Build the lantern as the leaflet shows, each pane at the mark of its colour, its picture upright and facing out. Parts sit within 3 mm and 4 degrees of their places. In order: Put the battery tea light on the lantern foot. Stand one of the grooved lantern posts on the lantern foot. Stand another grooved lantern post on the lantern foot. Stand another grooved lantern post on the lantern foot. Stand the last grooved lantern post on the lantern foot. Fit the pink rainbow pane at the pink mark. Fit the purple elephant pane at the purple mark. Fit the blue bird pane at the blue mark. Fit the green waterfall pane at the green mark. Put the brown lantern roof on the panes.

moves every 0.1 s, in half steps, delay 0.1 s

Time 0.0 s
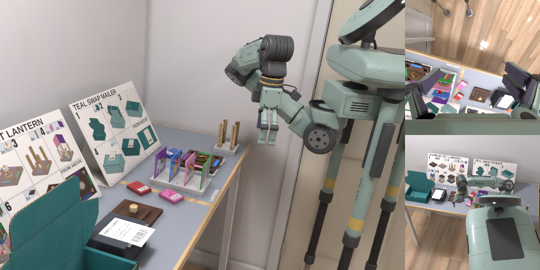C521 R552589497500600500500500400120e540558581

hold
B500501499
B500505496
B501510491
B501514487
B502519483
B502523479
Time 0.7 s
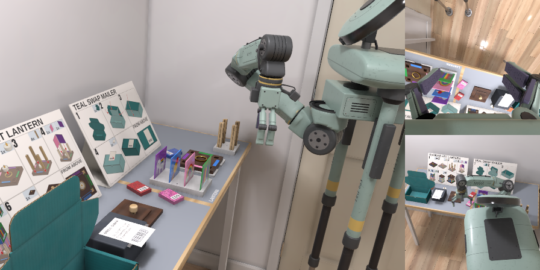C521 R550589496500600500497500400120e541559581

B503528474
B503531471
B503534469
B504537466
B504539464
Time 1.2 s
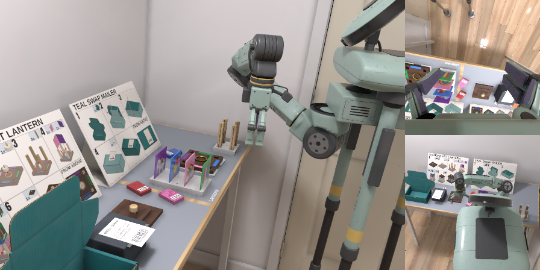C521 R544589493500600500488500401120e543559578

B504540463
B504542462
B505543460
B505543460
B505544460
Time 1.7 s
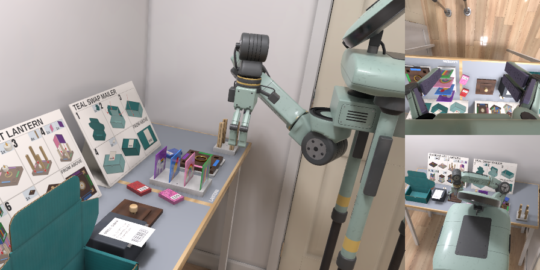C521 R533589489500600500472500404120e546559573

B504543461
B504540463
B504538464
B504537465
B504535468
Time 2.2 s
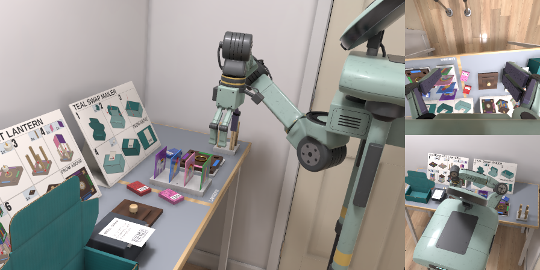C521 R523589487500600500459500409120e547559568

B503531472
B502528474
B502523479
B502520482
B501515487
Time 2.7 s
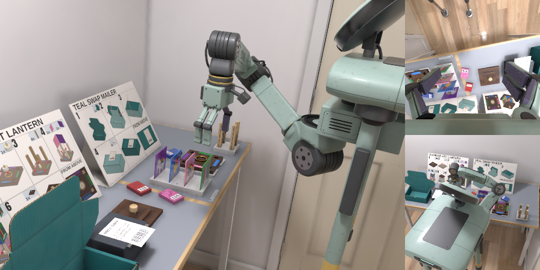C521 R517589486500600500451500413120e548559565

B501510491
B501505495
hold
hold
hold
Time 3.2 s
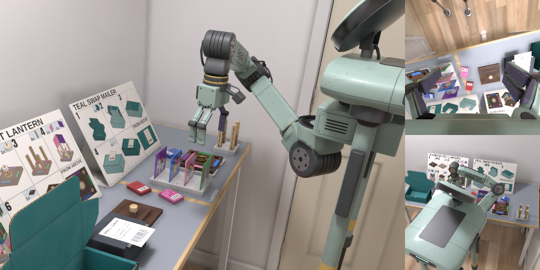C521 R514589486500600500448500415120e548559564

hold
hold
R481510492500498500460
R456522484500494500460
R430534473500490500460
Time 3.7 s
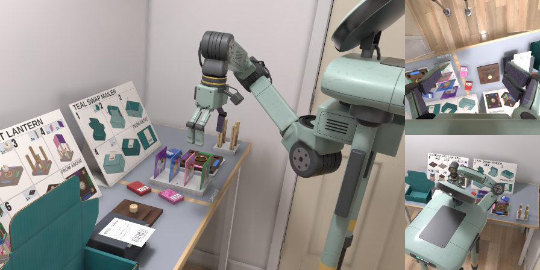C521 R510591484500600500450500414116e545559562

R413542467500490500460
R403546464500488500460
R399548463500488502460
R398550460499488504467
R398550460499486504500e445524447
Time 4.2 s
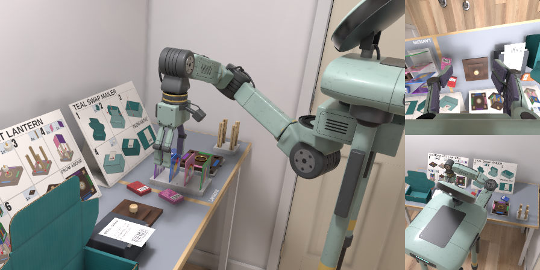C521 R484603475501600500459501409072e527566550

R399550463500486502500e448524443
R399548463500488502500e448528439
R399550463500488502500e449532436
R399550463499486504500e452532430
R399548461499486504500e457532425
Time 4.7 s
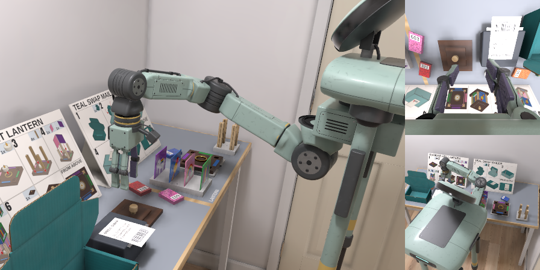C521 R460615466502600500469501405058e516572536

R399550461499488504500e457534415
R407558464499488504500e464534418
R420566471501490504500
R450560483501494504500
R475548491
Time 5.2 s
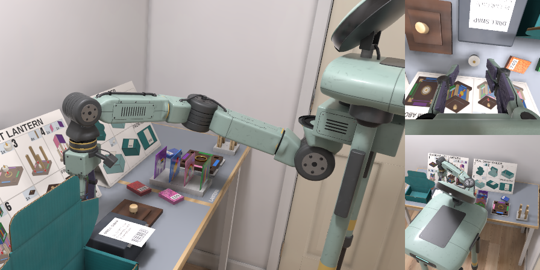C521 R436631456501600500480501402058e505581514

R492526499
R498510500
hold
hold
hold
R502518500
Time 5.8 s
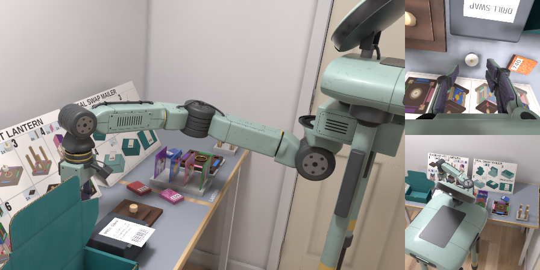C521 R435636456500600500480500402058e504585512

R502538502
R500552502
R500554500498500500500e499520508
R500550500
R500536500
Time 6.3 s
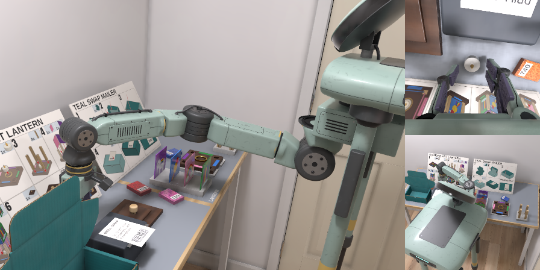C521 R435646456500600500480500402058e504590514

R500520500
hold
hold
hold
R500500500500500500470
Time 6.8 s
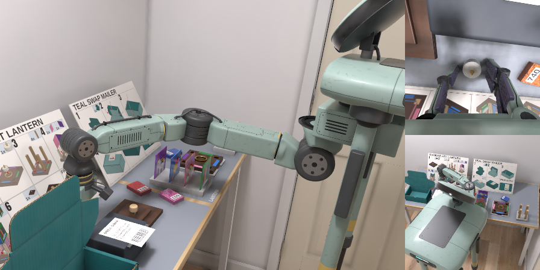C521 R435651456500600500480500402058e504593515

hold
hold
hold
hold
hold
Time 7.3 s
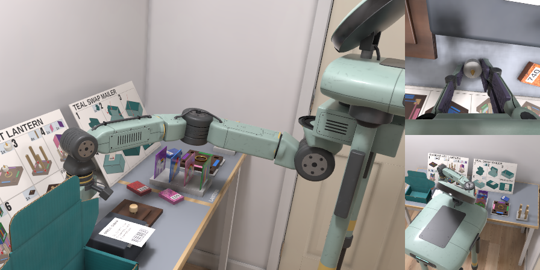C521 R435651456500600500480500402036e504593515

hold
R500500500500500500491
hold
hold
R500486500
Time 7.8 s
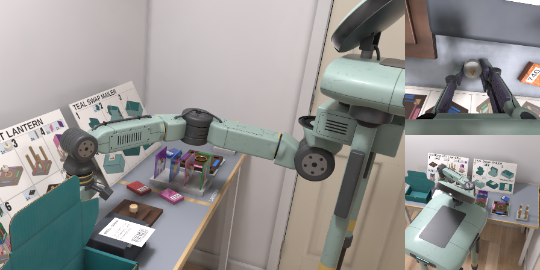C521 R435651456500600500480500402035e504593515

R500462500
R500430500
R500400500e503450484
R503382505e507436483
R508378512
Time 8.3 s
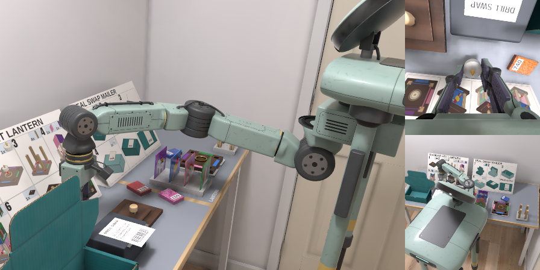C521 R435633456500600499480499402035e504586514

R524404535500504498500
R545450574500508498500
R560484603500510498500e540484622
R565498610500512498500e552492626
R567502610500512498500e561494619
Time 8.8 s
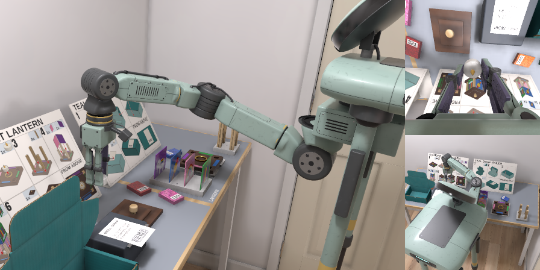C521 R445616473499600500475500403035e511575528

R568504613500512498500e565498610
R567502610499512496500e569502598
R568502613500512498500e578504596
R569502611500512498500e580506586
R567502608500512498500e583504577
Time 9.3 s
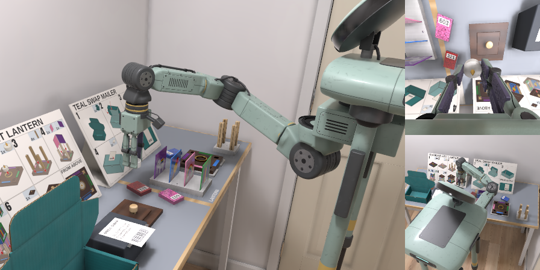C521 R463616503499600500464499407035e529575557

R568502613500512498500e592508574
R567502610498510498500e592510564
R565502608500512498500e593512556
R565502608500512498500e599496545
R567502610500512498500e608480534
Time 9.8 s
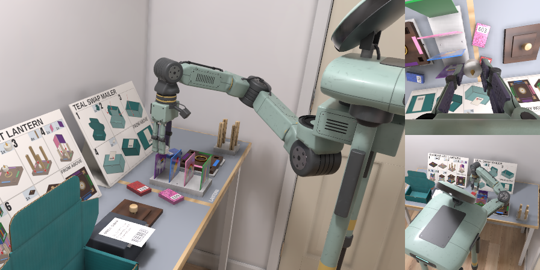C521 R482617535499600500453500412035e559576578

R568502613500512498500e606490530
R567502610500512498500e597504524
R565502608500510498500e590512519
R567500610500510500500e589514515
R566498606500512500500e587488502
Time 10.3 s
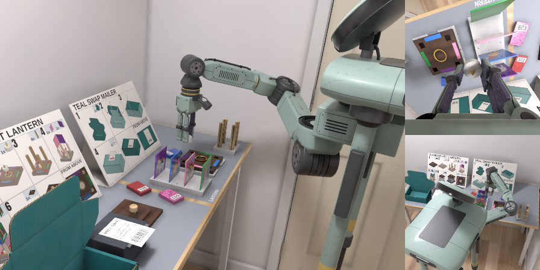C521 R499617562500600500445500416035e582576584

R561506599500512498500e580480495
R553516587502510498500e562500497
R535532562502506500500e542518502
R518550532
R506560509
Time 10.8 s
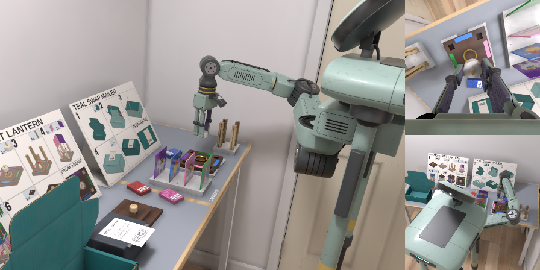C521 R512621584500600500438500421035e600577584

R500564502
R500560500
R500552498e501524504
R500538498e502514502
R500518500e502504500
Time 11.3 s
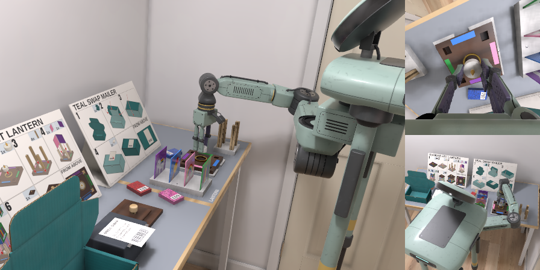C521 R512638585500600500439500421035e602586586

hold
hold
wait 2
R500510502
R500518502
R498522502
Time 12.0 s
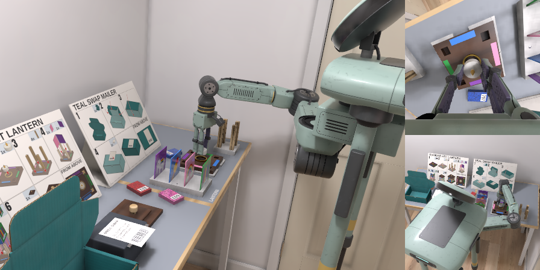C521 R512640585500600500438500421035e603587586

R500518502
R500514502
R500512502
R500514500
R500514498
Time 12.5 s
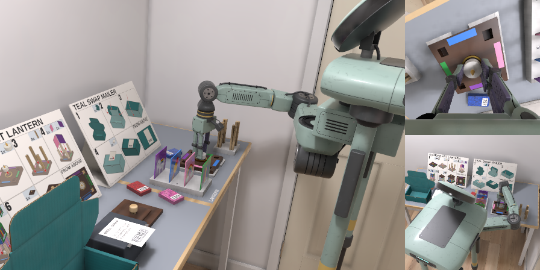C521 R512644585500600500438500421035e602589587

R500510500
hold
hold
hold
R500504500500500500513
hold
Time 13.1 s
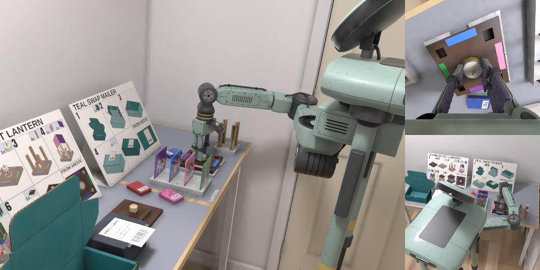C521 R512645585500600500439500421035e602590587

hold
hold
hold
hold
R500486500
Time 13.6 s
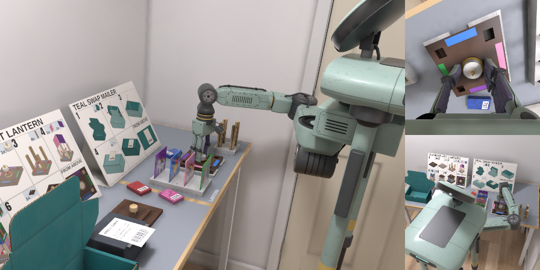C521 R512646585500600500438500421049e602590587

R500464500
R500434500e495464495
R500406500e496448491
R502388502500502500500e492442488
R501384504500504500500e490442486
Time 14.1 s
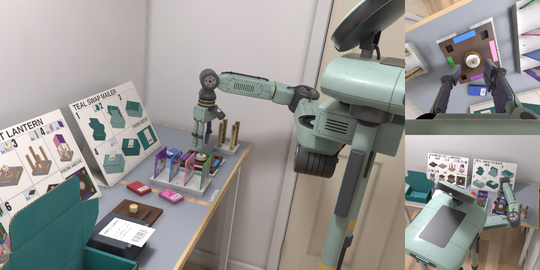C521 R512630585499600500438500421049e602583586

R511402527500524500500e501450486
R533446563498558500500e519466487
R547478594498584500500e533478488
R555496606500596500500e532486490
R554504602500594498500e526492493
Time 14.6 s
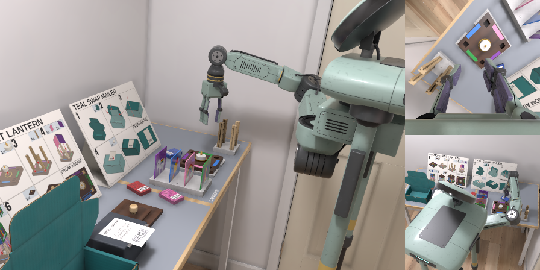C521 R520612600500600499409499458049e605571582

R554504604500596498500e518492493
R545504588502580500500e509492496
R533504565502560500500
R518502536502534500500
R507502516
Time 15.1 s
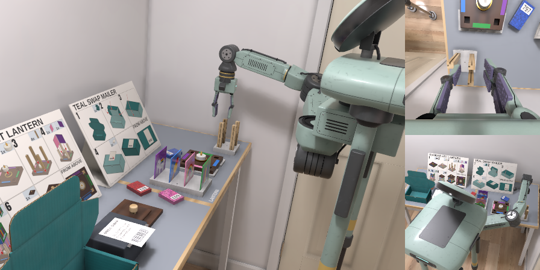C521 R531613623499600499405500530049e609570581

R501502504
R500502500
hold
hold
hold
R500522500
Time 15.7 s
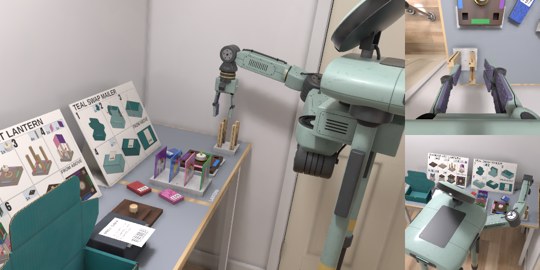C521 R532613624500600500405500531049e609570581

R500544498
R500558498e509522506
R500558500500498500500e507520505
R500554500
R500546500
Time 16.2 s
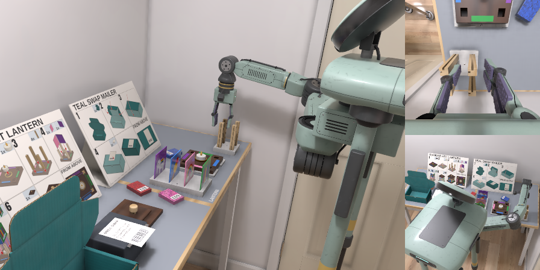C521 R532627624500600500405500530049e612576582

R500524500
R500506500
hold
hold
R500500500500500500460
hold
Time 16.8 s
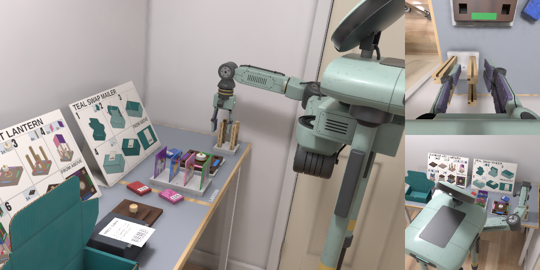C521 R532630624500600500405500530048e612578583

hold
hold
hold
hold
hold
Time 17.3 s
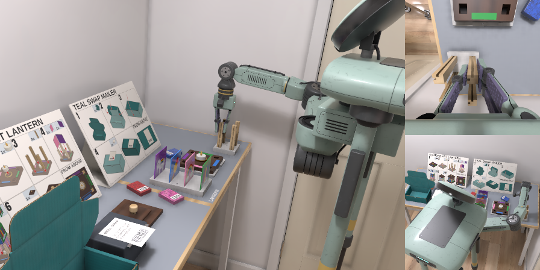C521 R532630624500600500405500530018e612578583

hold
hold
hold
R500496500
R500478500
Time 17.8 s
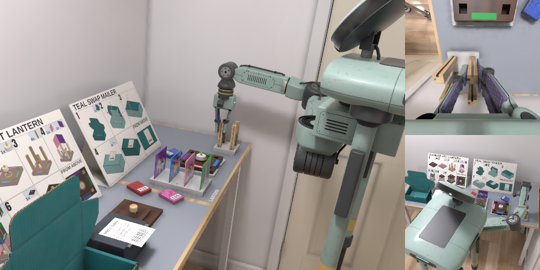C521 R532630624500600500405500530017e612578583

R500458500
R498436500
R493424495e483460491
R467434471e471460493
R438456450e456470498
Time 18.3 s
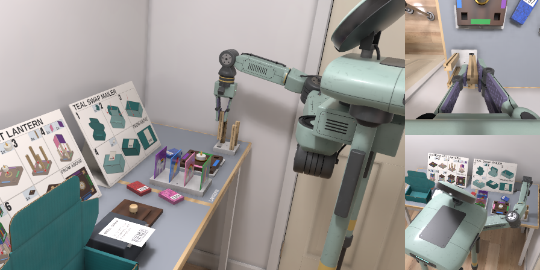C521 R530615623499600500405499530017e610572581

R417478434e445480502
R416494429e445488502
R419506432e444498504
R428514440498502500500e449502503
R452530461e469508504
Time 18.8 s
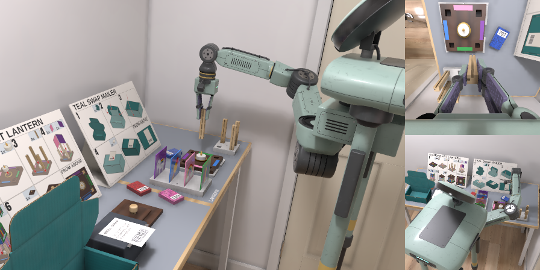C521 R509612605500600500405500530017e596567581

R475544479e489516506
R491550492500500502500
R498542498
R500524500
hold
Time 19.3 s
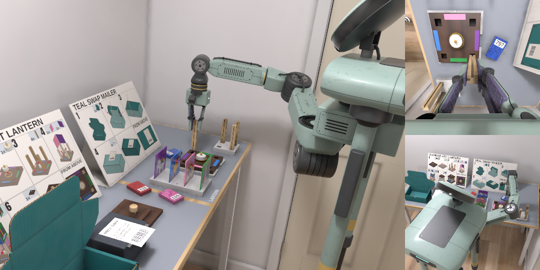C521 R504623601500600500405500531017e592571583

hold
R500500500
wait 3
R500504500
R500508500500498500500
R500510502
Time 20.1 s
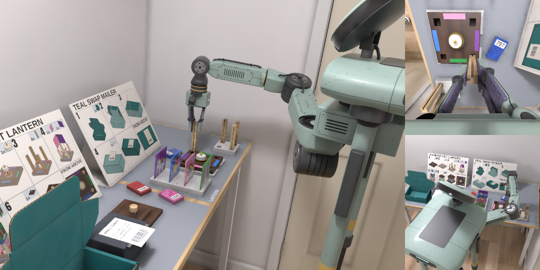C521 R504624601500600500405500530017e592572583

R500510502
R500512500
R500514498
R500514500
R500516500
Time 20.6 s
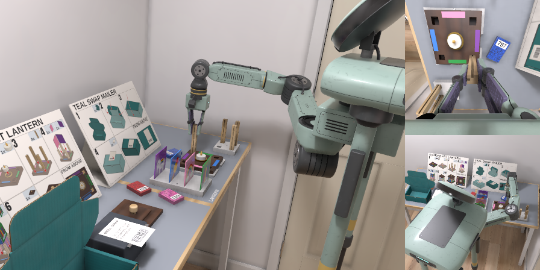C521 R504627601500600500405500530017e593574584

R500514500
R500510500
R500506500
R500502500
hold
hold
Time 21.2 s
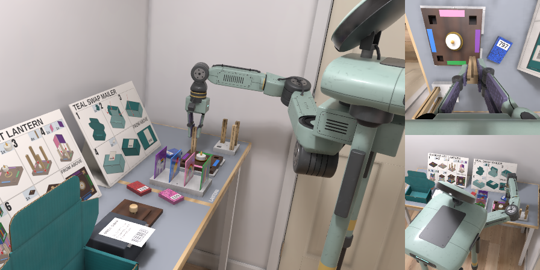C521 R504630601500600500405500530017e593575584

R500502500500500500521
hold
hold
hold
hold
hold
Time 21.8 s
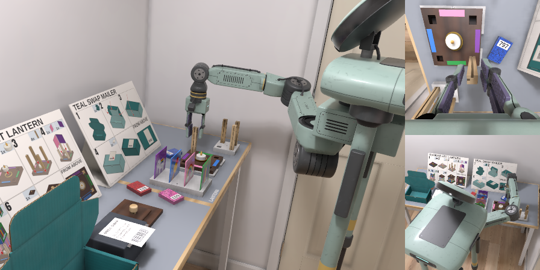C521 R504630601500600500405500530038e593575584

R500486500
R500462500e495476493
R505434505e498464487
R514412515e501460486
R533422539e514470488
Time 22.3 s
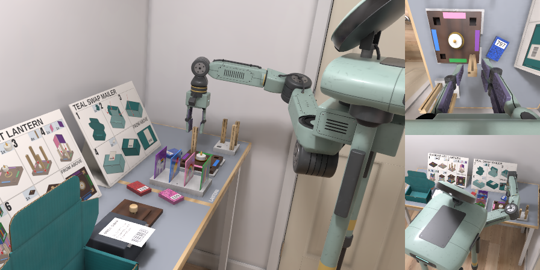C521 R504622601500600500405500530038e592571583

R558462568e531492496
R575496587e543508500
R582506593500502500500e542512502
R581504590e536512501
R581504590e528512501
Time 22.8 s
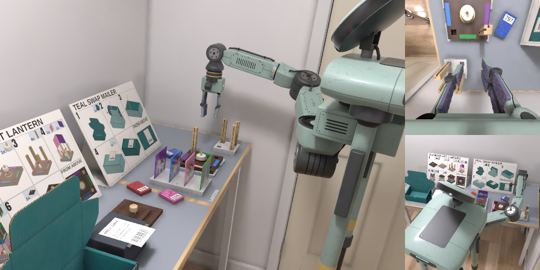C521 R522612621499600500405500530038e602569582

R571504578e520510502
R551502556
R529502532
R510502514
hold
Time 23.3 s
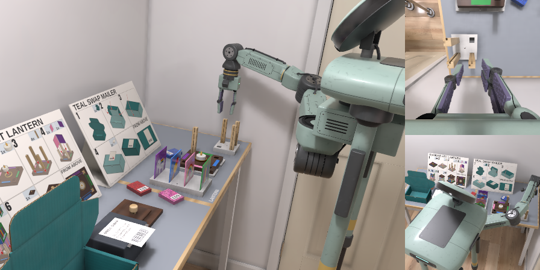C521 R536613637499600499405500530038e605572582

hold
hold
hold
R500522500
R500546500
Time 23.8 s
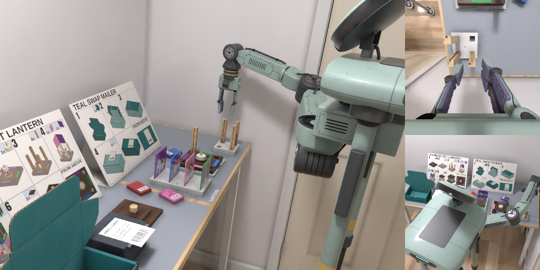C521 R536613637500600500405500530038e605572583

R500560500
R500560500e511522504
R500554500
R500542500
R500524500
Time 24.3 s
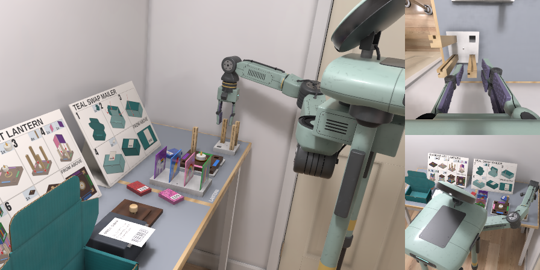C521 R536627637500600500405500530038e608578584

R500508500
hold
hold
R500500500500500500471
hold
hold
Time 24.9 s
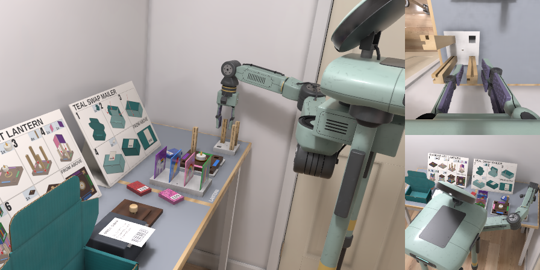C521 R536630637500600500405500530038e608580584

hold
hold
hold
hold
hold
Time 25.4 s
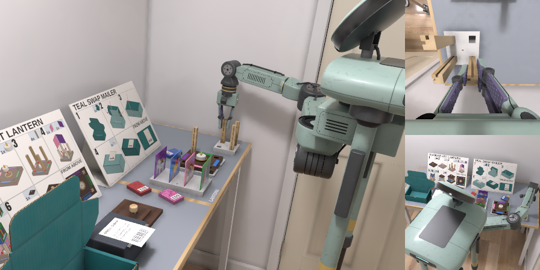C521 R536630637500600500405500530018e608580584

hold
hold
R500488500
R500466500
R500440500
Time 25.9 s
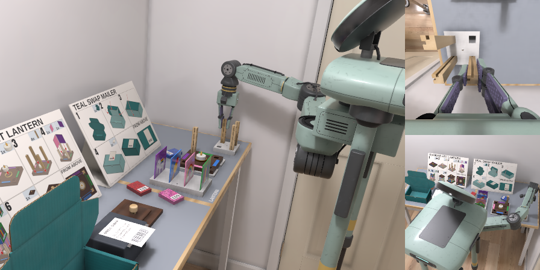C521 R536629637500600500405500530017e608579584

R498420498500496498500e484456489
R495422481500474498500
R487444451500436500500
R485472430500408500500
R482488423500398500500e523502496
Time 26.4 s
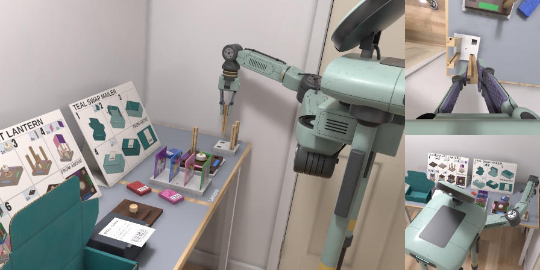C521 R535612632500600500400500508017e607571582

R482498423498396500500e519506497
R482502421498396500500e512512502
R484502424498398500500e509516504
R482502421498394500500e505518505
R482500423498396498500e502496498
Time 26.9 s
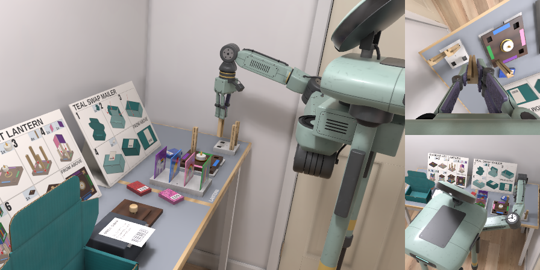C521 R530611611499600501437500422017e612573581

R482500423498398498500e501490496
R482500421498398500500e498504502
R482502423498398502500e493506503
R482502423498398500500e492490499
R482500423498398500500e485500503
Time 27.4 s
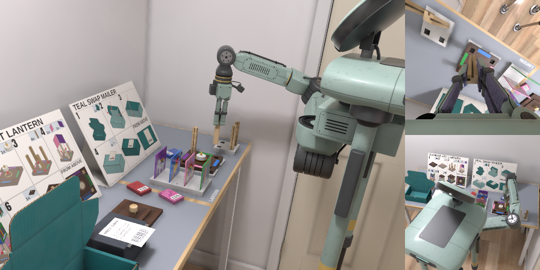C521 R525611590500600500529500404017e612574582

R481502425498400500500e480506507
R484510432500408500500e483498503
R486522444500426500500e487502504
R493540464498452500500e492520509
R497550485498476500500e500532510
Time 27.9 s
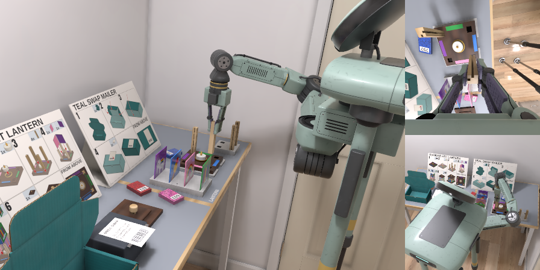C521 R521613571500600501591500460017e608573582

R499550496e505526507
R500536498
R500516500
R500504500
hold
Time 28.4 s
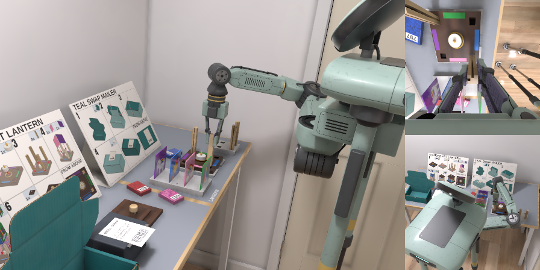C521 R520623569500600500595500469017e608578584

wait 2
R502504502
R501508504
R502510502
R500510500
R500512500
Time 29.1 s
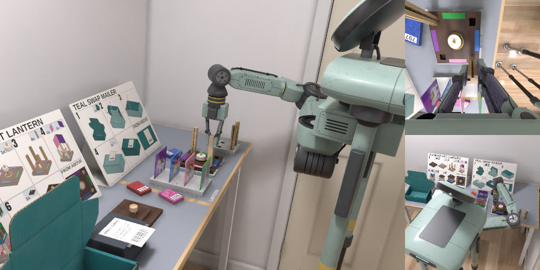C521 R521625570500600500595500469017e608579584

R500512500
R500514500
R500516500
R500514500
R500510500
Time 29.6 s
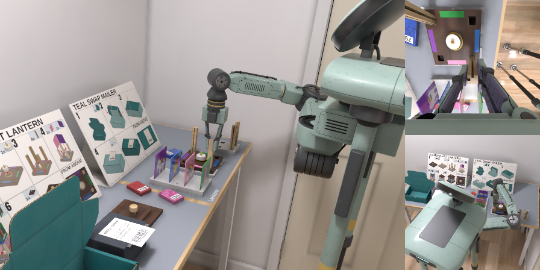C521 R521629570500600500595500469017e608582585

R500506500
hold
hold
R500502500500498500521
hold
hold
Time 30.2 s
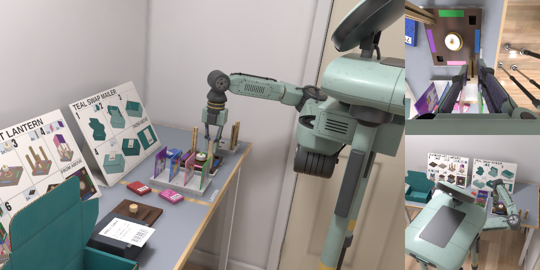C521 R521630570500600500595500470018e608582585

hold
hold
hold
R500488500
R500466500e501480496
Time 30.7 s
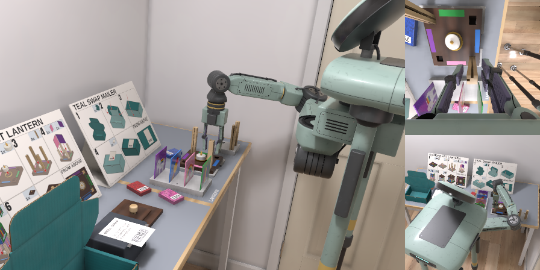C521 R521630570500600500595500470038e609582585

R501440504e500466492
R506414511e500456488
R516422534
R534454569e536476484
R547486596500502500500e550480481
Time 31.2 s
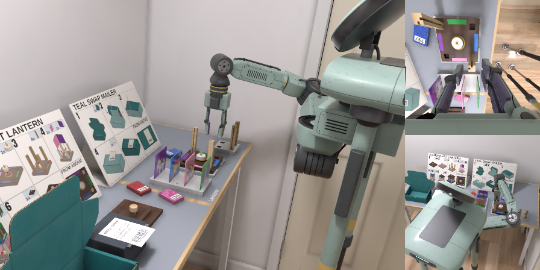C521 R523613575500600500595500470038e612574582

R552500603e547498486
R552502603e538512493
R550504603500500500500e527514495
R550504603e521514498
R549504599e514512499
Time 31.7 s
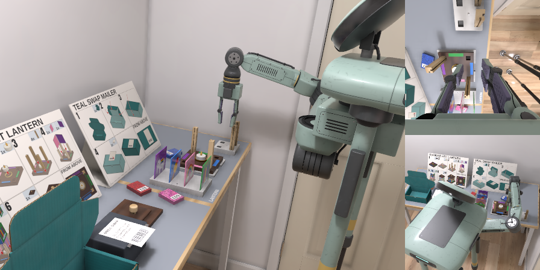C521 R535612600500600499595500469038e620575580

R541504583e509500498
R529504560e505484493
R518502536e504478491
hold
R500502502
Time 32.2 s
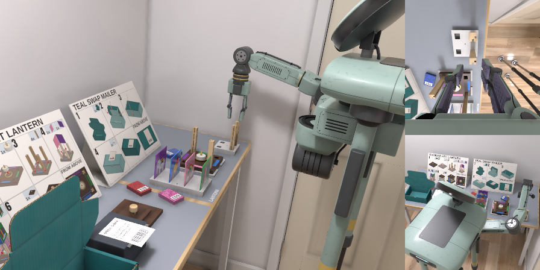C521 R545613620500600499595500469038e622573578

hold
hold
hold
R500522500
R500544502
R500558502e511528504
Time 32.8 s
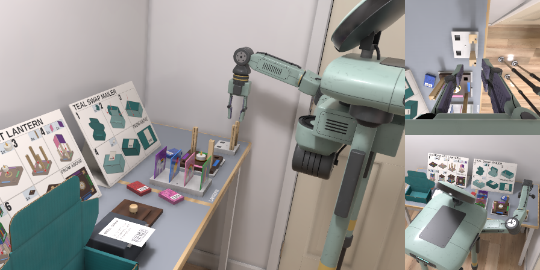C521 R545616620500600500595500469038e623576579

R500560500e509524504
R502554500e510520502
R502544500e506520503
R500524500
hold
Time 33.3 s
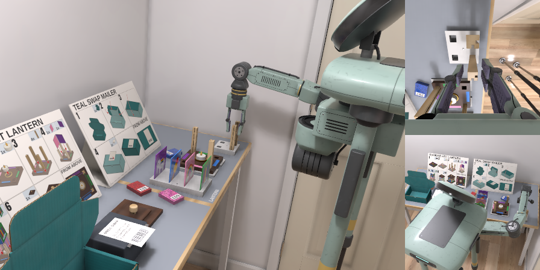C521 R545629620500600500595500469038e625581580

R500500500
hold
R500500500500500500471
hold
hold
hold
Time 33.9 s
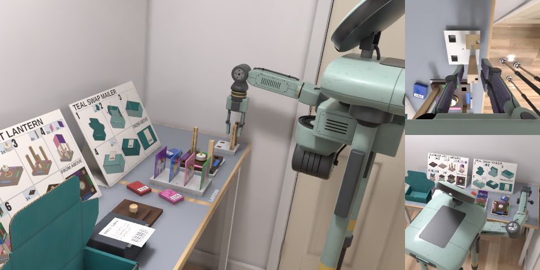C521 R545630620500600500595500469033e625581580

hold
hold
hold
hold
R500496500
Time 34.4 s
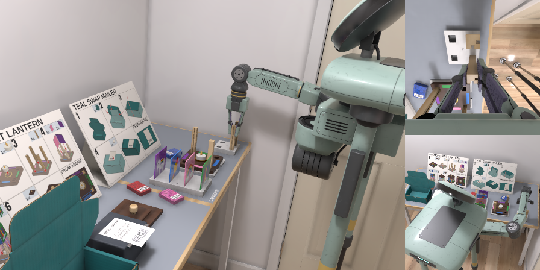C521 R545630620500600500595500469017e625581580

R500478500
R500456500
R498434500500502500500e491466494
R495422493500510500500e487456492
R484434475500544500500e488454490
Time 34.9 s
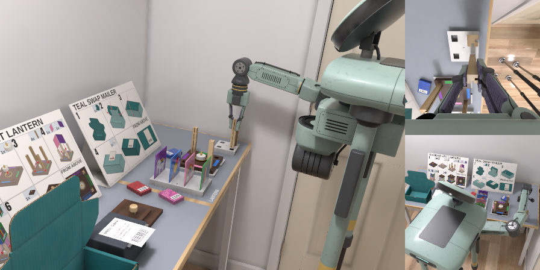C521 R545619620500600500595500468017e623575579

R470460454500578500500e488454488
R462480442500596498500e486456487
R462494440498598500500e486462489
R462500442498600502500e486486499
R462502442500602500500e485496503
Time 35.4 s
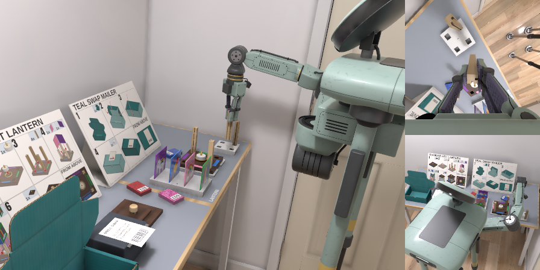C521 R537611606500600500546500411017e620565576

R464506444500596500500e482508509
R468512451500584500500
R478530463498562502500
R488544479498538502500e498522512
R494548491500520502500e501544518
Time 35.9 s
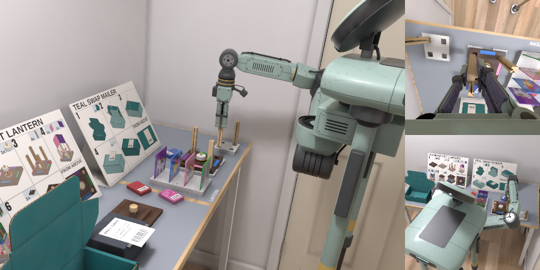C521 R529615594500600500478501403017e617565577

R496542497500506500500e503540515
R500524500
R500508500
hold
hold
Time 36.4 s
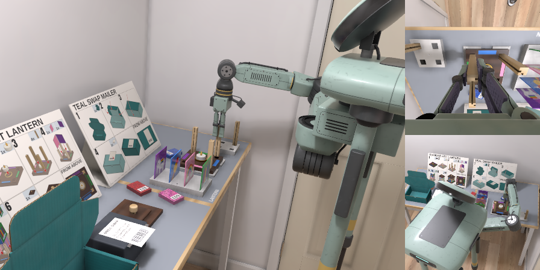C521 R528623593500600500469500405017e617572580

hold
R500506500
R502510500
R502510500
R500508502
R500510502
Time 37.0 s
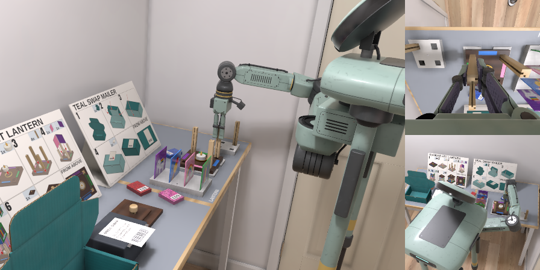C521 R528625593500600500470500405017e617573580

R500512500
R500514500
R500516500
R500514500
R500512500
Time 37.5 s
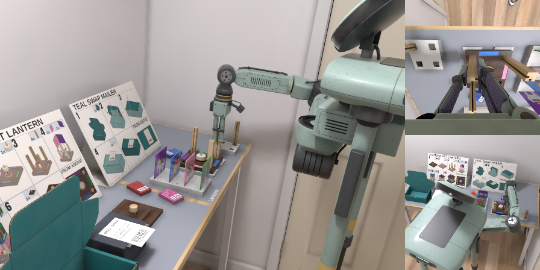C521 R528629593500600500470500405017e617576581

hold
hold
hold
hold
R500502500500500500521
hold
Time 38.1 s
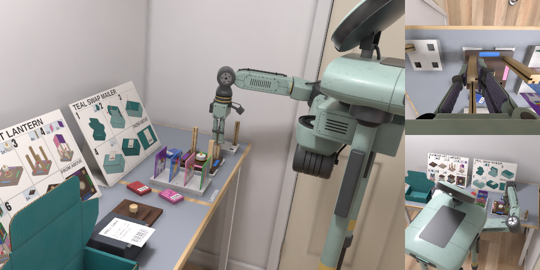C521 R528630593500600500470500405019e617576581

hold
hold
hold
hold
R500488500
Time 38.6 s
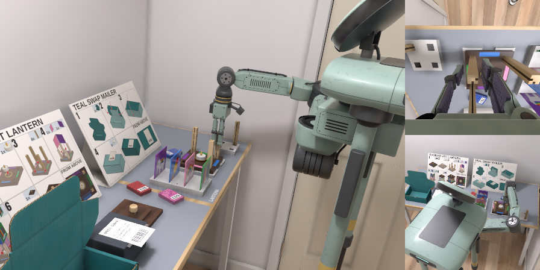C521 R528630593500600500470500405038e617576581

R500466500e497478493
R504438503e496466489
R506412511e496462487
R520422536e500472490
R539460572e511494494
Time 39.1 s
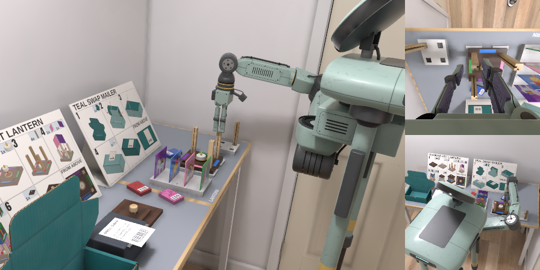C521 R529615595500600500470500405038e617570579

R553490599e516510499
R557502608500502500500e516516501
R556504602e507514503
R555506600e501514504
R547504588e495510505
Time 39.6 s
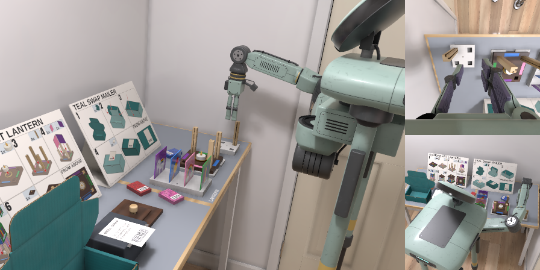C521 R543612621500600499469499405038e620571578

R535504564e493508507
R520504536e495504503
R507504516
hold
hold
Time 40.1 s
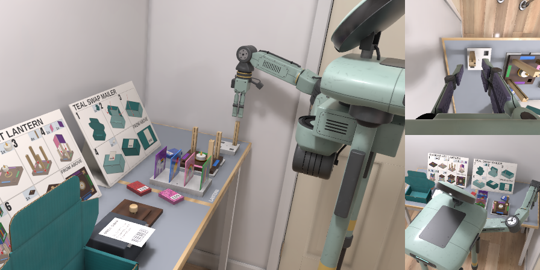C521 R549613633500600500469500405038e619573579

hold
hold
R500522500
R500546500
R500560500
R500560500e509526506
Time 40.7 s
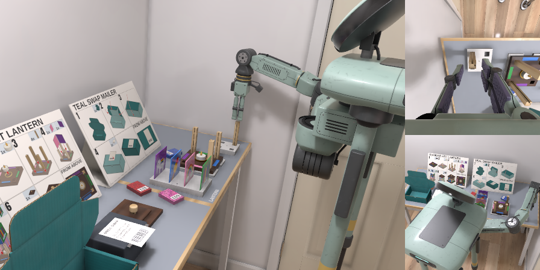C521 R549619633500600500469500405038e621578580

R500554500e507518503
R500542500
R500524498
R500508500
hold
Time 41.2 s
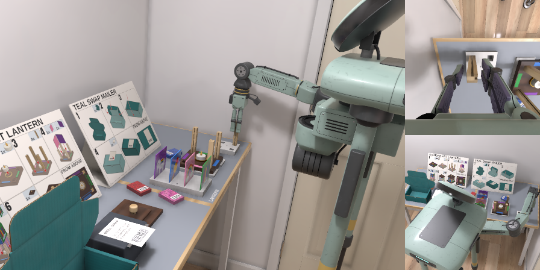C521 R549630633500600500469500405038e622581581

R500500500
R500500500500500500471
hold
hold
hold
hold
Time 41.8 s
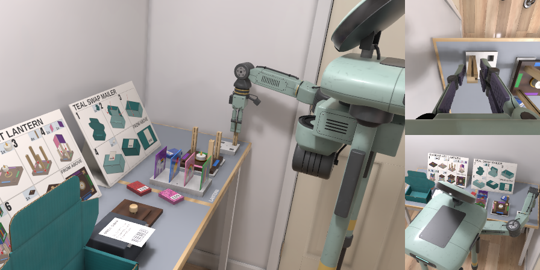C521 R549630633500600500469500405023e622581581

hold
hold
hold
hold
hold
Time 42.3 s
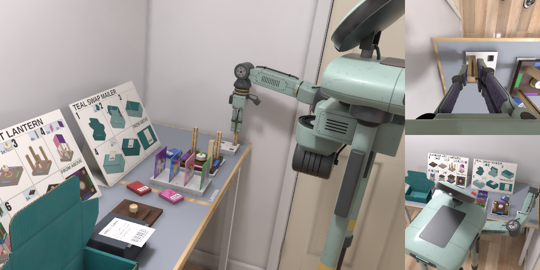C521 R549630633500600500469500405017e622581581

R500496500
R500478500
R500454500
R500430498
R493420493500494498500e483458493
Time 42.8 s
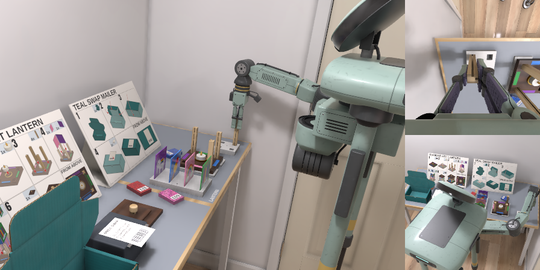C521 R549625633500600500469500405017e622579581

R468432465500472500500e478462496
R439456436500448500500e473478501
R423480421500436498500e470494507
R418494415498432500500e463500511
R413500410498428500500e457504512
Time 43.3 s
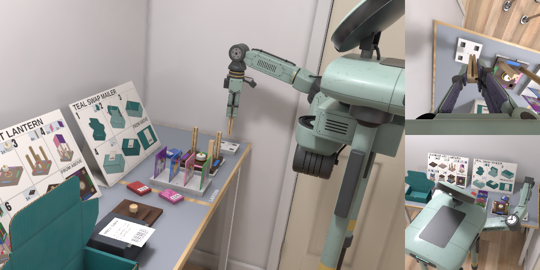C521 R539611622500600501501501400017e616572580

R415502411498428500500e451508513
R417502411498428502500e447508512
R419500414500430502500e441506511
R417500413500430500500e433504508
R415500411500430500500e424504506
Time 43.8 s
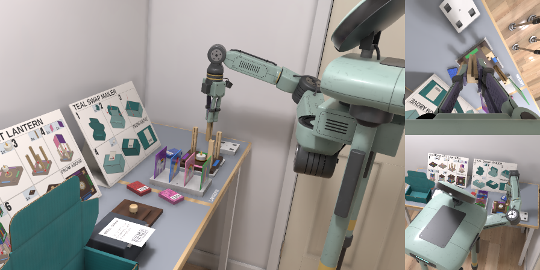C521 R513611595500600501569500427017e597573584

R425506421498436500500e430508503
R436516431498444502500e438514503
R456534453500462502500e460522505
R478548478500482502500e482528507
R493550493e497528507
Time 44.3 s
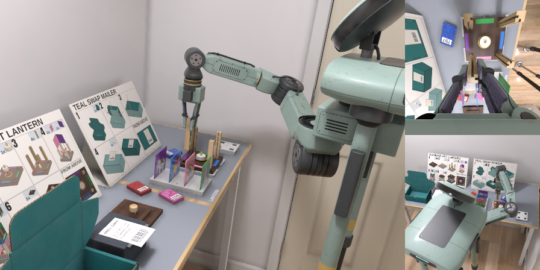C521 R497615578500600501594500467017e584576584

R498544500500498500500e507520505
R500526502
hold
hold
R502500500
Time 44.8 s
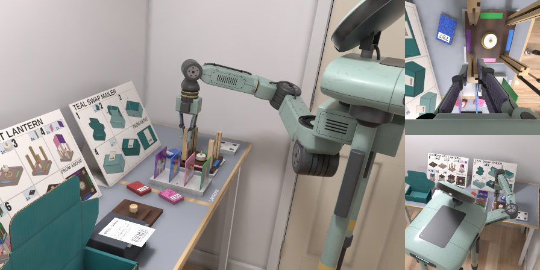C521 R496624577500600500595500470017e584580585

hold
hold
hold
R500504500
R502508500500502500500
R502510500
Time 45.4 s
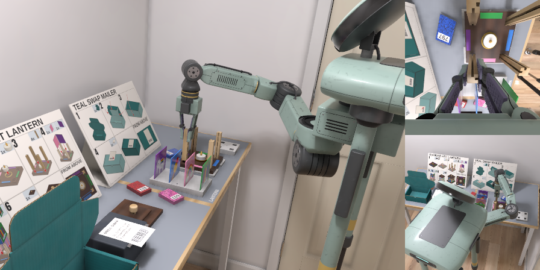C521 R497625577500600500595500469017e585581586

R502508500
R500510500
R500512500
R500516500
R500518500
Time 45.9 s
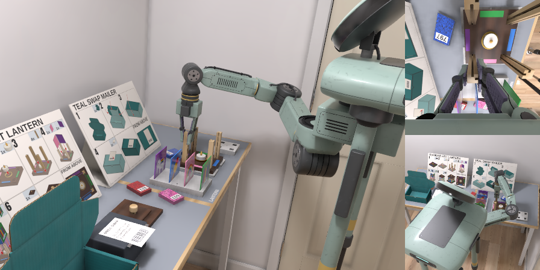C521 R497627577500600500595500469017e585582586

R500514500
R500510500
hold
hold
hold
R500502500500500500513
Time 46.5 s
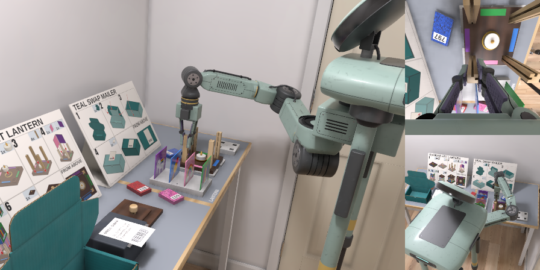C521 R497630577500600500595500469017e585584586

hold
hold
R500500500
hold
hold
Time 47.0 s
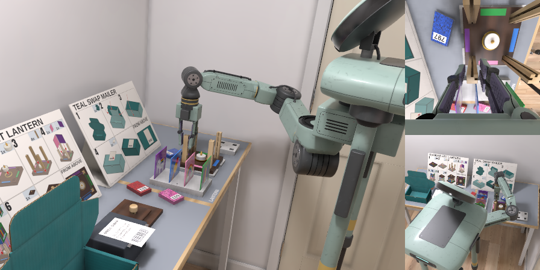C521 R497630577500600500595500469030e585584586

R500484500
R500460500
R502434490e496462491
R504418470e496450487
R507432438e494460489
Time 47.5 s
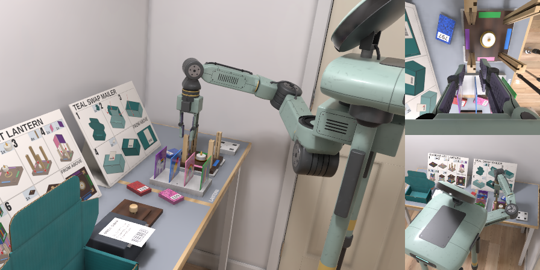C521 R497617574500600500595500469030e585577585

R514478403e495478493
R516510383e493490497
R517518377e485490495
R514516393498498500500
R510512425
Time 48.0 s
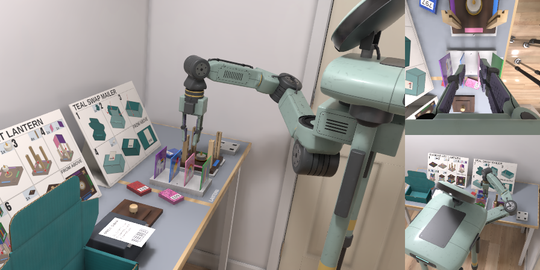C521 R501616548500600501595501469030e583573583

R507508454
R504504480
hold
R500502500
hold
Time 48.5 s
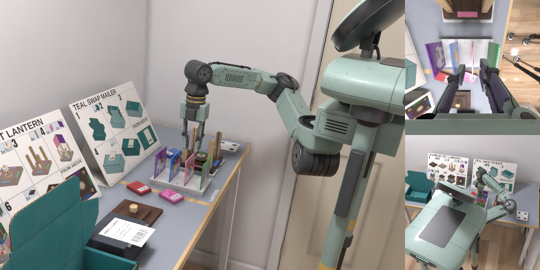C521 R502617540500600500595500470030e580573583

hold
hold
R500522500
R502544500e503514505
R502558500
R500560500
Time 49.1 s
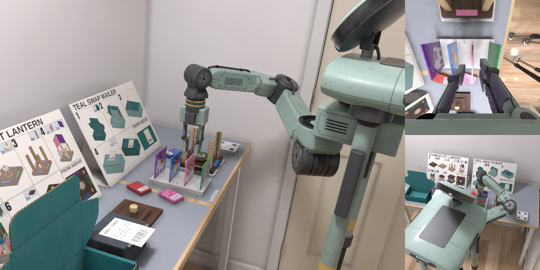C521 R502622540500600500595500470030e580575583

R500554500
R500544500
R500524500
R500508500
hold
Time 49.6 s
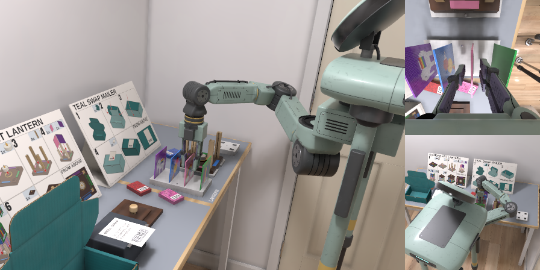C521 R502635540500600500595500470030e580581585

hold
R500500500500500500470
hold
hold
hold
hold
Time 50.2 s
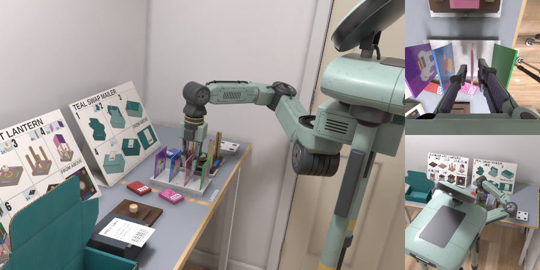C521 R502635540500600500595500470019e580581585

hold
hold
hold
hold
hold
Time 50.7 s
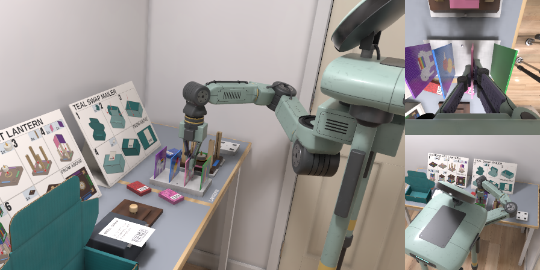C521 R502635540500600500595500470002e580581585

R500486500e502490498
R500464500e503476494
R500438500e501468492
R500418500e500464490
R500400500e497454485
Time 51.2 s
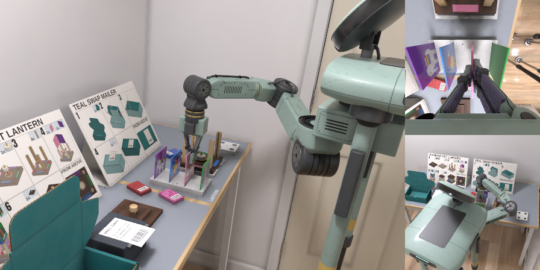C521 R502627540500600500595500470002e580577584

R500384500e493446480
R502388513500518498500e504442478
R507410536500550498500e522444478
R511442559500578500500e540452481
R513474574500596500500e549466487
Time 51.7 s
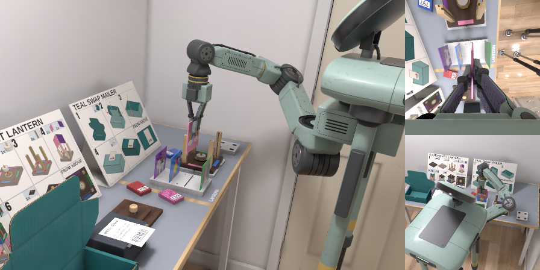C521 R503600543500600500589500454002e582563579

R514494578500606500500e541494500
R515502580500608500500
R514502576502602500500e533498500
R515502572502598500500e524504502
R511510559500582500500e520504502
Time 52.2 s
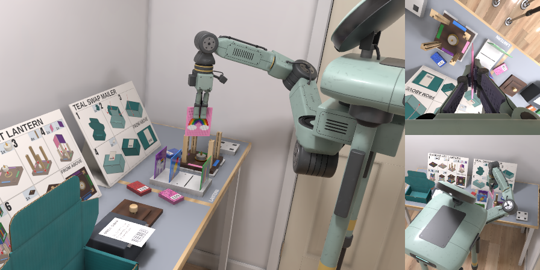C521 R507597563500600500515500401002e593560578

R507522540500554500500
R504520521502528500500
R500510508502510500500
R500504502500502500500
hold
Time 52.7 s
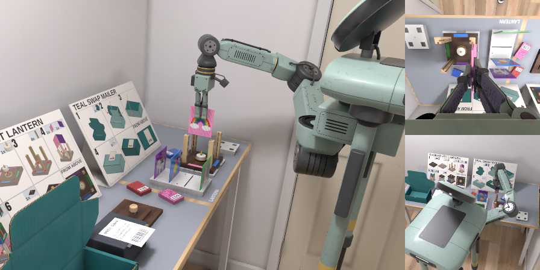C521 R508600573500600500470500405002e596561578

hold
hold
R500504500
R500508500
R500510500
R500508500
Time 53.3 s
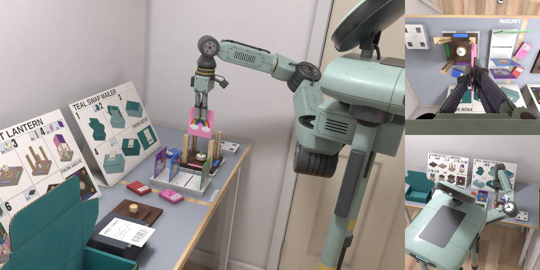C521 R508602573500600500470500405002e596561579

R502508500
R502510500
R500510500
R500510500
R500506500
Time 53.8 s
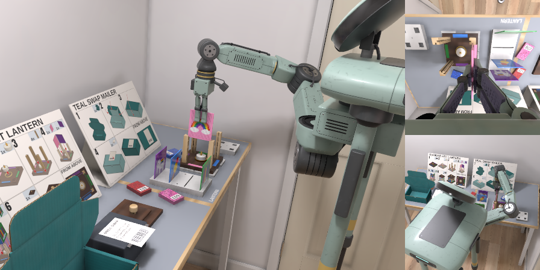C521 R509605573500600500470500405002e597563580

hold
hold
R498526500e502506502
R500552500e505516507
R500572500e506528511
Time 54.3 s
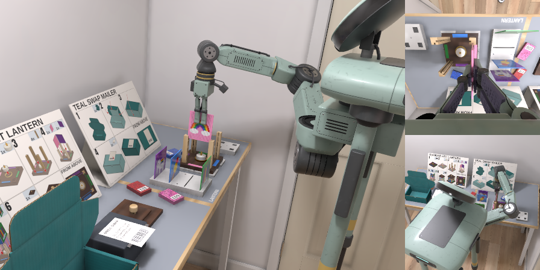C521 R508607573500600500470500405002e597563580

R500578500e506534513
R500578500e504534513
R500568500e504530511
R500548500
R500526500
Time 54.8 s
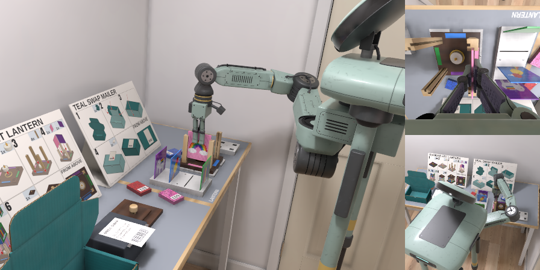C521 R508627573500600500470500405002e598572583

hold
R500504500
R500502500
hold
R500502500500500500518
hold
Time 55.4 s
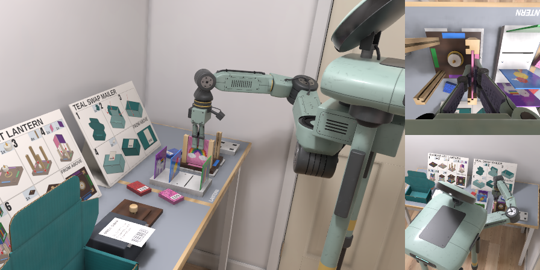C521 R508630573500600500470500405002e598573584

R500500500
hold
hold
hold
R500496500
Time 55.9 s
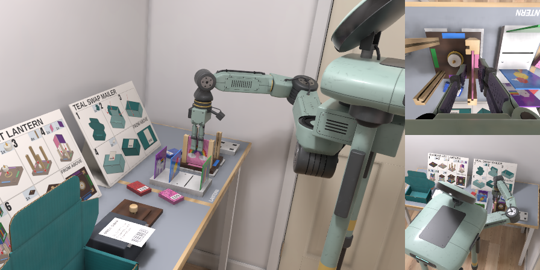C521 R508631573500600500470500405024e598574584

R500472500
R498446498500498500500
R486424489500482500500e481468490
R470416478500458500500e461468491
R449448460500428500500e435492498
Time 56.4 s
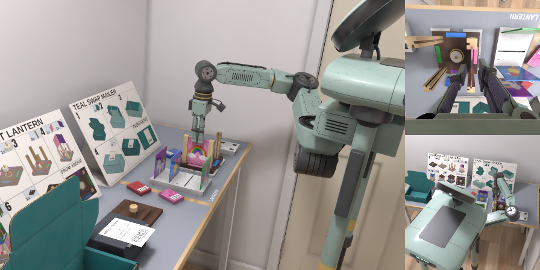C521 R507620572500600500475500403024e597570582

R431492446500404500500e416520505
R422514439500392498500e404530502
R420514438500388500500e401530496
R422512439500392500500e406530491
R428514442502396500500e411526485
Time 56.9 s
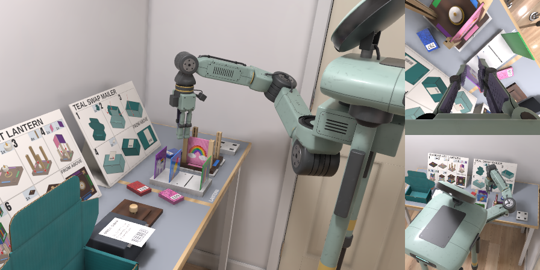C521 R490615559500600500557499418024e575573582

R443512455502418502500e435520486
R461506470500444502500e457512488
R480504486500472502500
hold
hold
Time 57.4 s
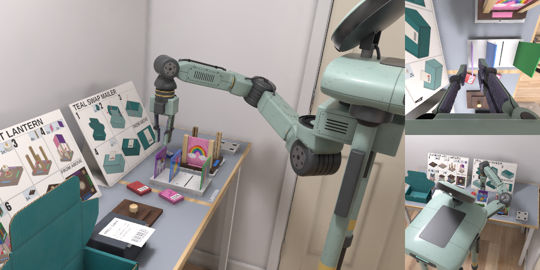C521 R476618548500600500595500469024e559577578

hold
R500500500500500500500
hold
hold
R500522500
R498544500500498500500
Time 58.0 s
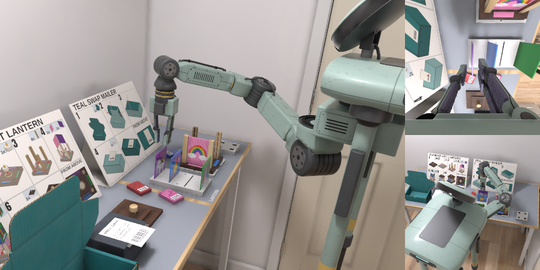C521 R476618548500600500595500470024e559577578

R498558502
R498558500e503524507
R500554500e505522507
R500542500e501518504
R500524500
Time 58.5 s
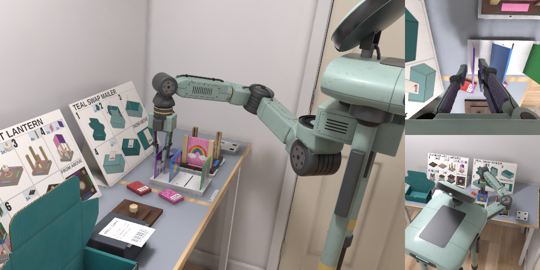C521 R476634548500600500596500471024e559585581

hold
hold
hold
R500500500500500500476
hold
hold
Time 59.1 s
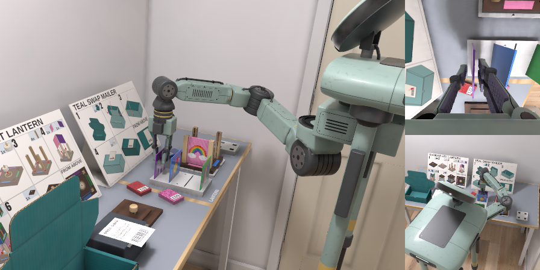C521 R476635548500600500596500471021e559586581

hold
hold
hold
hold
hold
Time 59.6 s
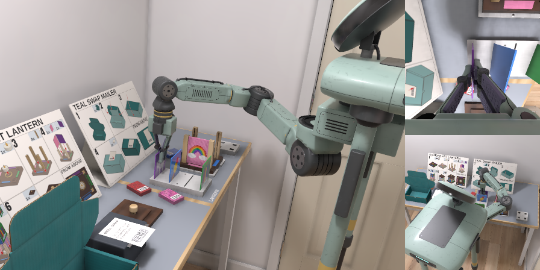C521 R476635548500600500596500470002e559586581

hold
hold
R500486500
R500464500
R500438500
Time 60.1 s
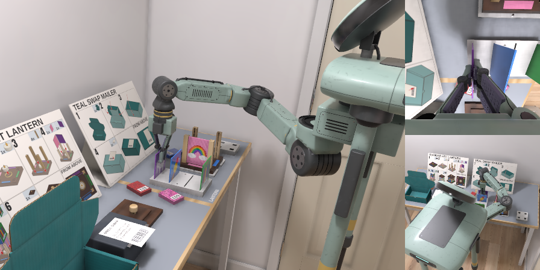C521 R476634548500600500595500470002e559585581

R500416500e494454487
R500398500e495446483
R500384500e492442478
R504388509500518500500e498442479
R514410523500552498500e513446484
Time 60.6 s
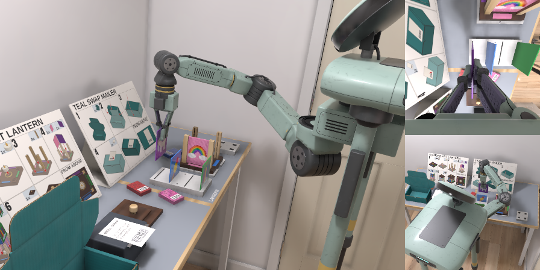C521 R476607548500600500595500469002e558571576

R524442537500580500500e530456493
R526476546500596500500e540468501
R528494548500604500500e544474504
R528500548500606500500e544476502
R528500546500604500500e543476500
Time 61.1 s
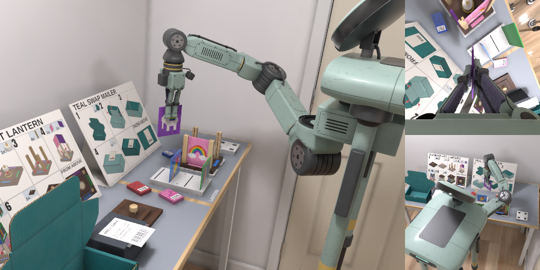C521 R482597559500600500542500409002e568561576

R528500548500606500500e538486503
R530500548500606500500e533500508
R530500548500606500500e534496504
R528500548500604500500e532494502
R528500548500606500500e529502506
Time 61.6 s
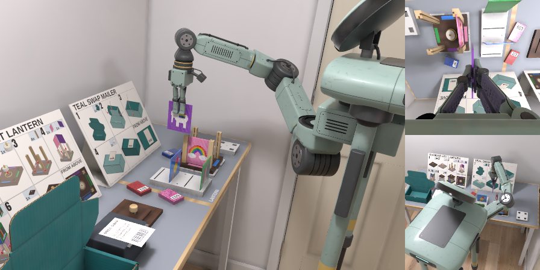C521 R489597571500600500456500410002e576560577

R530500548500608500500e530498504
R530500548500608500500e528502505
R528500544500602500500e523504506
R525506541500596500500e524498500
R520512536500578500500e519492497
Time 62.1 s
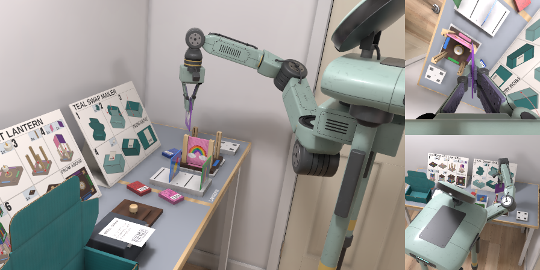C521 R497597583500600500401500487002e584560578

R514518523500552500500e514504503
R508518512500528500500e508516510
R503510505500512500500e500520510
Re497514507
R500500498
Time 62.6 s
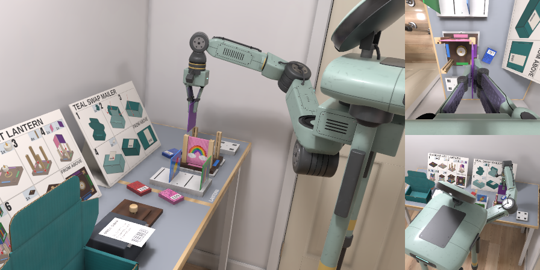C521 R500601589500600500405500531002e588562579

hold
hold
hold
R500506502
R500512502
R500512502
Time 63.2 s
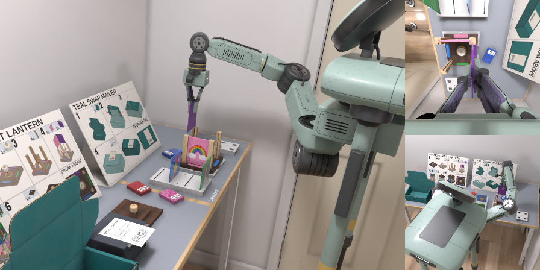C521 R500601589500600500405500531002e587563580

R500510500
R500510498
R500510500
R500510500
R500510500
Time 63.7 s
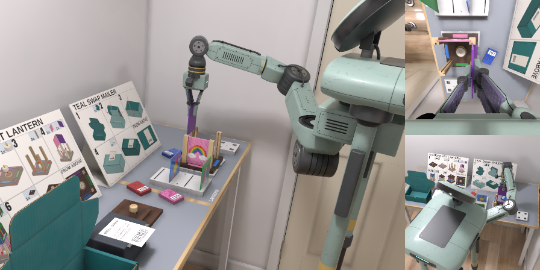C521 R500604589500600500405500531002e588565581

R500506500
hold
hold
R500524500
R500552500
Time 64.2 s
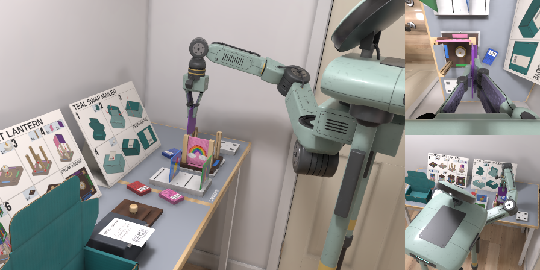C521 R500606589500600500405500531002e588565581

R500572500e510530512
R502578500e510530512
R502574500e508532512
R500572500e504534511
R498550500e503524507
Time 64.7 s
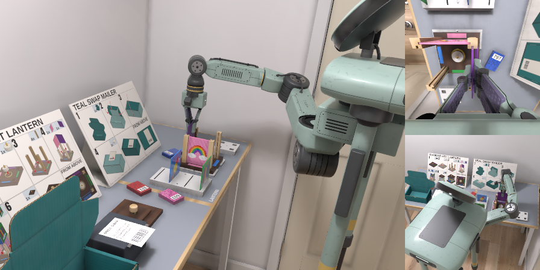C521 R501625589500600500405500531002e590575584

R500526500e501514504
R502510500e502506502
hold
R500504500
hold
R500504500500500500518
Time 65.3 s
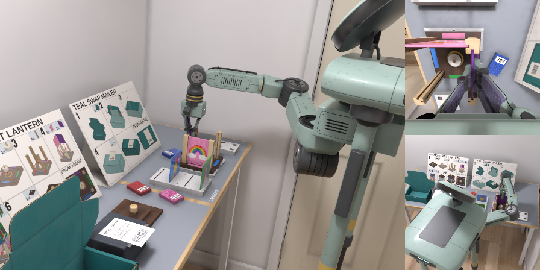C521 R500630589499600500405500531002e591577585

hold
hold
hold
hold
hold
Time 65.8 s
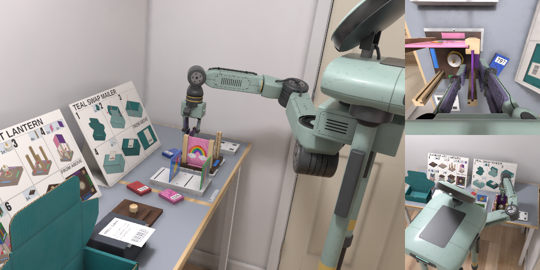C521 R500631589499600500405499531024e591577585

R500496500
R500476500
R500450498
R498422487e490458486
R493410472e485450483
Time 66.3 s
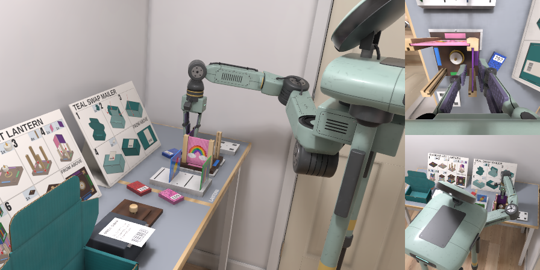C521 R500624589499600500405499531024e591575584

R484444436e478464486
R476486400e473480491
R471512385e465486491
R471514383e456494494
R473514383e445518500
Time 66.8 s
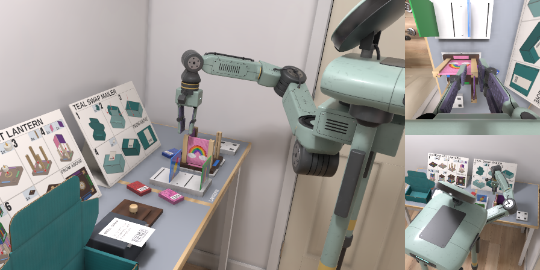C521 R495615566500600500405499531024e585566581

R475512394e443520500
R479512415498500500500e452510495
R486508443e469496492
R493504474e485498495
R497502493
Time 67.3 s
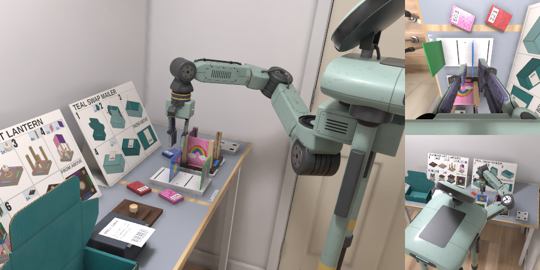C521 R490618544500600500405500530024e573568579

hold
hold
hold
R500522500
R498544500
R496558499
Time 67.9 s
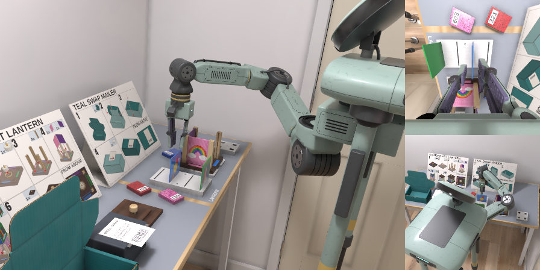C521 R490619544500600500405500531024e572569580

R498558500
R500552500e499518506
R500542500
R500524500
hold
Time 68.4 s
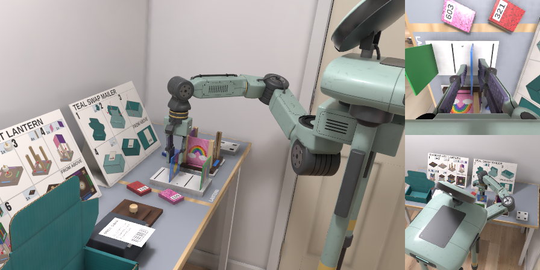C521 R489634544500600500405500531024e571575582

hold
R500500500
R500500500500500500476
hold
hold
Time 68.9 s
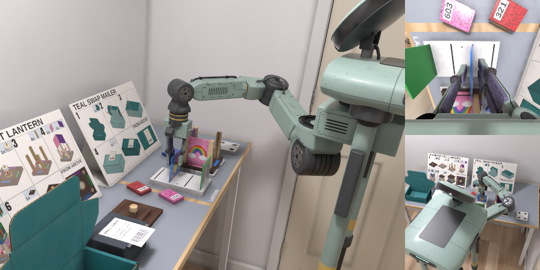C521 R489635544500600500405500531021e571575582

hold
hold
hold
hold
hold
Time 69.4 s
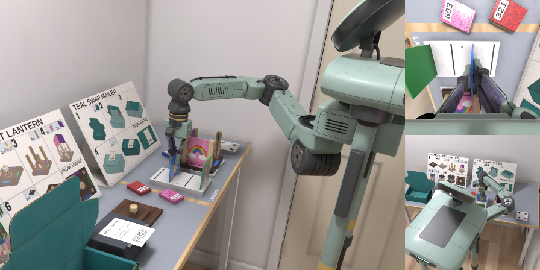C521 R489635544500600500405500531002e571575582

R500496500
R500478500
R500454500
R500426500
R500408500e501456484
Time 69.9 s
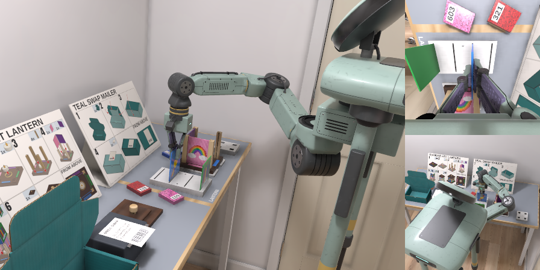C521 R489628544500600500405500531002e571573581

R500392500e498446477
R504384503e500448478
R522400522e521462488
R544424549e547478499
R566458573e573500512
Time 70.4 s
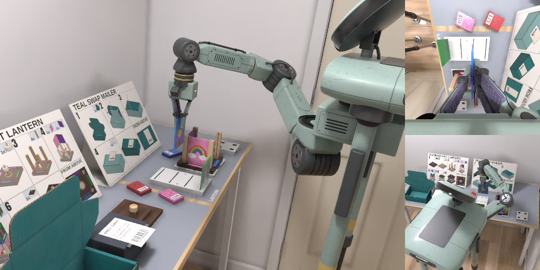C521 R492600547499600500405500530002e574561577

R580488586e588516519
R585502589e590524517
R587502592e590524511
R583502587e582524505
R576504581e573524501
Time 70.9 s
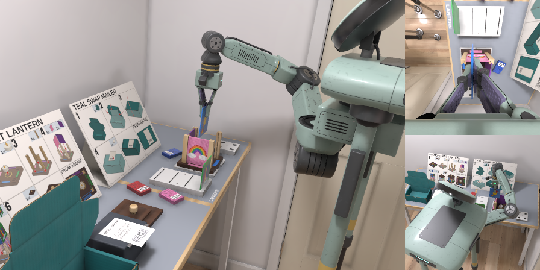C521 R516597572499600499405499531002e601566581

R556516559
R530524534
R512518514
R503508505
hold
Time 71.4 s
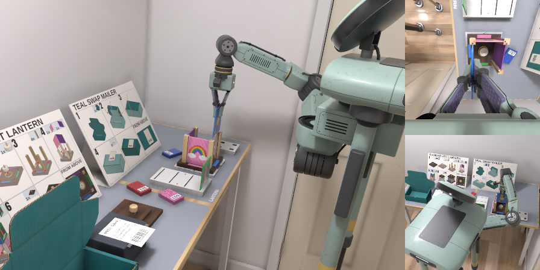C521 R524600581500600500405500530002e609571581

hold
hold
R500504498e505492497
R500510498e507486493
R500510498e510484492
R500508500e507486493
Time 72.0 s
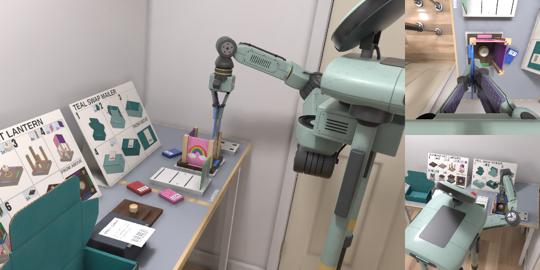C521 R524602581500600500405500530002e610569580

R500510500e505492495
R500510500
R500510500
R500510500
hold
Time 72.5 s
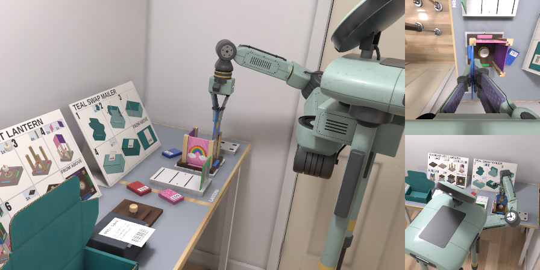C521 R524605581500600500405500531002e611568580

hold
R500500500
hold
R500504500
R500524500
R500550500
R500570500
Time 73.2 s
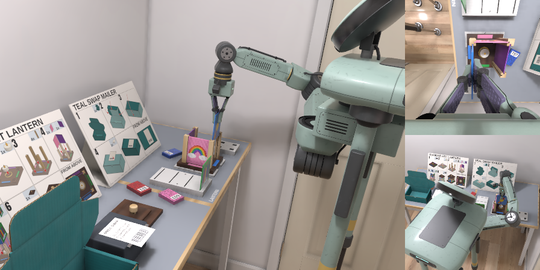C521 R524607581500600500405500531002e611570580

R500578500e510534510
R500576500e511532508
R500568500e507532507
R500548500e505524505
R500528500
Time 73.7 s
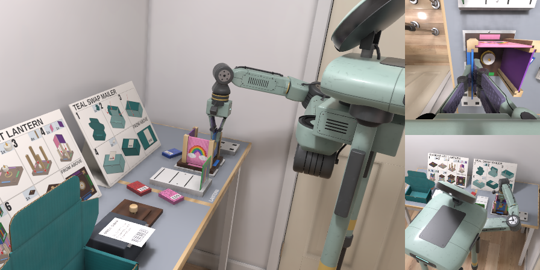C521 R524627581500600500405500531002e614579583

hold
R502502500
hold
hold
R500502500500498500518
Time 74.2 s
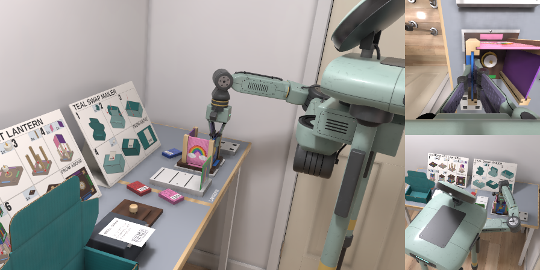C521 R524630581500600500405500531002e614581583

hold
hold
hold
hold
hold
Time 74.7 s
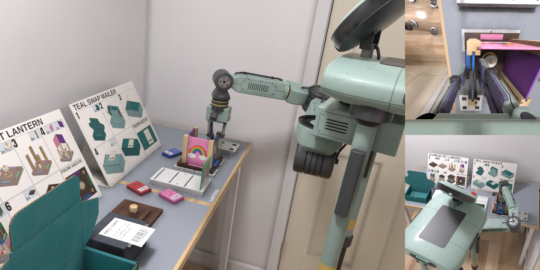C521 R524631581500600500405500530024e614581583

R500496500
R500476500
R498450498
R496422487
R496414469e486450487
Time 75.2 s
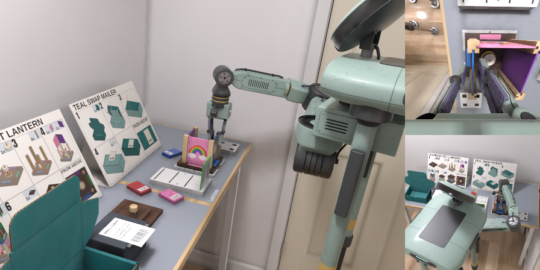C521 R524625581500600500405500530024e614579583

R488446433e484454489
R482490401
R479510386
R480514380
R479514386500502500500e450474497
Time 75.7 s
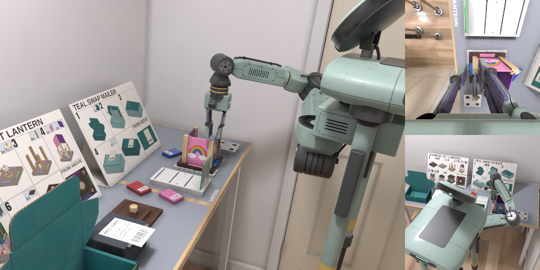C521 R520615558500600501405500530024e605568581

R482514391
R486512412498500500500e447496502
R490508443e455522512
R495504473e471524511
R498502491e491510504
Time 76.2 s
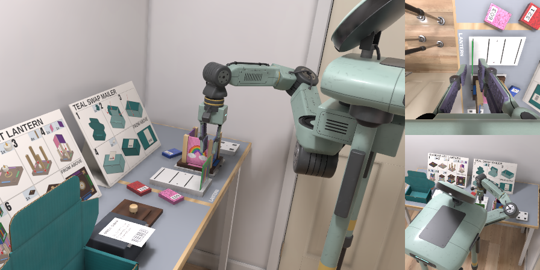C521 R517617536500600501405500530024e594566581

hold
R500502500
hold
hold
hold
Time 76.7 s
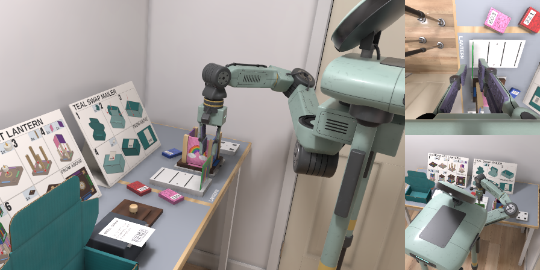C521 R516618535500600500405500530024e593568582

R498520500
R498544502
R500558502500502500500
R500558500
R500552498
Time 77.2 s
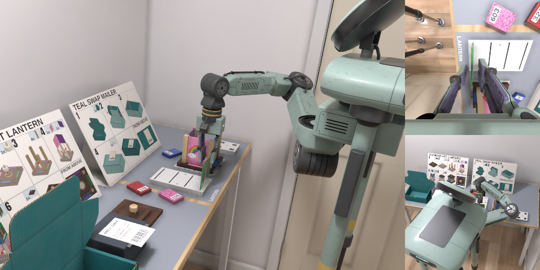C521 R516627535500600500405500531024e592571583

R500542500
R500524500
hold
hold
hold
R500500502500500500476
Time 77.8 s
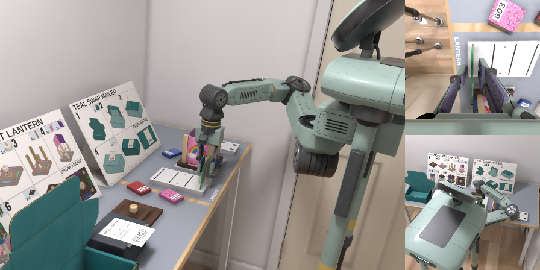C521 R516635535500600500405500531024e592575584

hold
hold
hold
hold
hold
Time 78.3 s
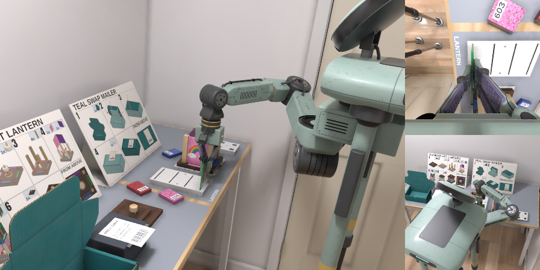C521 R516635535500600500405500531003e592575584

hold
hold
hold
hold
R500488500
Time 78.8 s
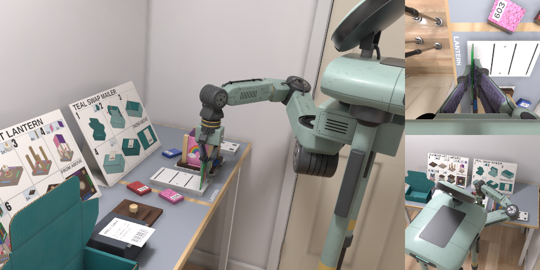C521 R516635535500600500405500531002e592575584

R500466500
R500442500e504470491
R500422500e505462487
R500402500e503458484
R500390500e499456482
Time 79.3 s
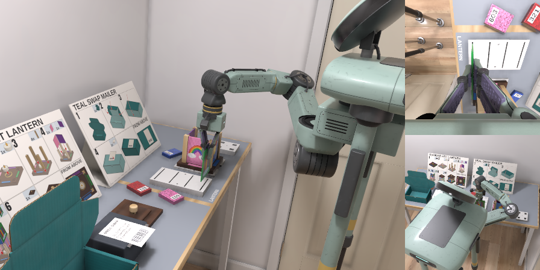C521 R516621535500600500405500531002e593570583

R499388514500488500500
R501402539500470500500
R501434571500448498500
R500474598500430498500e503546519
R499498614500418498500e520532512
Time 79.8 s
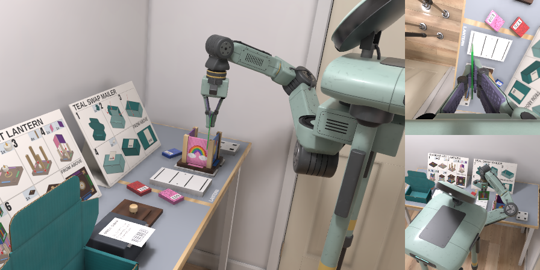C521 R516597546499600500400499504002e593566581

R500502620502412500500e532510502
R500500618502414500500e529504499
R501502616502414500500e516506501
R500504618502414500500e514498499
R503504616502416500500e516480491
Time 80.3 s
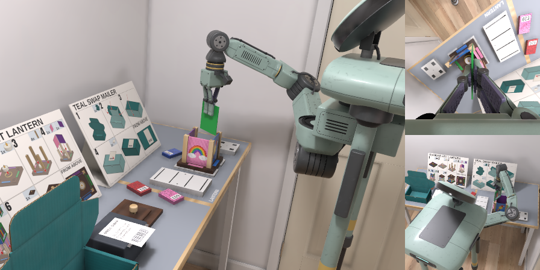C521 R516596577500600498428499431002e599571583

R503508604504424501500e505490495
R501520571504448501500e500506502
R499526540502472500500e504504501
R499518518502488500500e507490495
Re507486493
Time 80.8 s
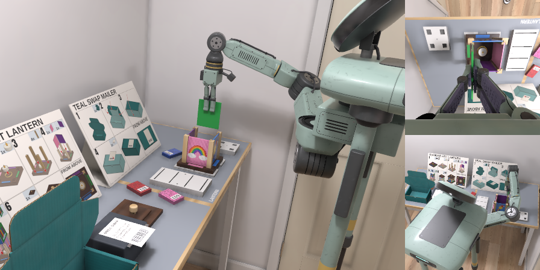C521 R516600597500600499469499405002e600570582

hold
hold
hold
R502506500502498500500
R502510500502498498500
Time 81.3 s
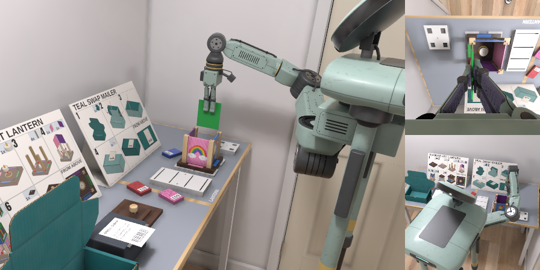C521 R516601597500600500470500405002e601568581

R500510500
R500508500
R500510500
R500510500
R500510500
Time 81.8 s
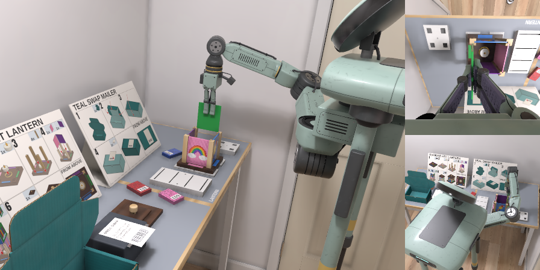C521 R516604597500600501470501405002e601569582

R500510500
hold
R500502500
hold
hold
R500524500
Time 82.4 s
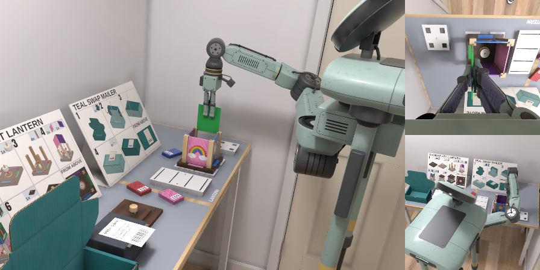C521 R516605597500600501470501405002e602570582

R500552500e513522507
R500570502e515530509
R502578500e512538510
R500578500e513538508
R500570500e507532507
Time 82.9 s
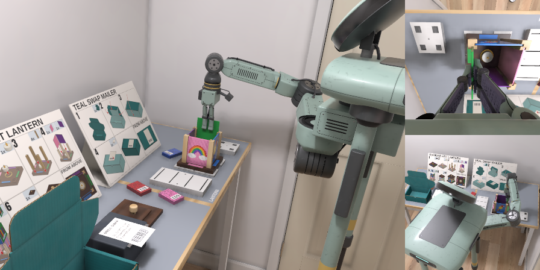C521 R517621597501600501470501405002e604576584

R500548500e507524505
R500528500e506514503
R500512500
hold
hold
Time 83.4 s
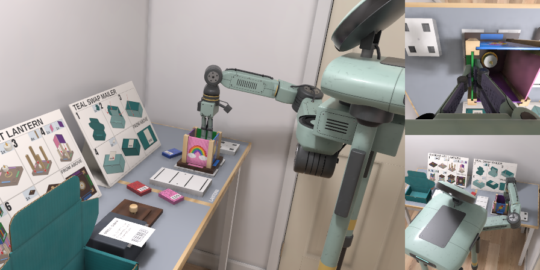C521 R516630597500600501470501405002e605582585

R500502500500500500539
hold
hold
hold
hold
hold
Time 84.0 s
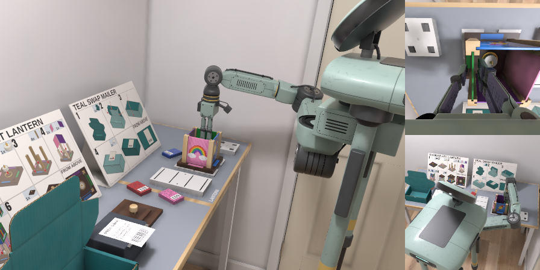C521 R516631597500600501470501405026e605582585

hold
hold
R500486500
R500462500
R497436493
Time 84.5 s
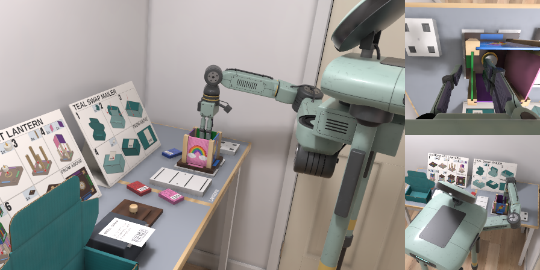C521 R516630597500600501470501405045e605582585

R491412482e484452489
R478422455e474452489
R462458420e465468493
R452492397e454482497
R449502391e450482497
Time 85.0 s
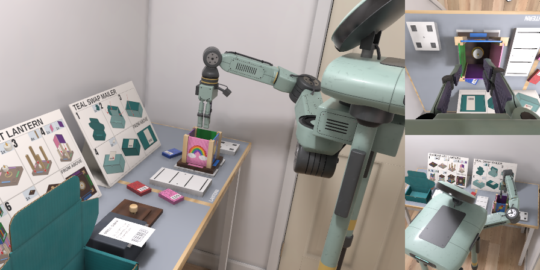C521 R512612587500600501470501405045e600572583

R450502389e444480494
R449502391e438484493
R448502388e431484489
R449502391e428482484
R448502388498500502500e422484481
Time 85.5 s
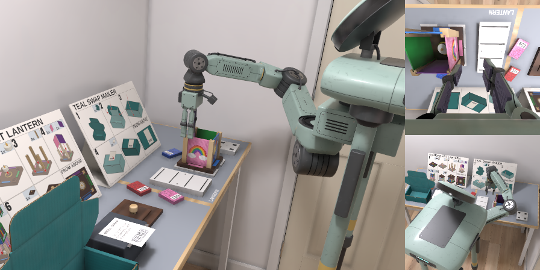C521 R497613554501600502470502405045e579566580

R447502390e411510485
R449502391e406516480
R449502391e408504469
R449502393e414490458
R450502389e414488449
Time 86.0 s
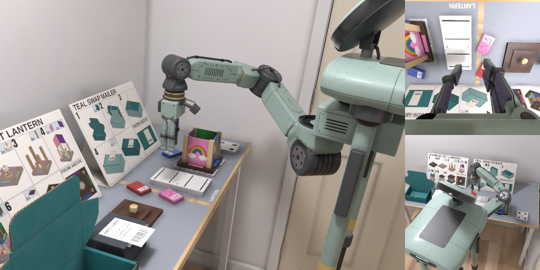C521 R484613527500600501470501405045e559566574

R449502391498502502500e408510448
R449500391e407522444
R449508391e412516437
R451520393e421508430
R459546415e441516446
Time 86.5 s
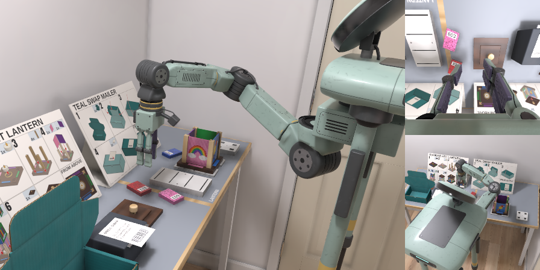C521 R469615494500600500469500405045e530568555

R473580446e458534472
R486590475e477540494
R497574493e491534506
R500546500
R500520502
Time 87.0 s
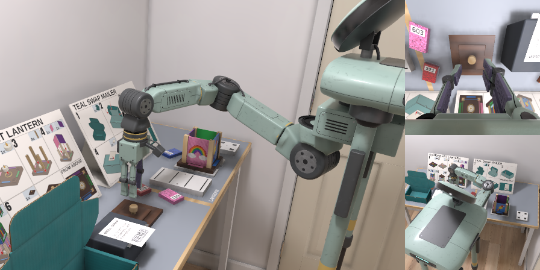C521 R464632483500600500469500405045e524575551

hold
hold
hold
hold
R502516500
R502534502
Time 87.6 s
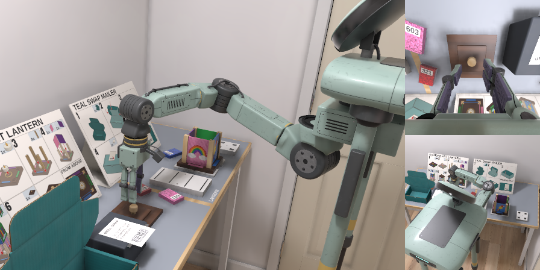C521 R464634483499600500469500405045e524577552

R500546502
R500548502
R502542500e498512502
R500532500
R500518500
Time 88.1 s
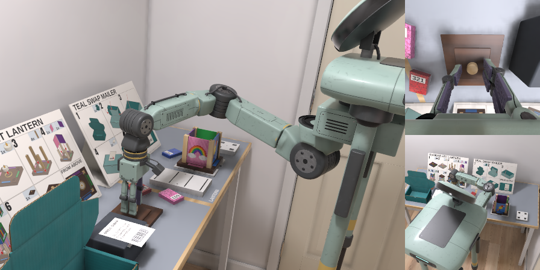C521 R464645484500600500469500405045e523581553

hold
hold
hold
R500500500500500498467
hold
hold
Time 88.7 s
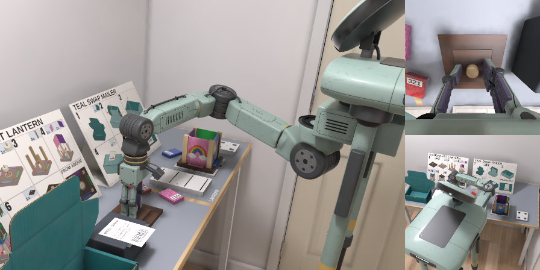C521 R464647484500600500469500405044e523582552

hold
hold
hold
hold
hold
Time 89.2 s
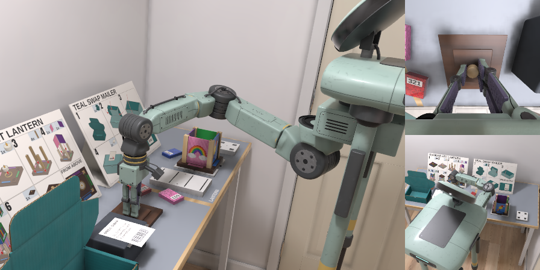C521 R464647484500600500469500405022e523582552

hold
hold
R500488500
R500468500
R500438500
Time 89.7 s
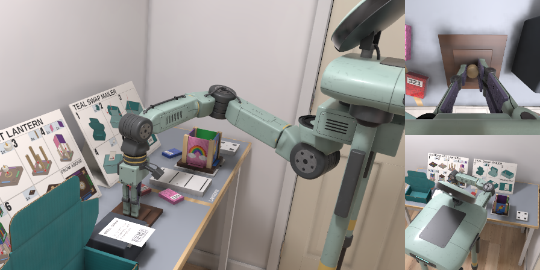C521 R464647484500600500469500405022e523582552

R500410500e509458494
R500394500e510448488
R500384500e511444484
R506390511e518450493
R518406536e530460512
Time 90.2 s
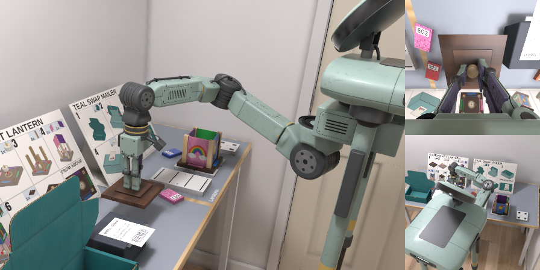C521 R465619484500600500469500405022e526568550

R531436565e548476539
R542470591500500500500e564492563
R550494605e576504573
R551502609e580512570
R553502610e582514564
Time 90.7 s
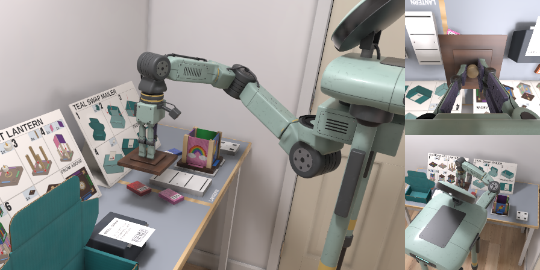C521 R473608502499600500469499405022e539565562

R551502609e583516558
R551502607e582518550
R551502609e583520544
R552500612e584520538
R553500610e582518532
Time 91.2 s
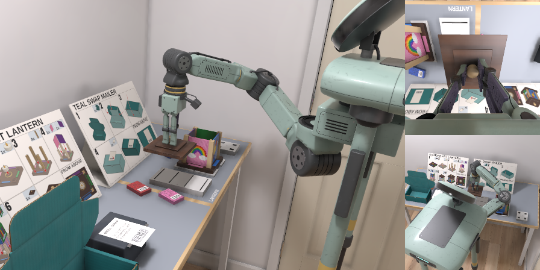C521 R488609535500600500469499405022e567571579

R551500607e585510524
R550500605e587490512
R551500607e582492507
R551498609e572506507
R548500605e562510506
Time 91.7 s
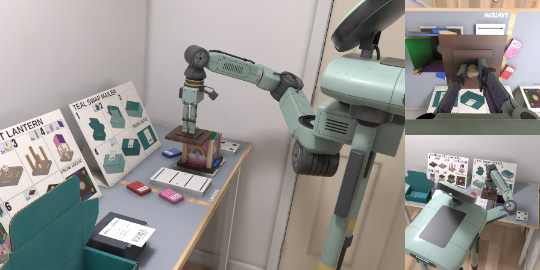C521 R502609564500600499469499405022e589573584

R548502601e562488495
R538510578e550488493
R525518551502498500500e531500498
R510520524
R502512509
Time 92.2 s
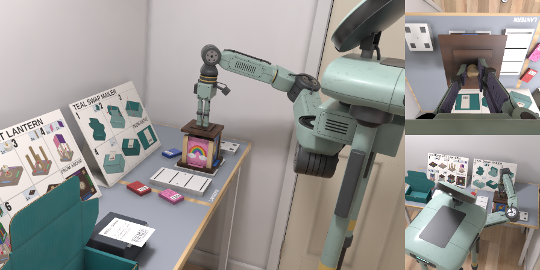C521 R512611584500600500470500405022e599572583

hold
R500500500
hold
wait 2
R502504498500502500500
R502508500
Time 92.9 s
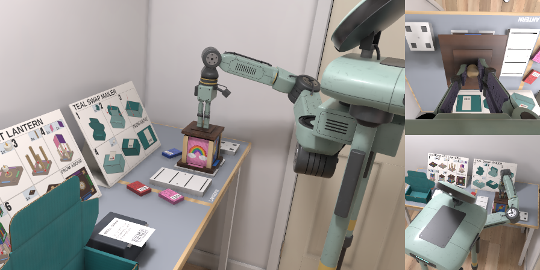C521 R512612585500600500470500405022e600573583

R502508500
R500508500
R500510500
R500512500
R500512500
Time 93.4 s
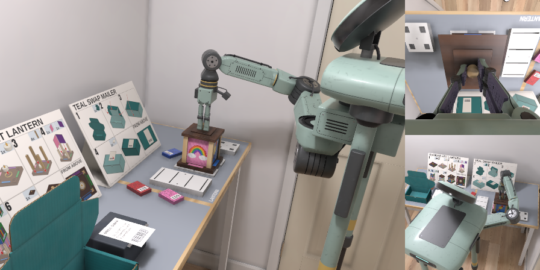C521 R513615585500600500470500405022e601574584

R500508500
R500504500
hold
hold
R500502500500500500532
hold
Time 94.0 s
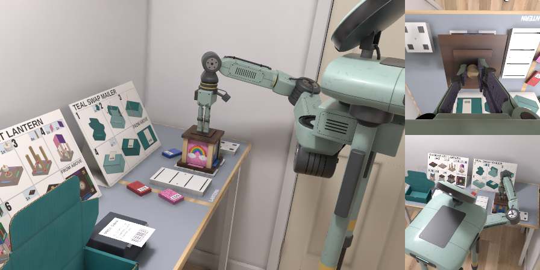C521 R513616585500600500469500405022e601575584

hold
hold
hold
hold
hold
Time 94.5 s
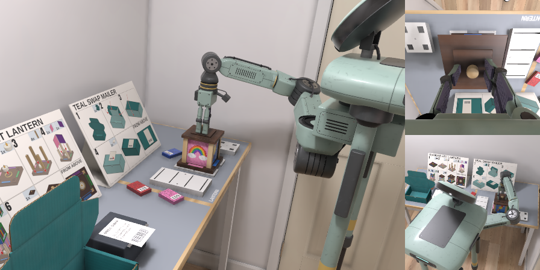C521 R513617585500600500469500405054e601576584

hold
R500490500
R500472500
R502446498
R507422495e496460487
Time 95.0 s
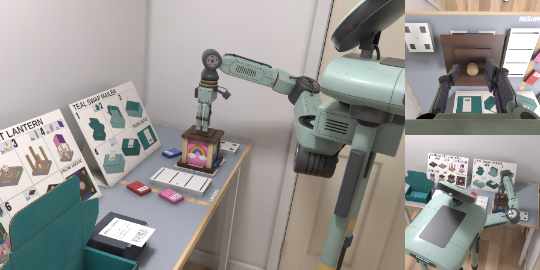C521 R513611585500600500469500405054e600573583

R526420482e514456482
R553434467e542468481
R571450456e561480481
R578464454e566488482
R567476460e556494484
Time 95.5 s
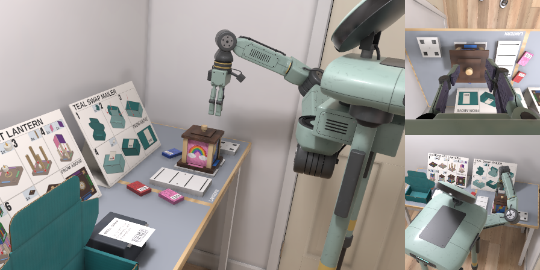C521 R525595578499600501469500405054e608566579

R550484471e541496487
R528492483
R512498492
hold
hold
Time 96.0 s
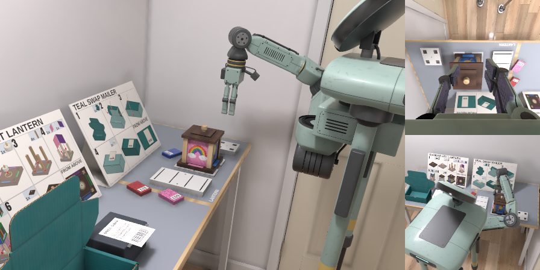C521 R534592572500600500469500405054e618565577

hold
hold
hold
hold
hold
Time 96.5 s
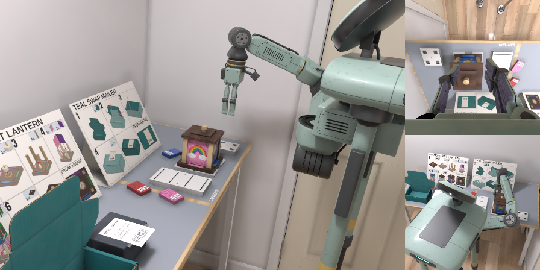C521 R534592572500600500469500405054e618565577

hold
hold
hold
hold
hold
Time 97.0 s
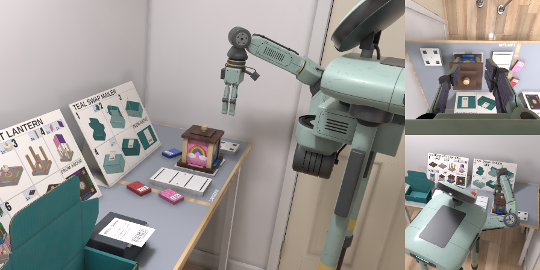C521 R534592572500600500469500405054e617565577

done
